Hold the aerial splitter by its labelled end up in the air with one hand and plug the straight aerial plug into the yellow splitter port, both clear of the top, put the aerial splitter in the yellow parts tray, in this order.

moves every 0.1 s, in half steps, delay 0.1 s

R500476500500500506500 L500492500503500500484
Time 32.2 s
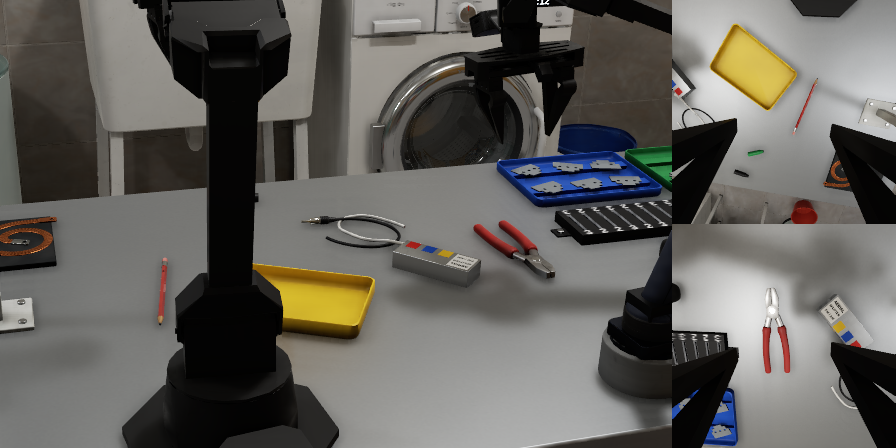C524 R564619588502600500409502459066 L468591555500600498408500460066

R496480499503498509500 L500492508503496503500
R487488498507494513500 L500494523501492504500
R470506496513488521500 L501498550500480508500
R453524493520478528500 L504502578501470513500
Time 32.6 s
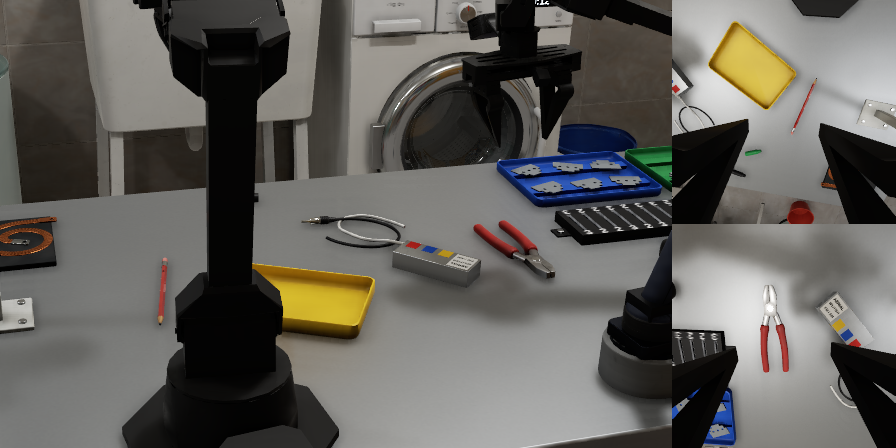C524 R562621589501600502409502458066 L468591556499600497410498457050

R441536485527468538500 L509514603500460517500
R434550481532458544500 L516524622500452523500
R437554475535448547500 L524538636501446527500
R444550468535442547500 L533548642504444530500
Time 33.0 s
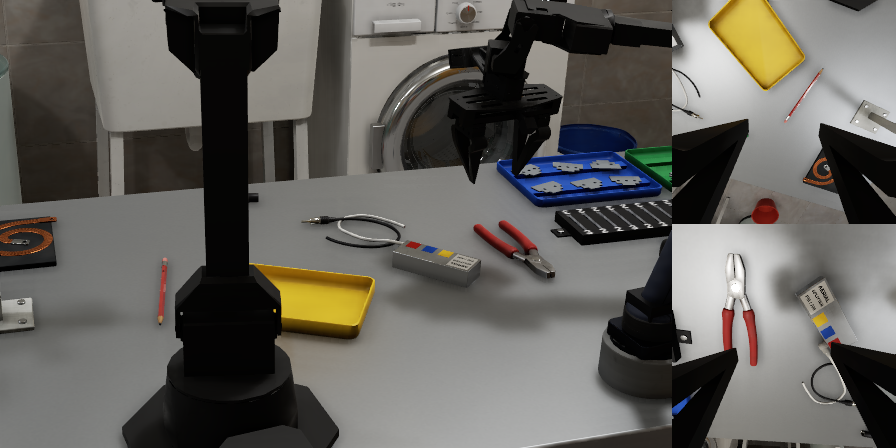C524 R555632588488598512416496446066 L469594569492600494421490440050

R456538461532440544500 L544560642508446531500
R468528453529440541500 L554570635512448533500
R479514450524446536500 L565578626517448531500
R488500453518454530500 L573584617520450531500
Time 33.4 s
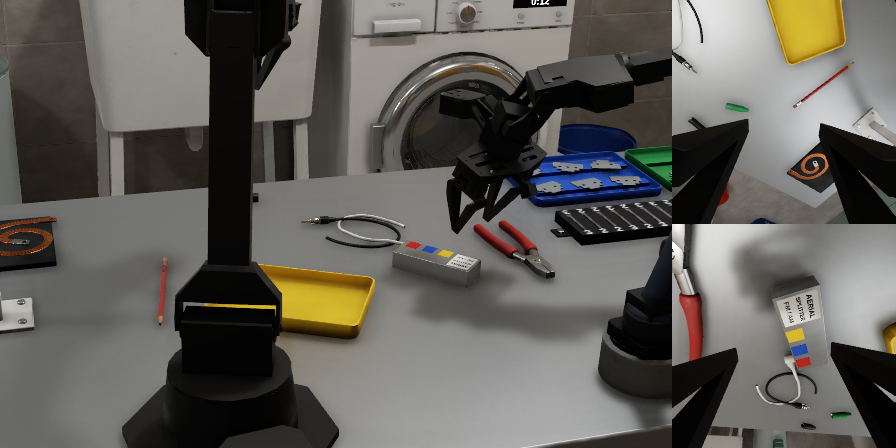C524 R547648582461590522441494419066 L475607593477597489451478416050

R492484463511466523500 L577588607522452531500
R493472476506478517500 L581590597525456531500
R493462487503488514500 L586592587529458530500
L588598578532458530500
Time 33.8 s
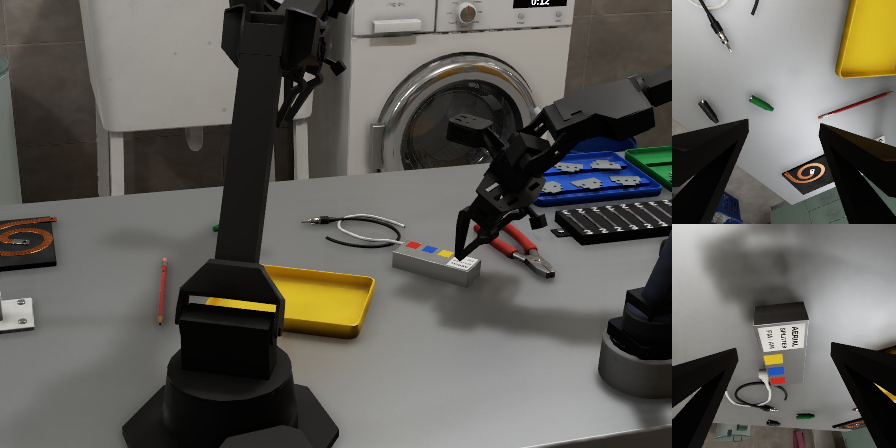C524 R547653577451585519456495410066 L487624610463592489480481404050

L587600566534462529500
L582602554532466524500
L569596542530474519500
L554586529524482516500
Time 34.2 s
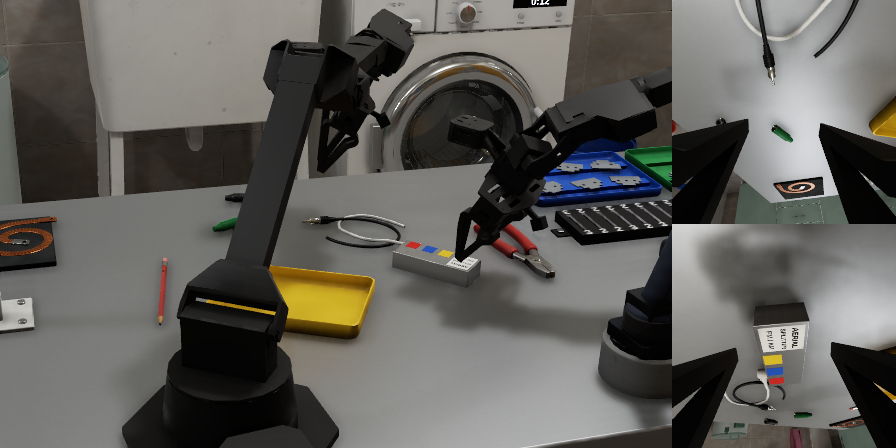C524 R547653577450585519458495410066 L500643619450587493504494400050

L534566517517488509500
L518542510
L508518509
L503504506
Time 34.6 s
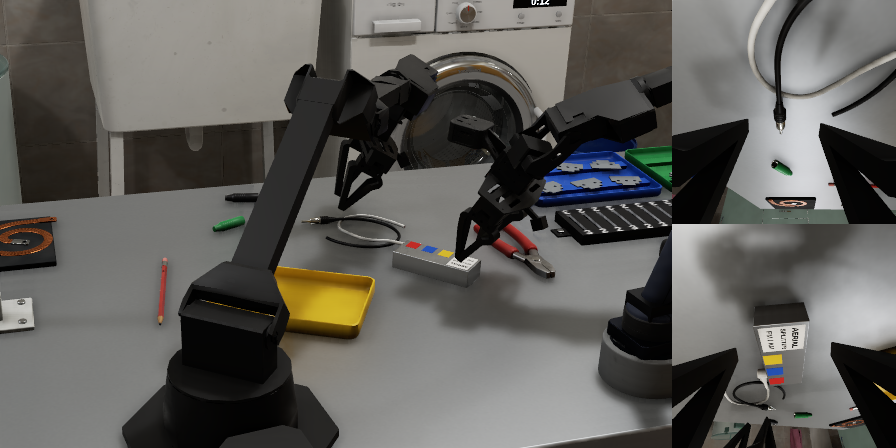C524 R547653577450585519458495410066 L506655621446584495511501401050

hold
hold
R490456496 L497488503503498500476
R479468501500500511500 L479484504504492499500
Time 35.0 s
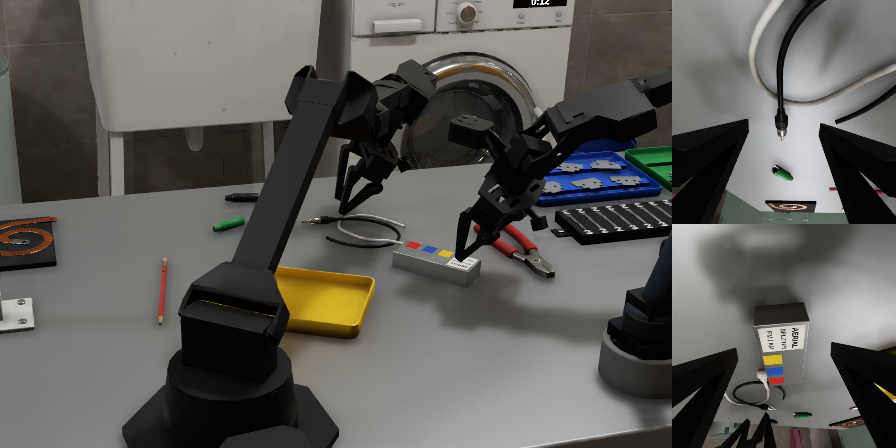C524 R547653577450585519458495410066 L506657622446584496511502401049

R470482507500502511500 L460482505504486496500
R472502508 L456498507503484497500
R482524510500502506490 L462510507
R489524508 L480516505
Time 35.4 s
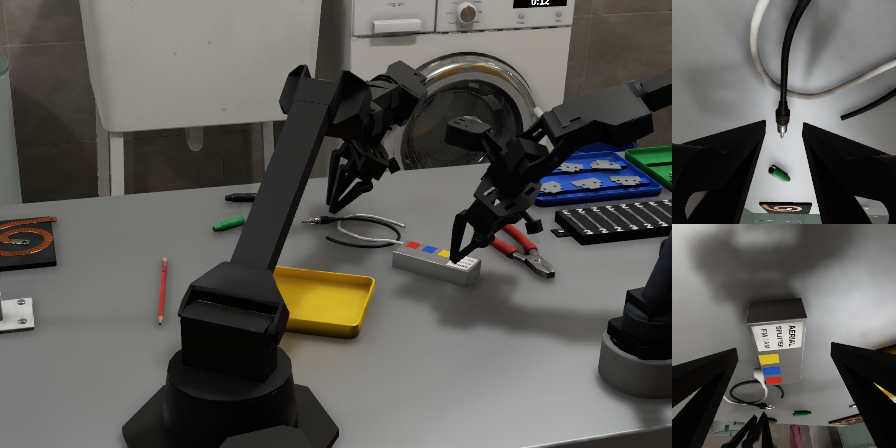C524 R545655577449584519457495410066 L502658622447585492516501401026

R493518507 L496518501501498499500
L501508501
L501500501
hold
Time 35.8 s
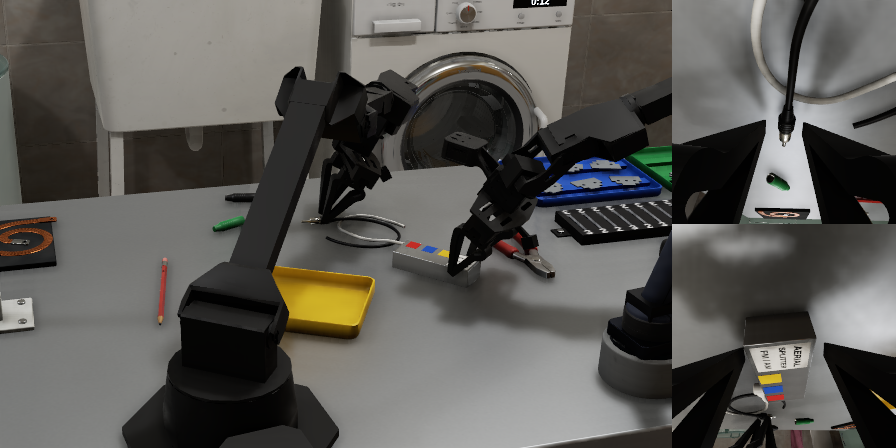C524 R545659577448583520457495410056 L500662622448585491518501402026

hold
hold
hold
R494492506500502503495 L507478504506500500495
R494496506 L511470506507500499500
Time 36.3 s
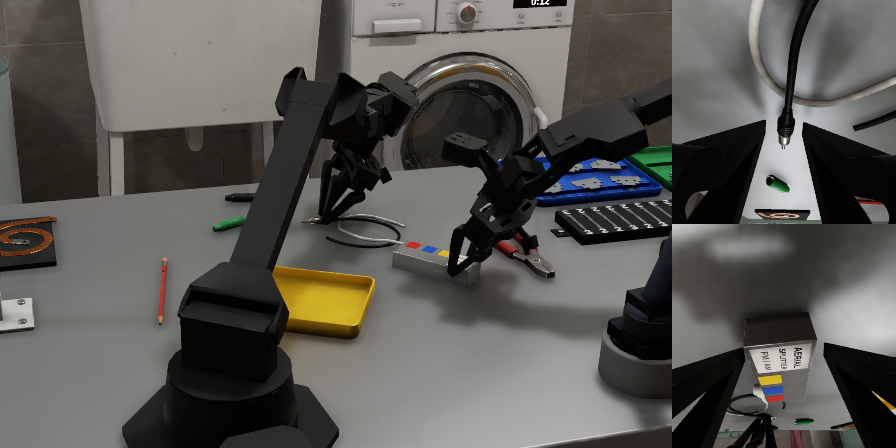C524 R545659577448583520457495410056 L500662622448585491518501402026

R494496506 L511482503
R494492506500502503460 L511494500506502500479
R494488506499502504460 L508498500
R493486504499502504460
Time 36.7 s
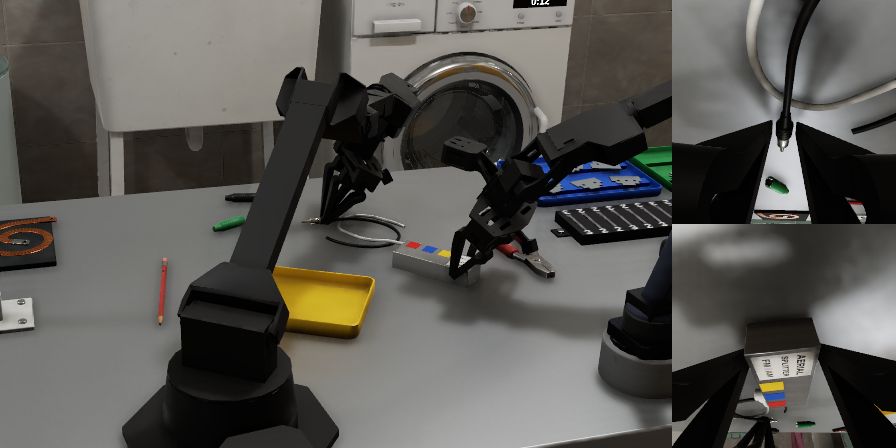C524 R545661578449584520457495410043 L501663621448585492518501402012

R493486504499502504490
R493482504499502504490 L508488503
R489462503499502507490 L511474506
R484438504499502510500 L515452510506498497500
R482422504 L528424514513496496500
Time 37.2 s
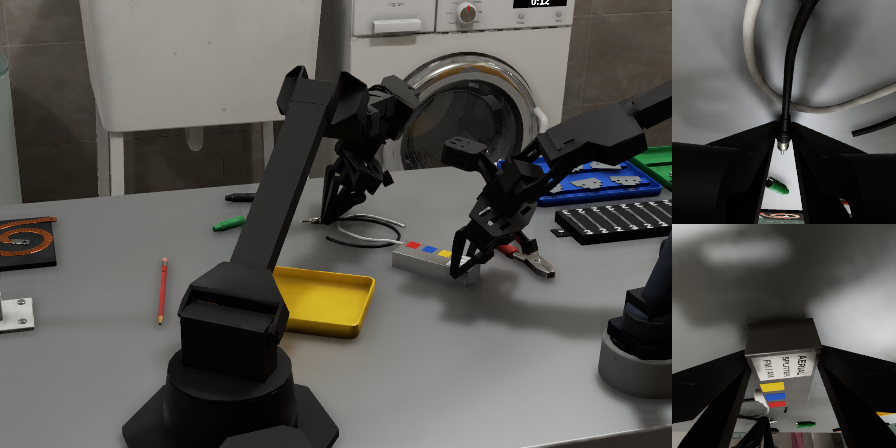C524 R545661578449584520457495410042 L501663621447585492517502401011

R482406504498500513500 L541398519520494495500
R480390503498496513500 L555368519530494490500
R480382503500492514500 L563338519537494486500
R482382501500486514500 L562318515540500486500
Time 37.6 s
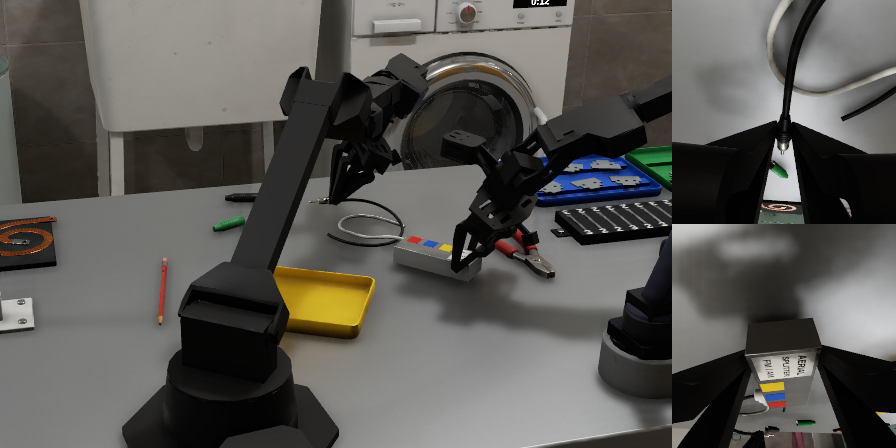C524 R545657578450584520457496410042 L505654623448585495520506402011

R482382501500480514500 L558306508537510486500
R480374503500476514500 L548318498527526487500
R483360506500476514500 L541340488513546490500
R487338510498474513500 L535366482499566490500
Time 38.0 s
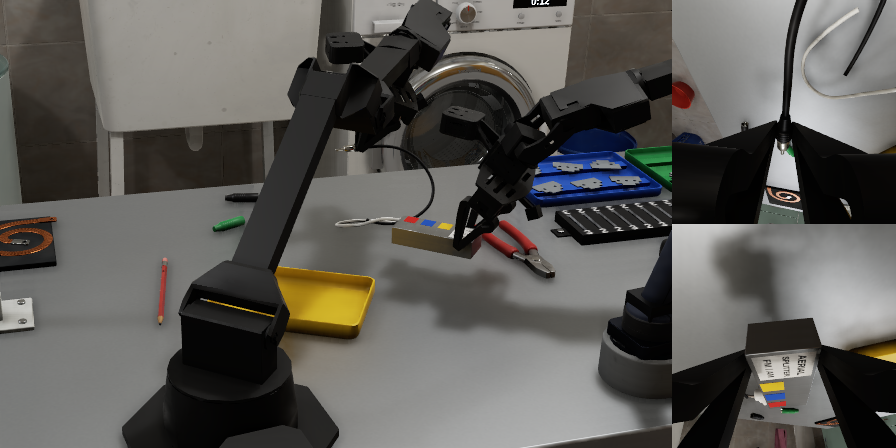C524 R544649577449584515467497406042 L513634624453588508517518403011

R497324511500470511500 L533386482489584491500
R510326516503462506500 L534408483485596493500
R524344519503454500500 L535418485485602493500
R539380526504440493500 L538424482487606493500
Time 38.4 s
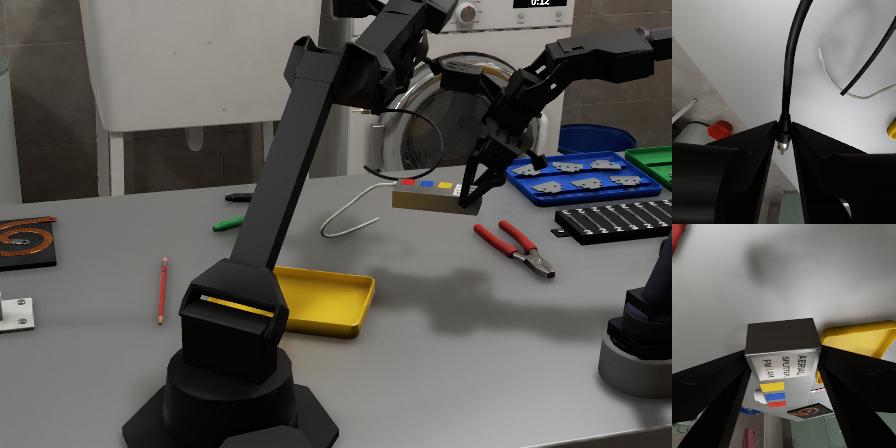C524 R545633578448585507485499401042 L519621622462591518475509404011

R554414529506428489500 L541426479489608494500
R563442530503418489500 L540428475493608496500
R568456526497412491500 L538428471496608496500
R568466518490408496500 L538428468501608496500
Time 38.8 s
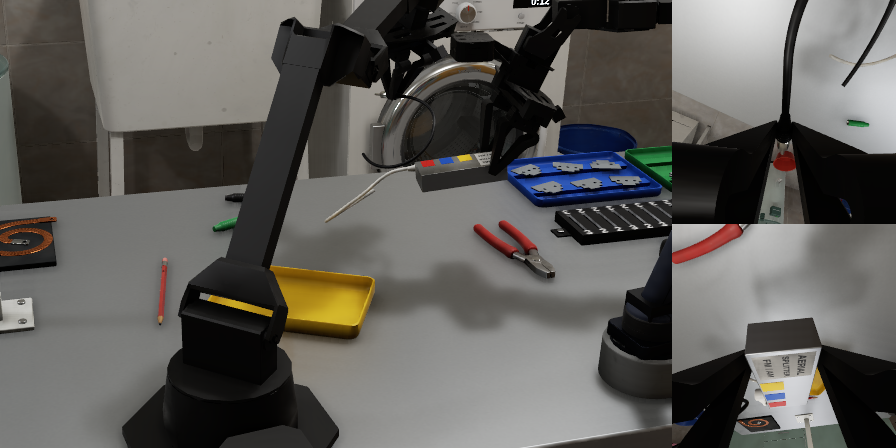C524 R553625582459591492525502403042 L524615620477594525424499435011

R566476510486408500500 L538430465506608497500
R561476508480408508500 L540436461509608497500
R557476506473408515500 L541446456510608501500
R552472507469412525500 L541460451511610503500
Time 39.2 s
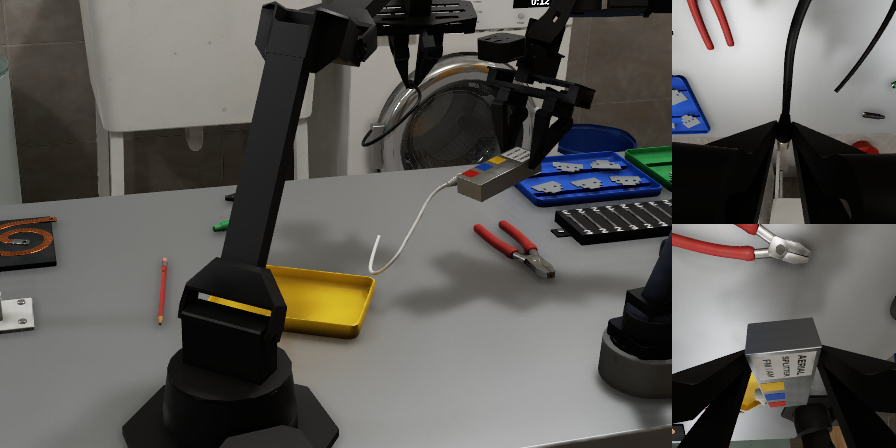C524 R563626584474591468572496430042 L530610615495595530400497491011

R548472509466418531500 L541472445513610504500
R540472509467430532500 L541480440514610503500
R531472509470442532500 L539486437517610503500
R521474504477460525500 L536490434521608502500
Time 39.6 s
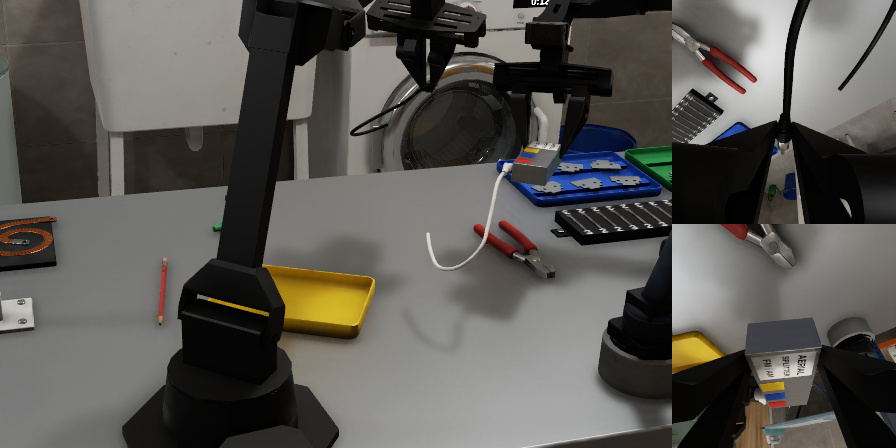C524 R571624586484581444596500473042 L536611608510595530415493552011

R511476503483474520500 L533494431523606500500
L532496430527602499500
R501482499 L527498428530598499500
L526498432533590499500
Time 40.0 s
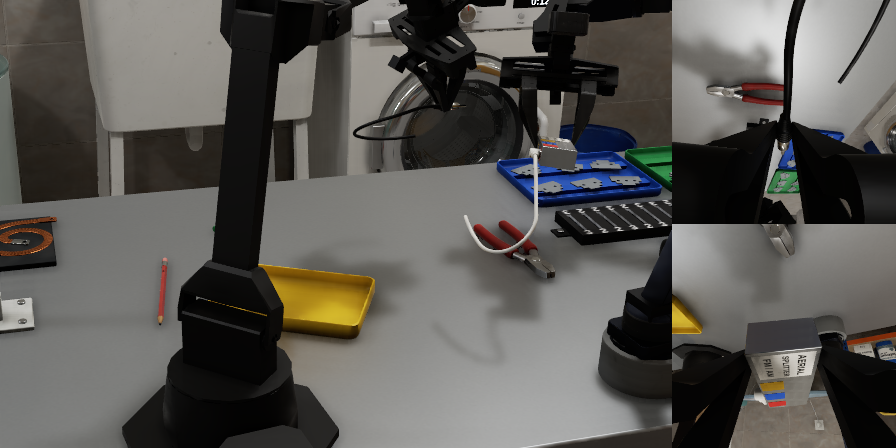C524 R574623587488574433599508491042 L541614598525593527461485591011

L527496437533580499500
L536494445528562497500
L544490457523544497500
L550488474516526496500
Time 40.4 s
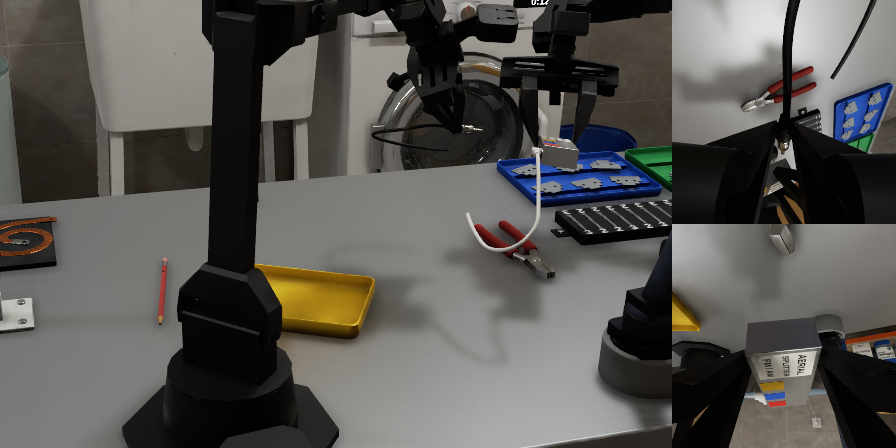C524 R574623587488573433599509492042 L545618588536590525507471595011

L552486488
L544484496
L535486502506504497500
L524482504
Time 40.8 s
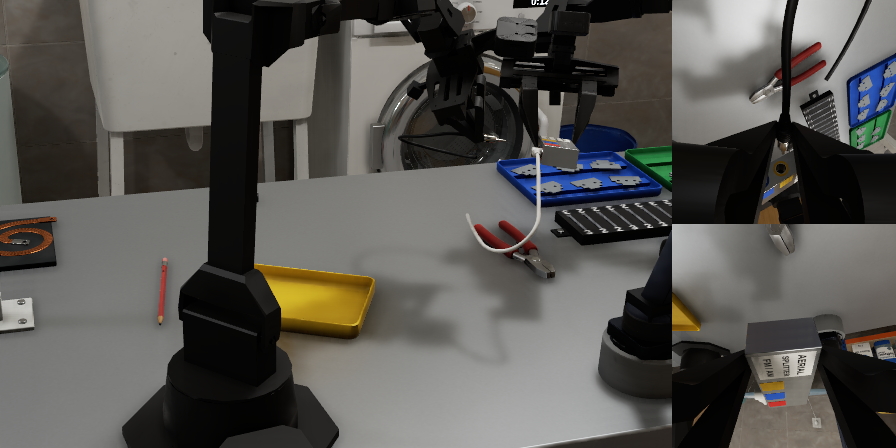C524 R574623587488573433599509492042 L551620585539589525517467593011

hold
L511478506
hold
hold
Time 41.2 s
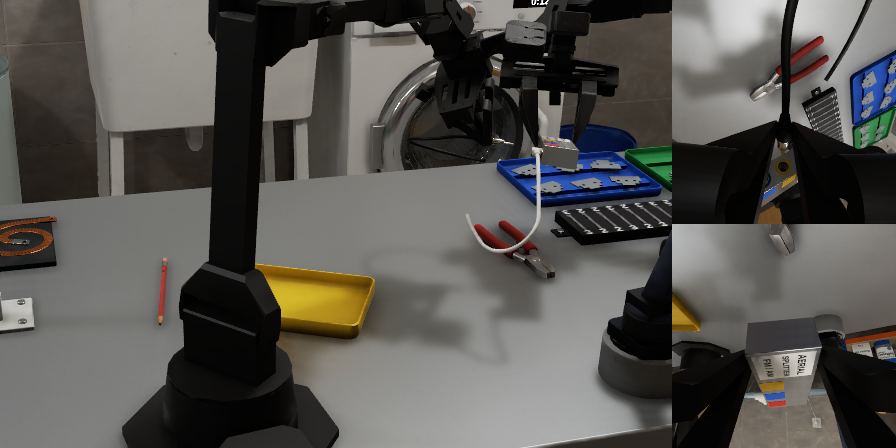C524 R574623587488573433599509492042 L553620585539589524519466592011

hold
hold
hold
L521482507504502490500
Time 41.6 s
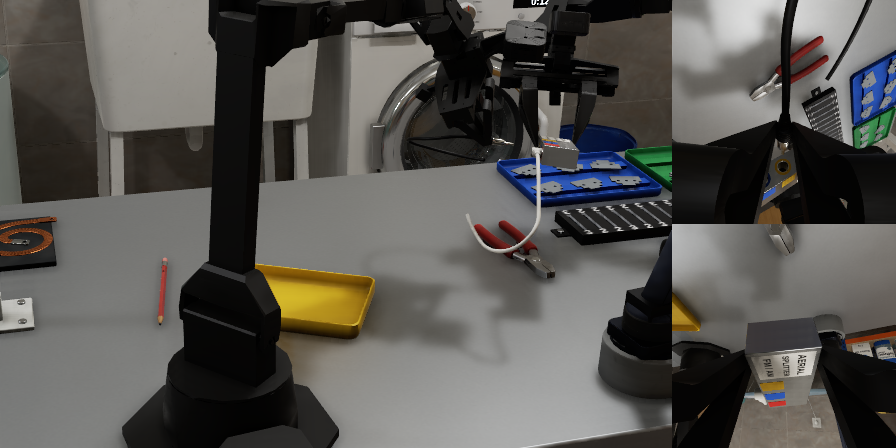C524 R574623587488573433599509492042 L553620585539589524519466592011

L531484509504506484500
L545486506
L549484502
L547482499
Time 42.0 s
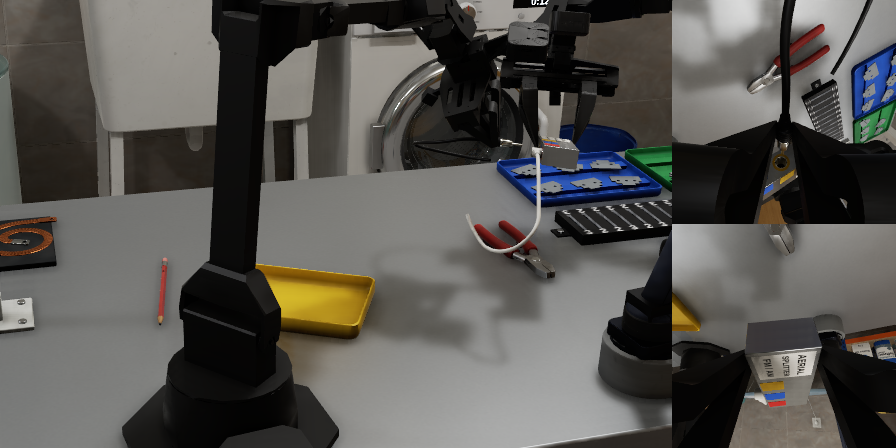C524 R574623587488573433599509492042 L557621585543587523519466592011

L542478498
hold
L517478506504500496500
hold
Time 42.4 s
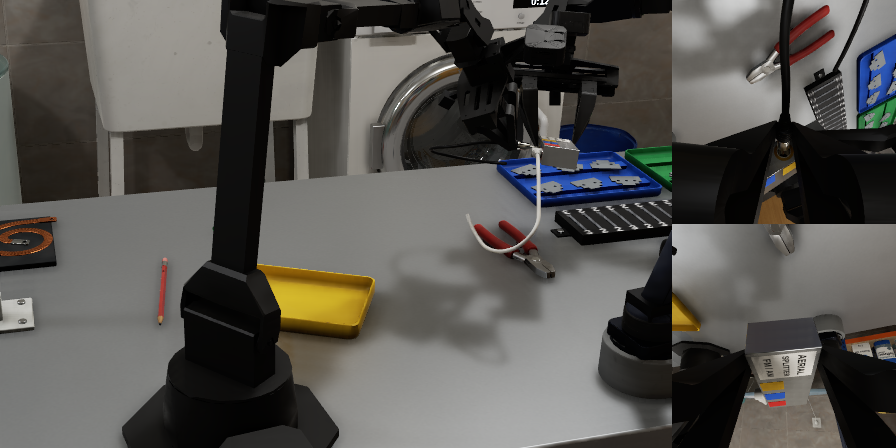C524 R574623587488573433599509492042 L562621584544587523520466592011

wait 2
L516478504504498493500
L524480502
R497482500 L533480499
R496482501 L540480495506502494500
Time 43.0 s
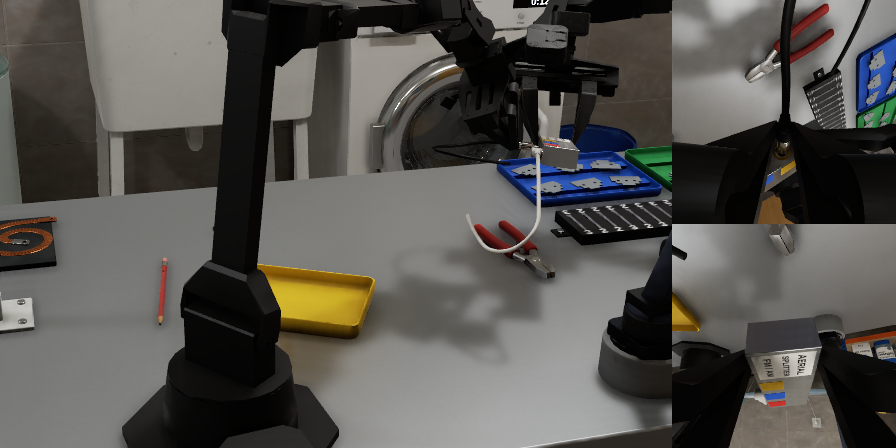C524 R574623587488573433599509492042 L562622584544587523519466592011

R493480504499502507500 L550478488506506494500
R487478507500506508500 L562478475506508492500
R482476510500508511500 L581476460504512490500
R477474511500510514500 L597474444504516490500
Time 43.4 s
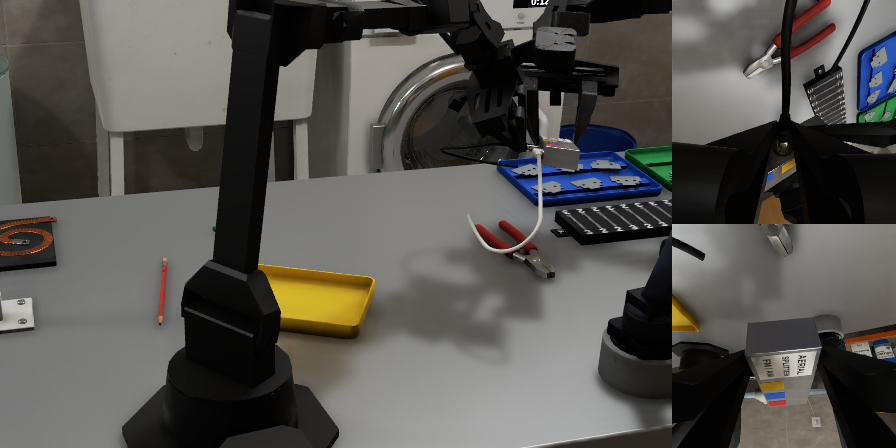C524 R575623587489573433599508492042 L565622584544587524519466592011

R473472515500512514500 L602472433503520489500
R470470515 L611470422502524487500
R470468512498512516500 L612468417
R469468511
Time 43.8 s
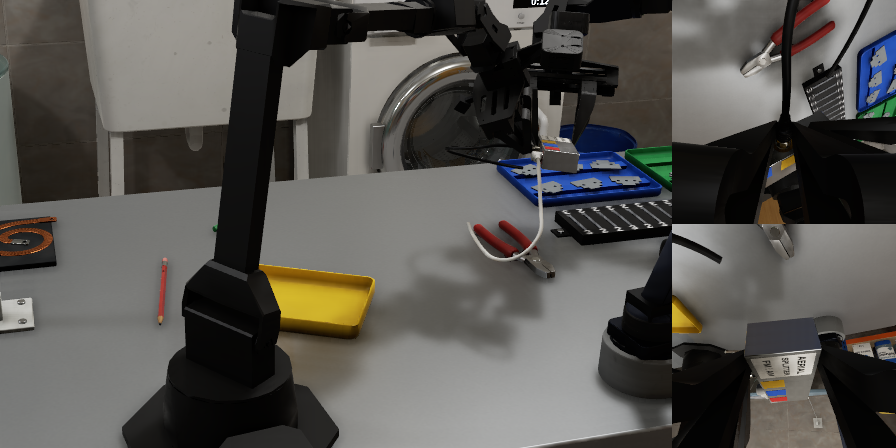C524 R574623588488573433599508491042 L566623585543587524518465592011

L612466415
R469468508 L608466416
R476470504498508513500 L590468434502520487500
R483472497499504510500 L565470455503514489500
R492476491499500507500 L545474472504508490500
R497478486497498506500 L527474487503504492500
R500480483499496504500 L514476497504500493500
R502480482499494504500 L504476504504498493500
L501476507
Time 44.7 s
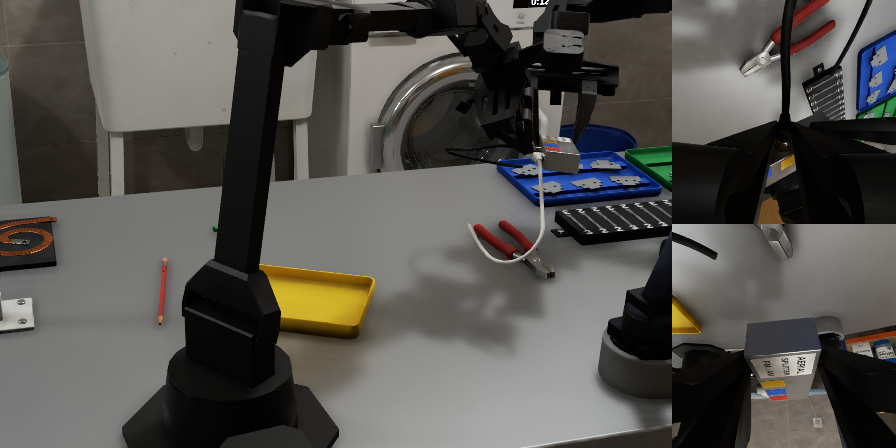C524 R575623588488573433599508491041 L567623585543587524518465592011

hold
hold
R487478498500502508500 L547476474506506492500
R477476511500510514500 L591476444504514487500
R472474517500512514500 L609474426504518487500
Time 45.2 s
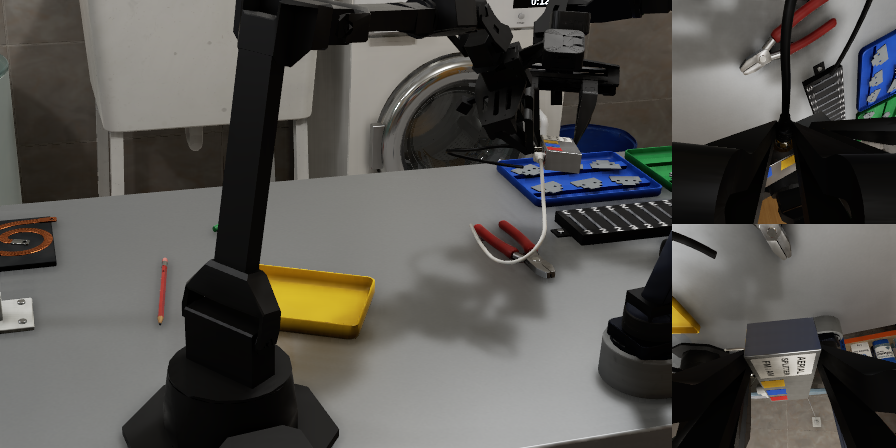C524 R575623588489573433599508492041 L567623585544587525517465592011

R467472518500514517500 L622472413503524486500
R466470514 L624470406
hold
hold
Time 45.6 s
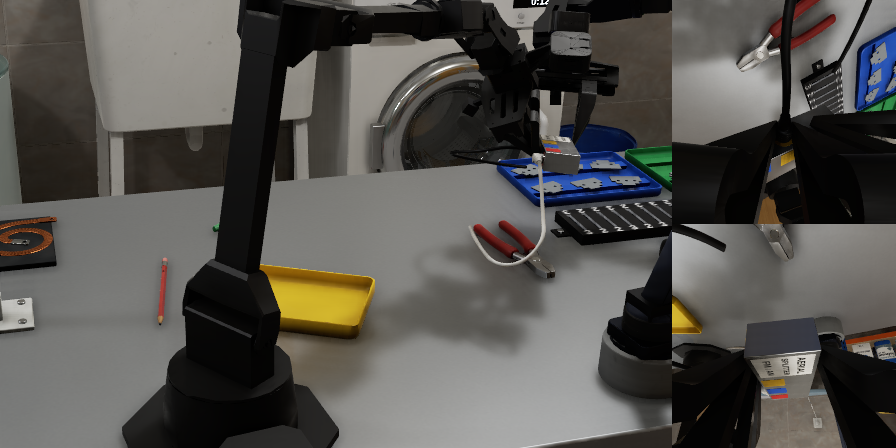C524 R575623589488573433599508491041 L569623585544586526516464592011

R470470515 L607470415
R477474511498510513500 L585472436502520487500
R486476506499506510500 L560476461501512490500
R493480501499502507500 L535478482503506492500
R499482496499500504500 L514480500501502493500
R503482494497498503500 L501480510503498494500
R506484492497496503500 L490480518503496494500
L487480518
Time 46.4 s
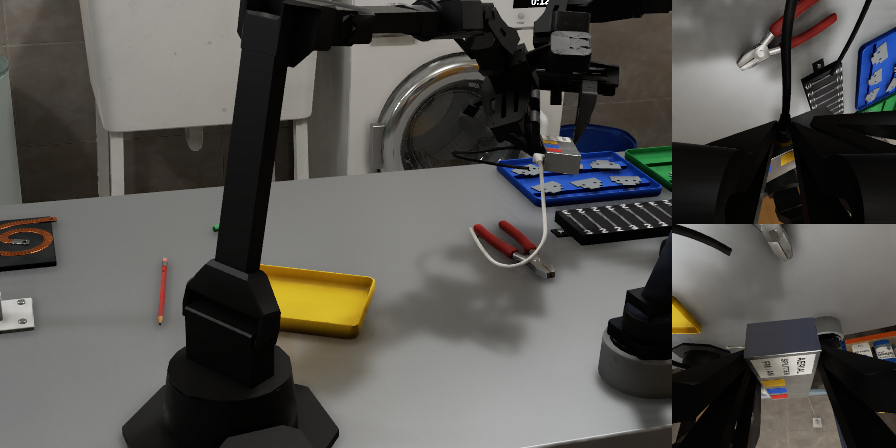C524 R575623588488573433599508491041 L569623585544586525515465592011

L486480520
hold
hold
L486480520504496499510
hold
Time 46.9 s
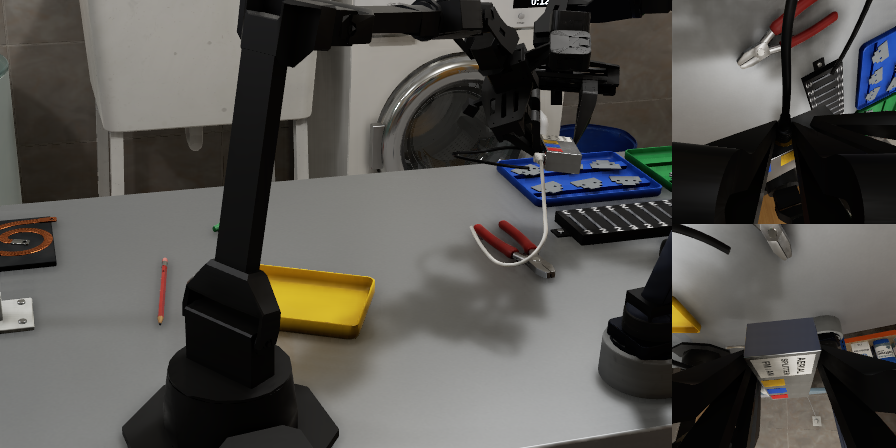C524 R575623588488573432599508491041 L569623585545586525515465592011

hold
R501484493500498503500
R500482494 L501468504506500494500
R497482497500500506500 L501448496507500493500
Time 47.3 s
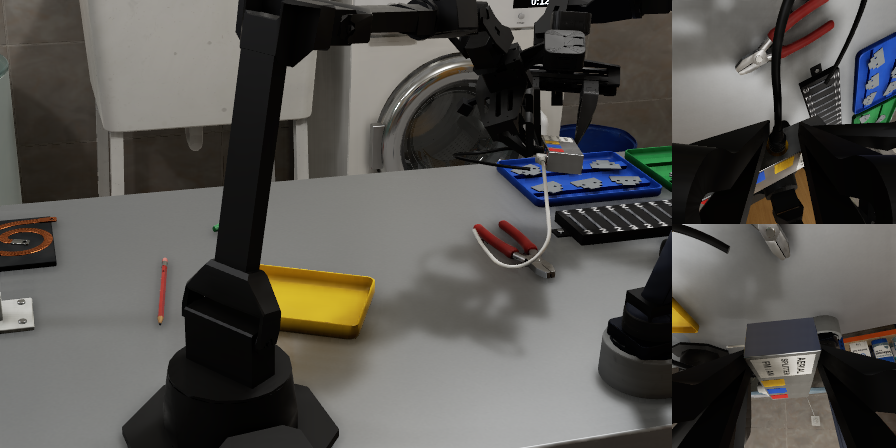C524 R576623588489573432599507492041 L567624586544586526514465593021

R493480501500502506500 L494430486510506496500
R490480501501504507500 L479418476514514500500
R484478501504508504500 L469410469525528509500
R476478501508518500500 L464414463537544517500
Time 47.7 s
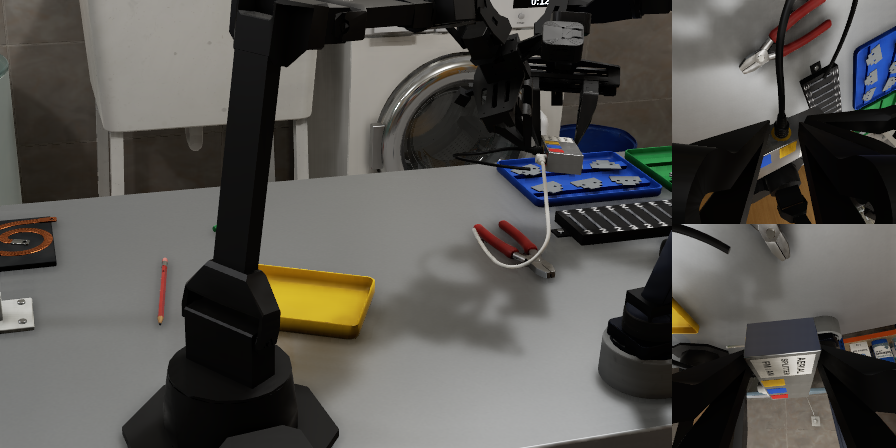C524 R575623588489573432599507492041 L566619584544586526519463591021

R466474505514530494500 L464424463546558527500
R456472507520542489500 L468436464553572534500
R452466508521546490500 L473446470559580540500
R453464510521546493500 L476456473560586544500
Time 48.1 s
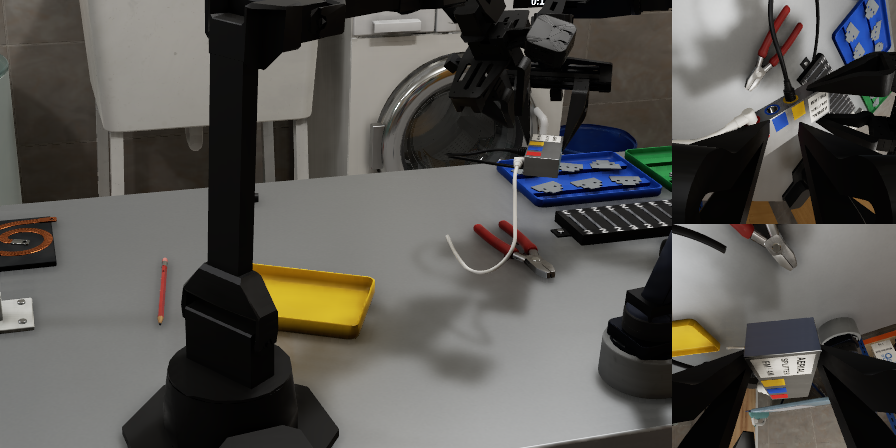C524 R571623590484579441596500474041 L560611579539587532554451569021

R462464507516536499500 L480462480559586546540
R470466504511524503500 L486466483558588547540
R479468501506514506500 L490470490556588549540
L497474494553588551536
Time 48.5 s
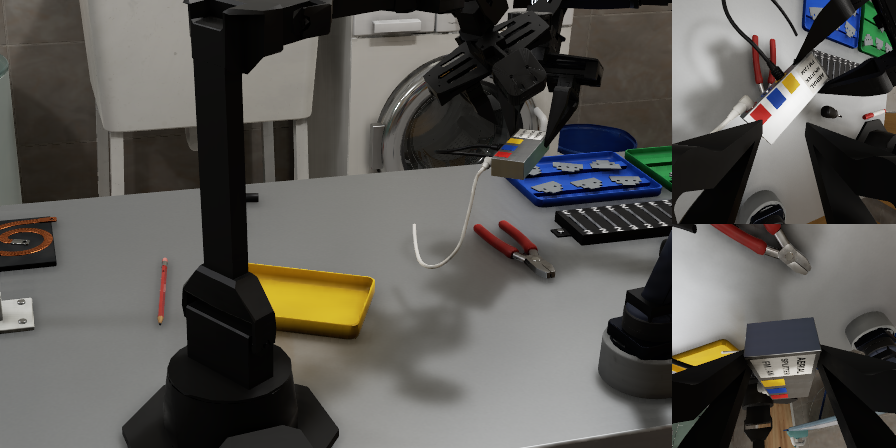C524 R566622592478584451590498455041 L557609576532586540589458517035

L504484499548582548500
L510498504541572544500
R493472496501500507500 L514510509531558534500
L517522514522542526500
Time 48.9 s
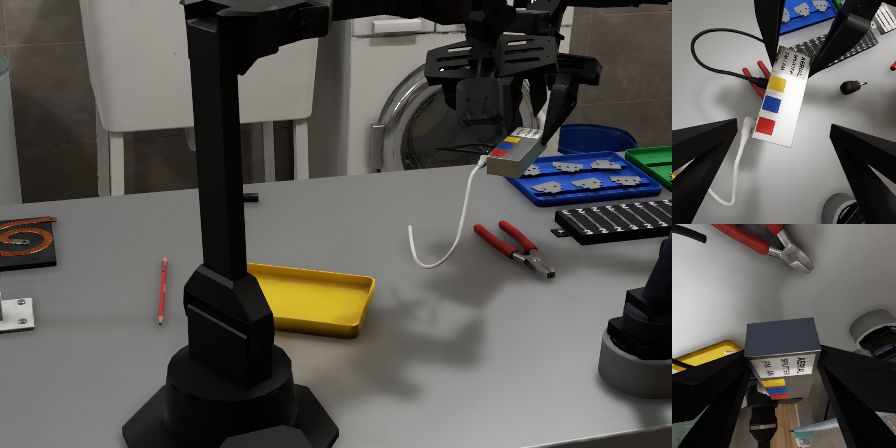C524 R566622592477585452589498454041 L557609576528584547594487467066

L514526517513526516500
L511522517
L506512514
L501504510
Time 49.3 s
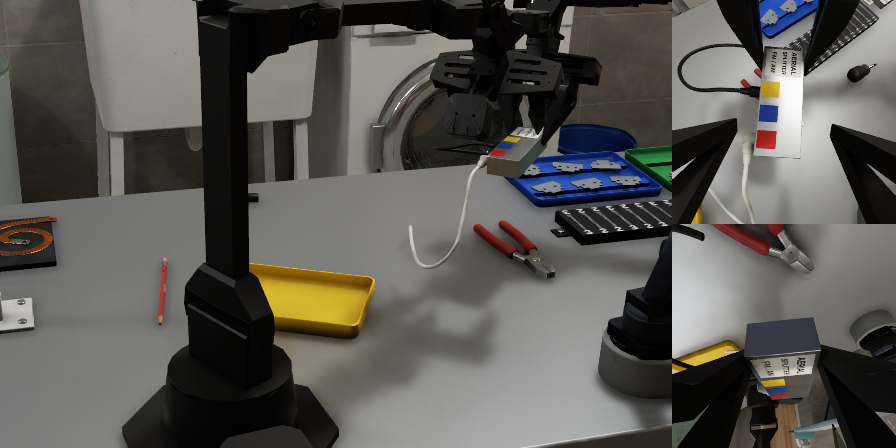C524 R566622592477585452589498454041 L559614579527583548589498454066

hold
hold
hold
L500508511504500499500
L501522521
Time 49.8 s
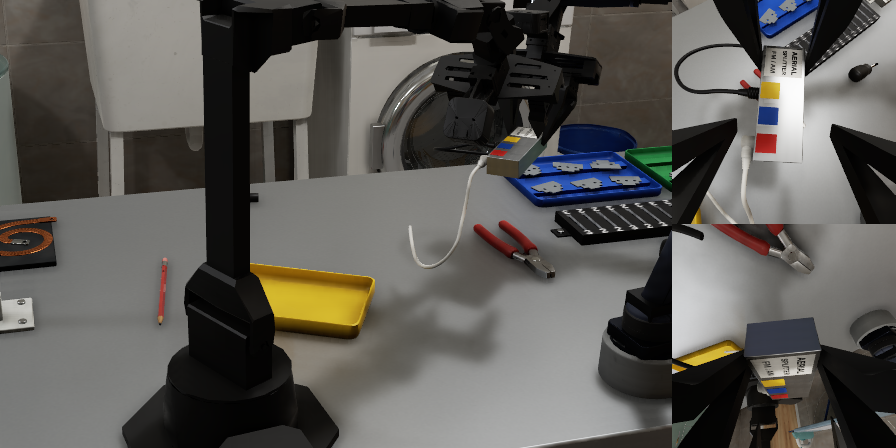C524 R566622592477585452589498454041 L559615579527583548588498453066

L508528528506500497500
L511522531
L510510524
hold
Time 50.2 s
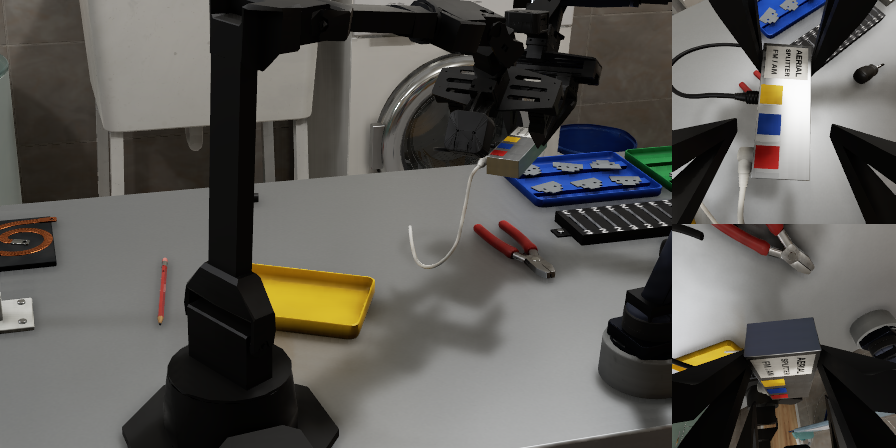C524 R566622592477585452589498454041 L560620582528583549588499453066

hold
hold
L507486513504498493500
L510488516504498493490
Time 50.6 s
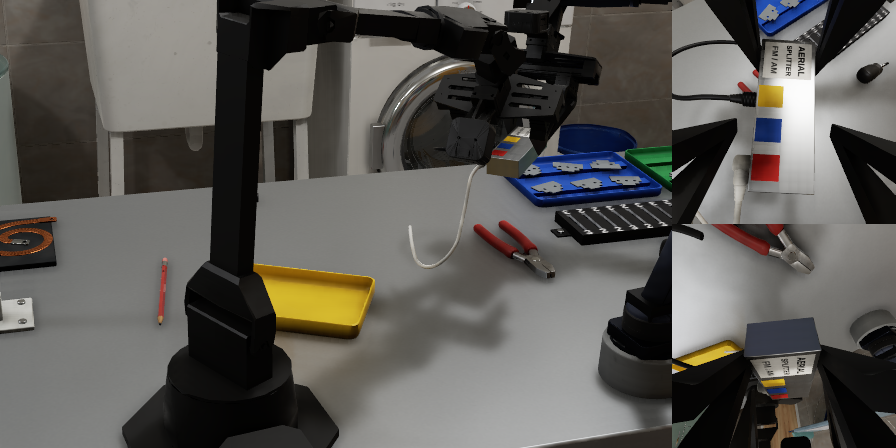C524 R566622592477585452589498454041 L561622583527583549588499453066

L511492517
L510494518
L508490517
hold
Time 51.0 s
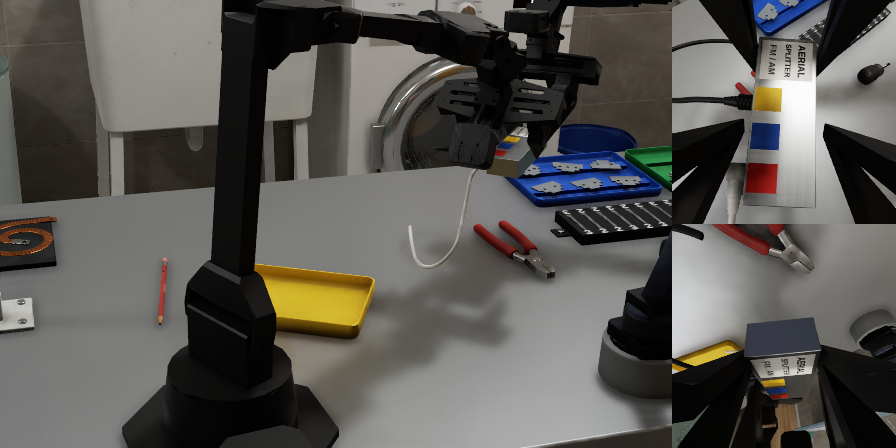C524 R566622592477585452589498454041 L562624584528583549588498453056

hold
L506478511504498496460
L504478510504498496460
L504478510504500496460
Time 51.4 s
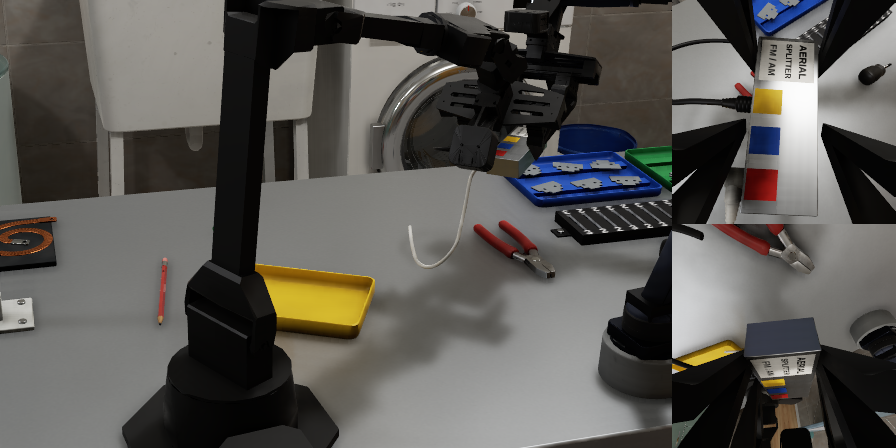C524 R566622592477585452589498454041 L562625584528583549588498453053

L504478510504500496460
L506478509503500494490
L506478509504500496490
L506478509504500496490
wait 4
R493474496501500507521
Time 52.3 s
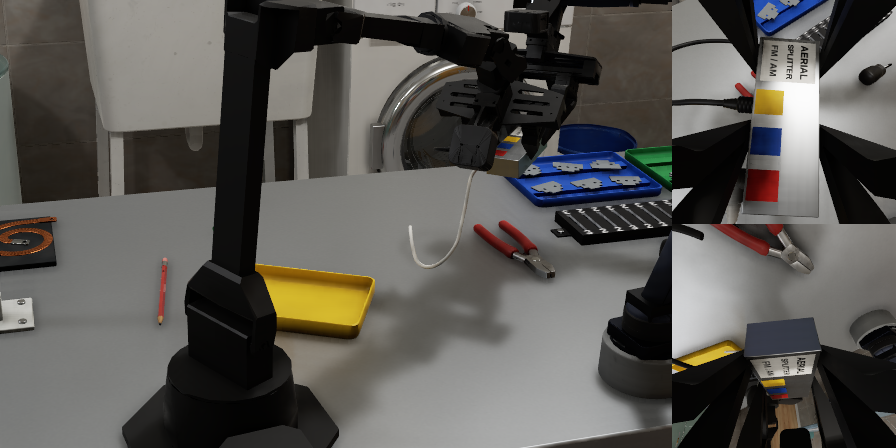C524 R566622592477585452589498454041 L562625585528583548588498453042

hold
hold
hold
hold
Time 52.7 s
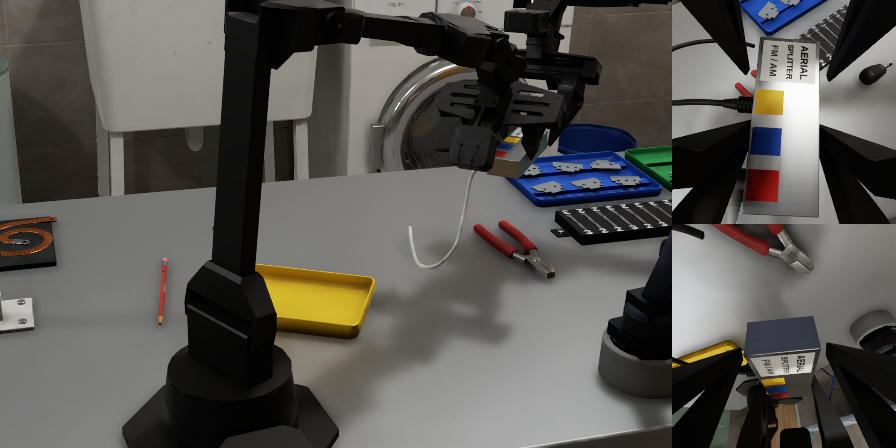C524 R566622592477585452589498454062 L562625585528583548588498453042

hold
R496466501
R501454510 L506476511
R508436523 L504476510504498496500
R512418535501502510500 L500476508
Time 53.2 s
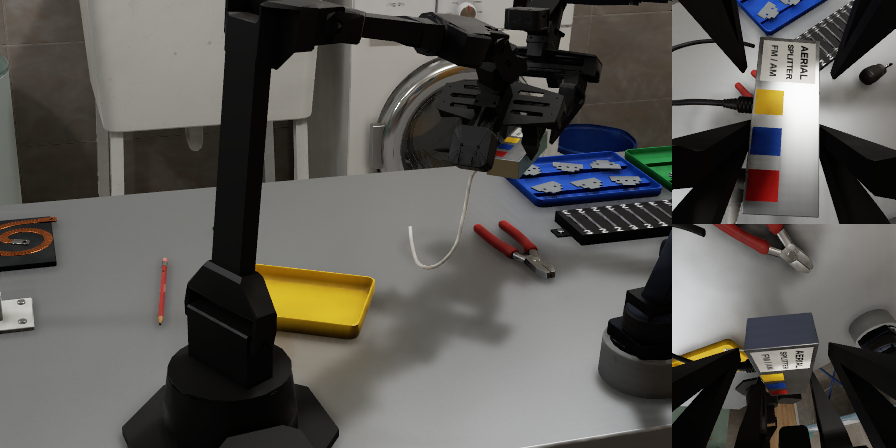C524 R566621592477585452589498454062 L562625585528583548588498453042

R515408544501504510500 L490476504500490494500
R515408541 L479476498496480493500
R514416528501504510500 L459478493489464491500
R511434514 L439480487485446490500
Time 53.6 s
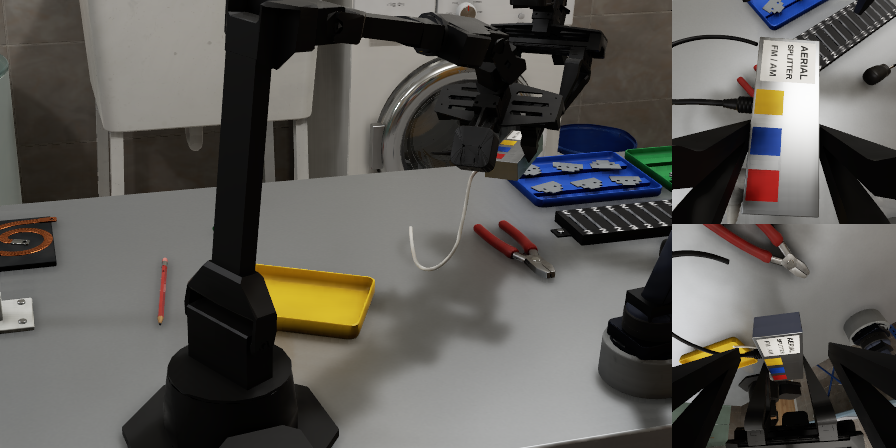C524 R568614598477585452588497453062 L560626584525585547591496458042

L418480482479428490500
L403482475477412491500
L391484469477402491500
L387486465480398494500
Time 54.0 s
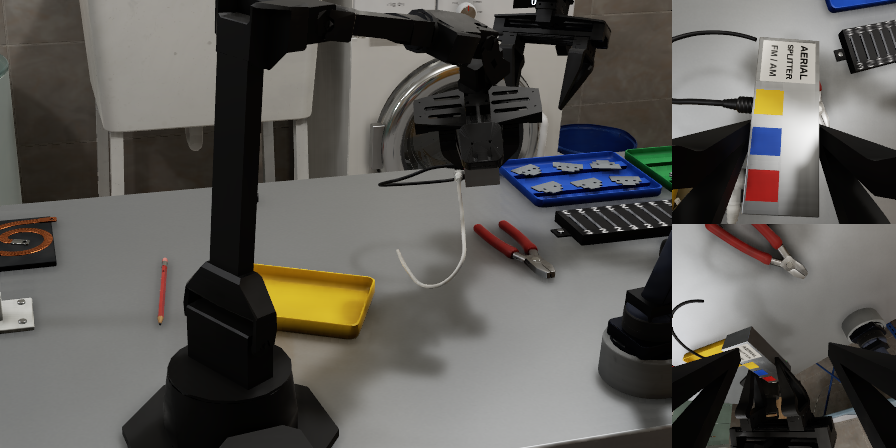C524 R569612599477585452588497453062 L548628580510591541599489500042

L386486461486396497500
L384488454489396503500
L383490450493396507500
L382494445496396513500
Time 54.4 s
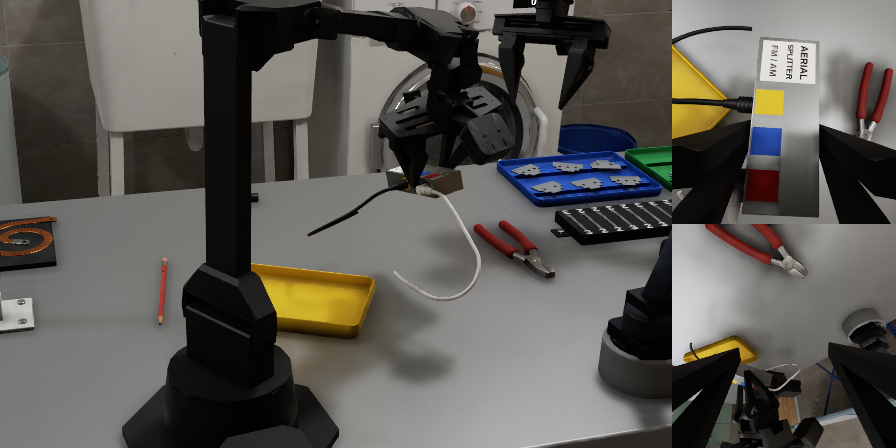C524 R569612599477585452588497453062 L531629573488595530582493557042

L382496442500398517500
L383492438504398521500
L392492438507402524500
L399492443510408527500
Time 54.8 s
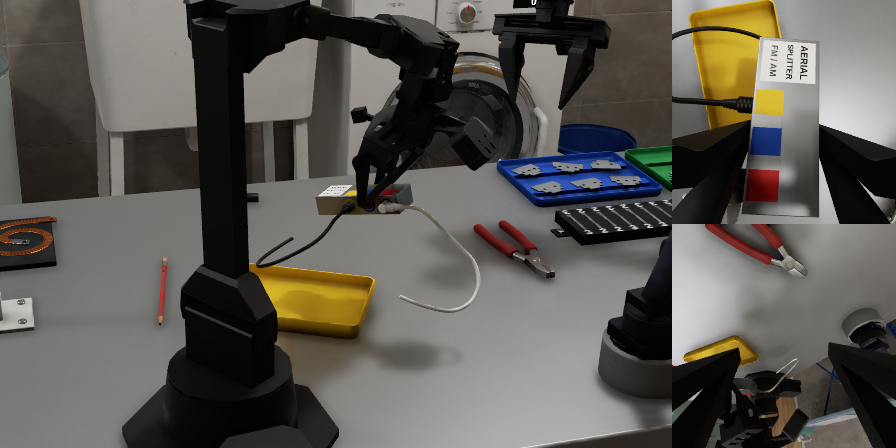C524 R569612599477585452588497453062 L513631564465593514537501593042

L410504457511422526500
L425520475511440523500
L442542495508460517500
L457566514506478511500
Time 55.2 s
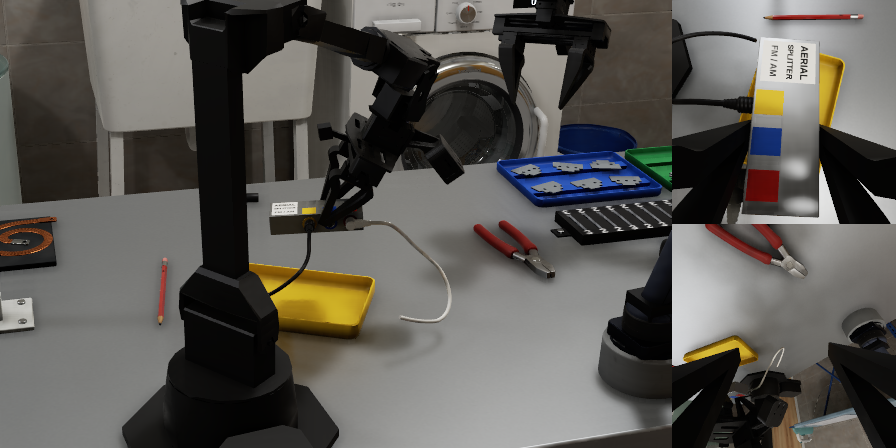C524 R569612599477585452588497453062 L500634557449586499495498600042

L469576522503490506500
L474576522
L480564520
L484546515500500500500
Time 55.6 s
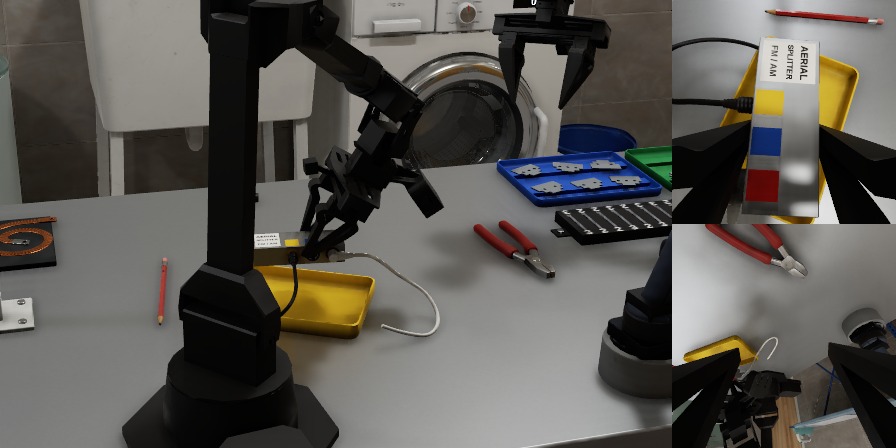C524 R569612599477585452588497453062 L495646560446584496489497599042

L490528513
L491512508
L494504506
hold
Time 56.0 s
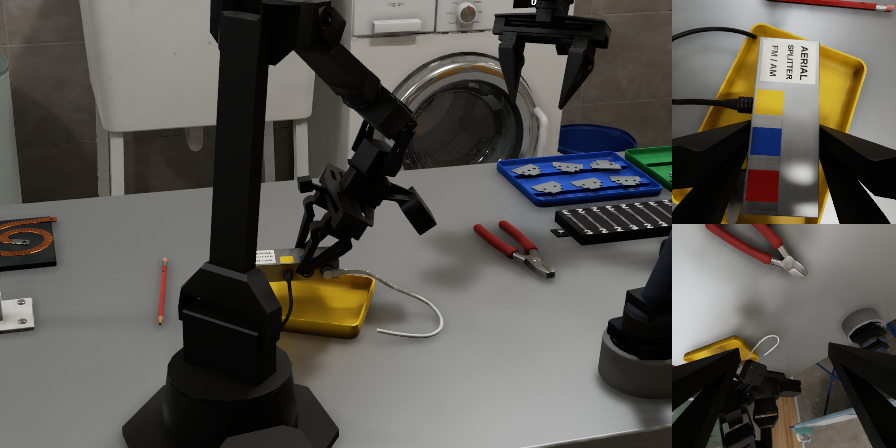C524 R569612599477585452588497453062 L494651561447584496489498599042

hold
L491514511504500501500
L487532518504502504500
L486544517
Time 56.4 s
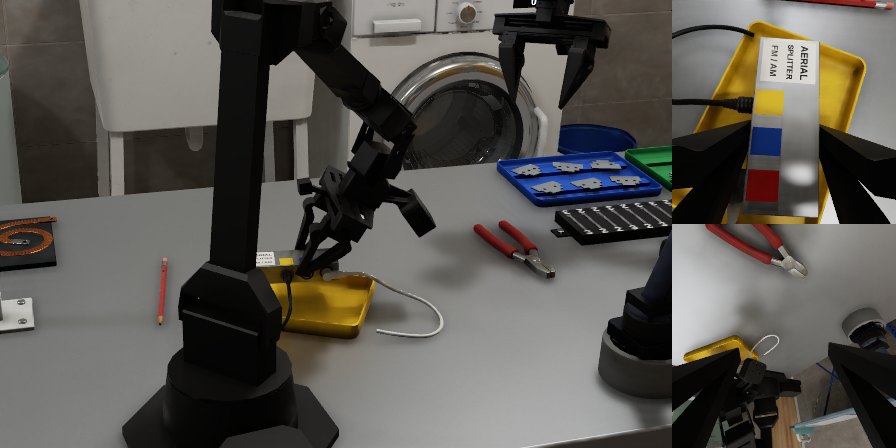C524 R569612599477585452588497453062 L493652562446584497490498599042

L490548510
L494540506
L499532504503500500500
hold
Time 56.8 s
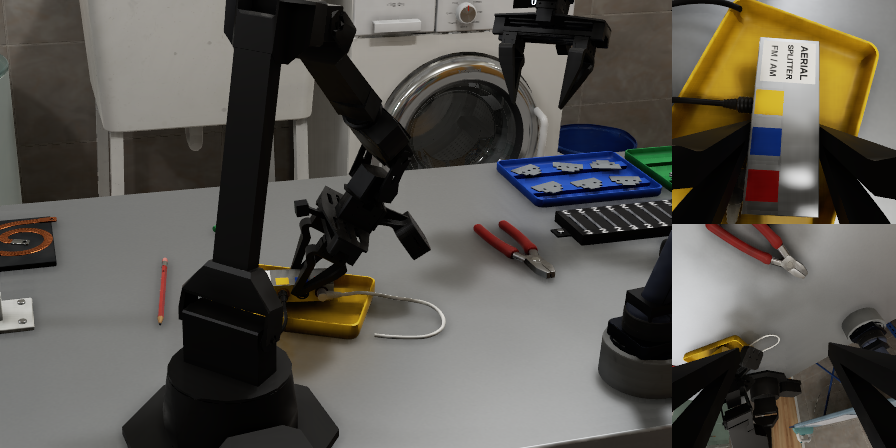C524 R569612599477585452588497453062 L492660563445584498491497600042

hold
hold
hold
L497502503503500500512
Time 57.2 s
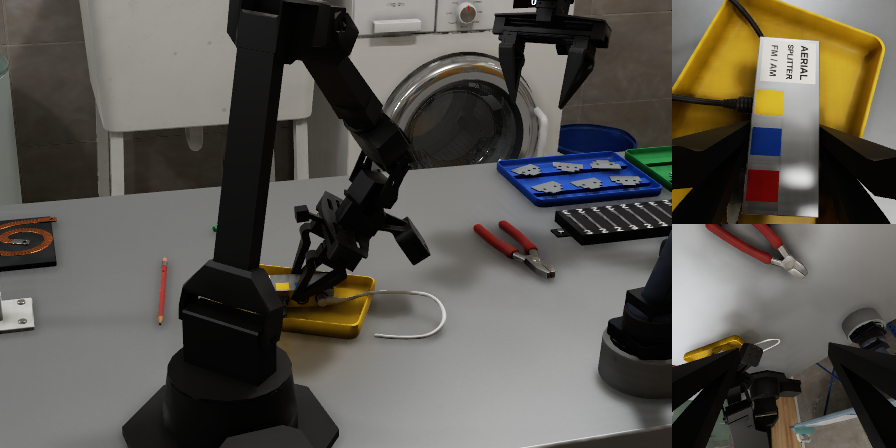C524 R569612599477585452588497453062 L492661563445584498491497600042

hold
hold
hold
L499498501
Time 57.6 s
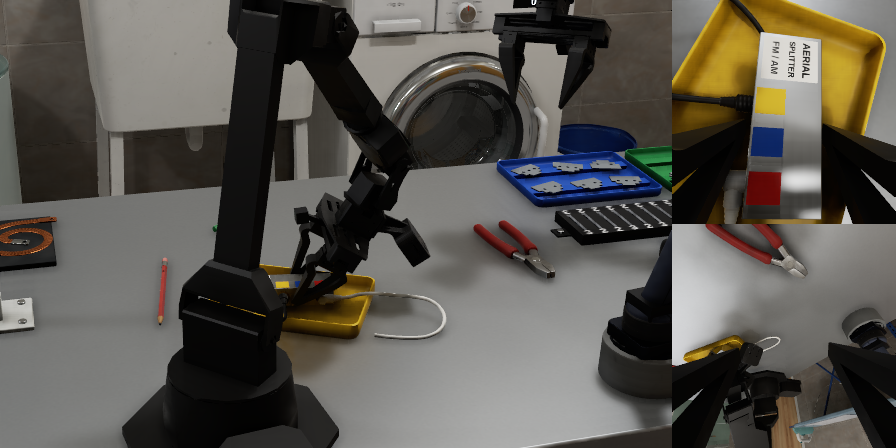C524 R569612599477585452588497453062 L492662563445584498491496600054

L501482504
L506460509504498499500
L513426513506498497500
L522394520
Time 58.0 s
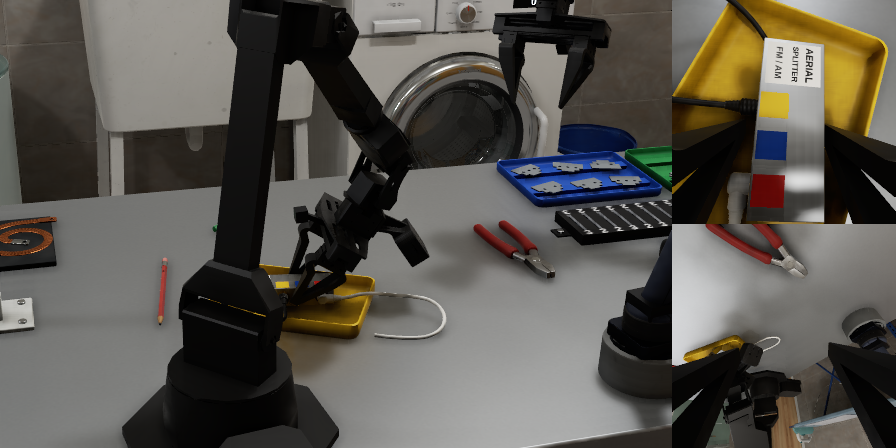C524 R569612599477585452588497453062 L492660563444583497490497599054

L534368517
L544354513
L547362507507500496500
L544382505
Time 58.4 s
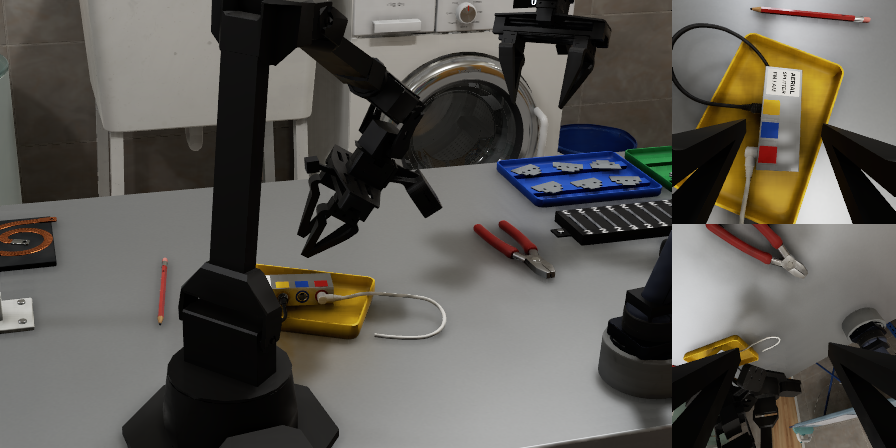C524 R569612599477585452588497453062 L496643564445583497490496599054

L531416503
L520444503
hold
hold
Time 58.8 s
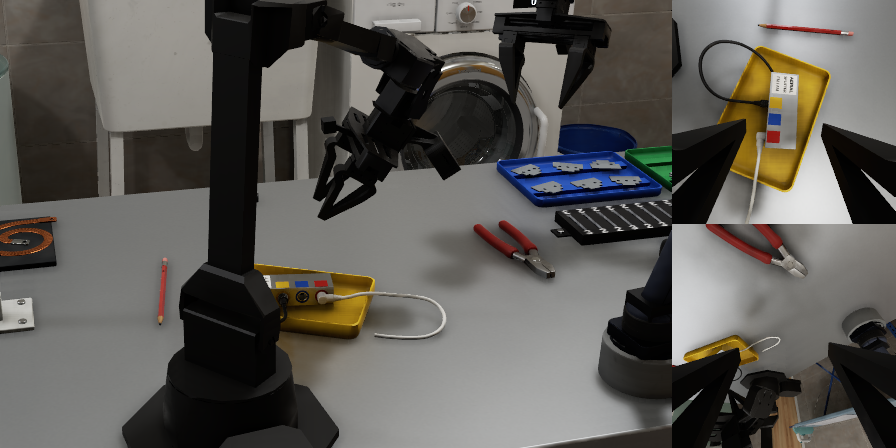C524 R569612599477585452588497453062 L500633564445583497489496599054

hold
hold
hold
hold
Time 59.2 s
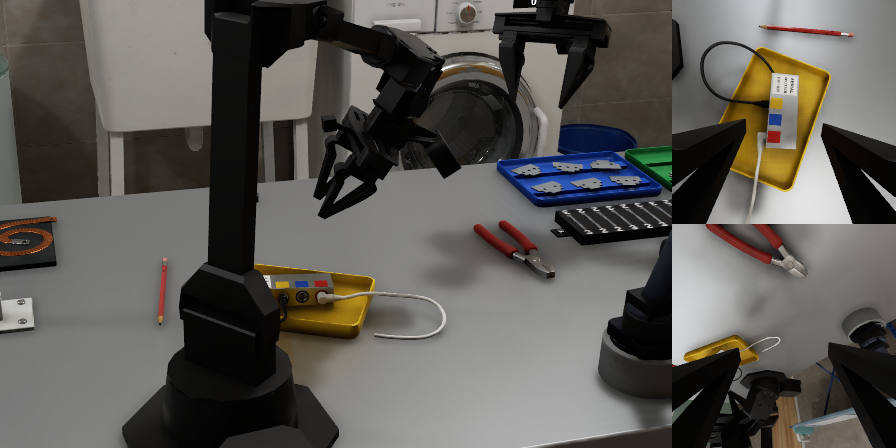C524 R569612599477585452588498453062 L500633564445583497489496599054

hold
hold
hold
hold
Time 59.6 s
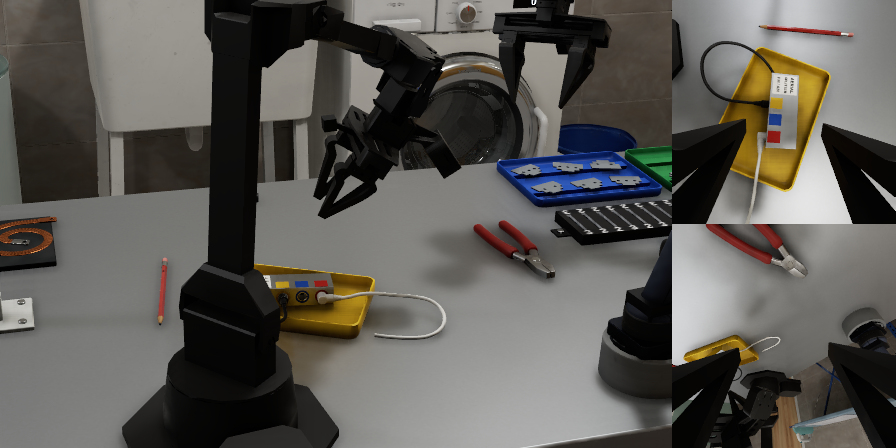C524 R569612599477585452588498453062 L500633564445583497489496599054

done
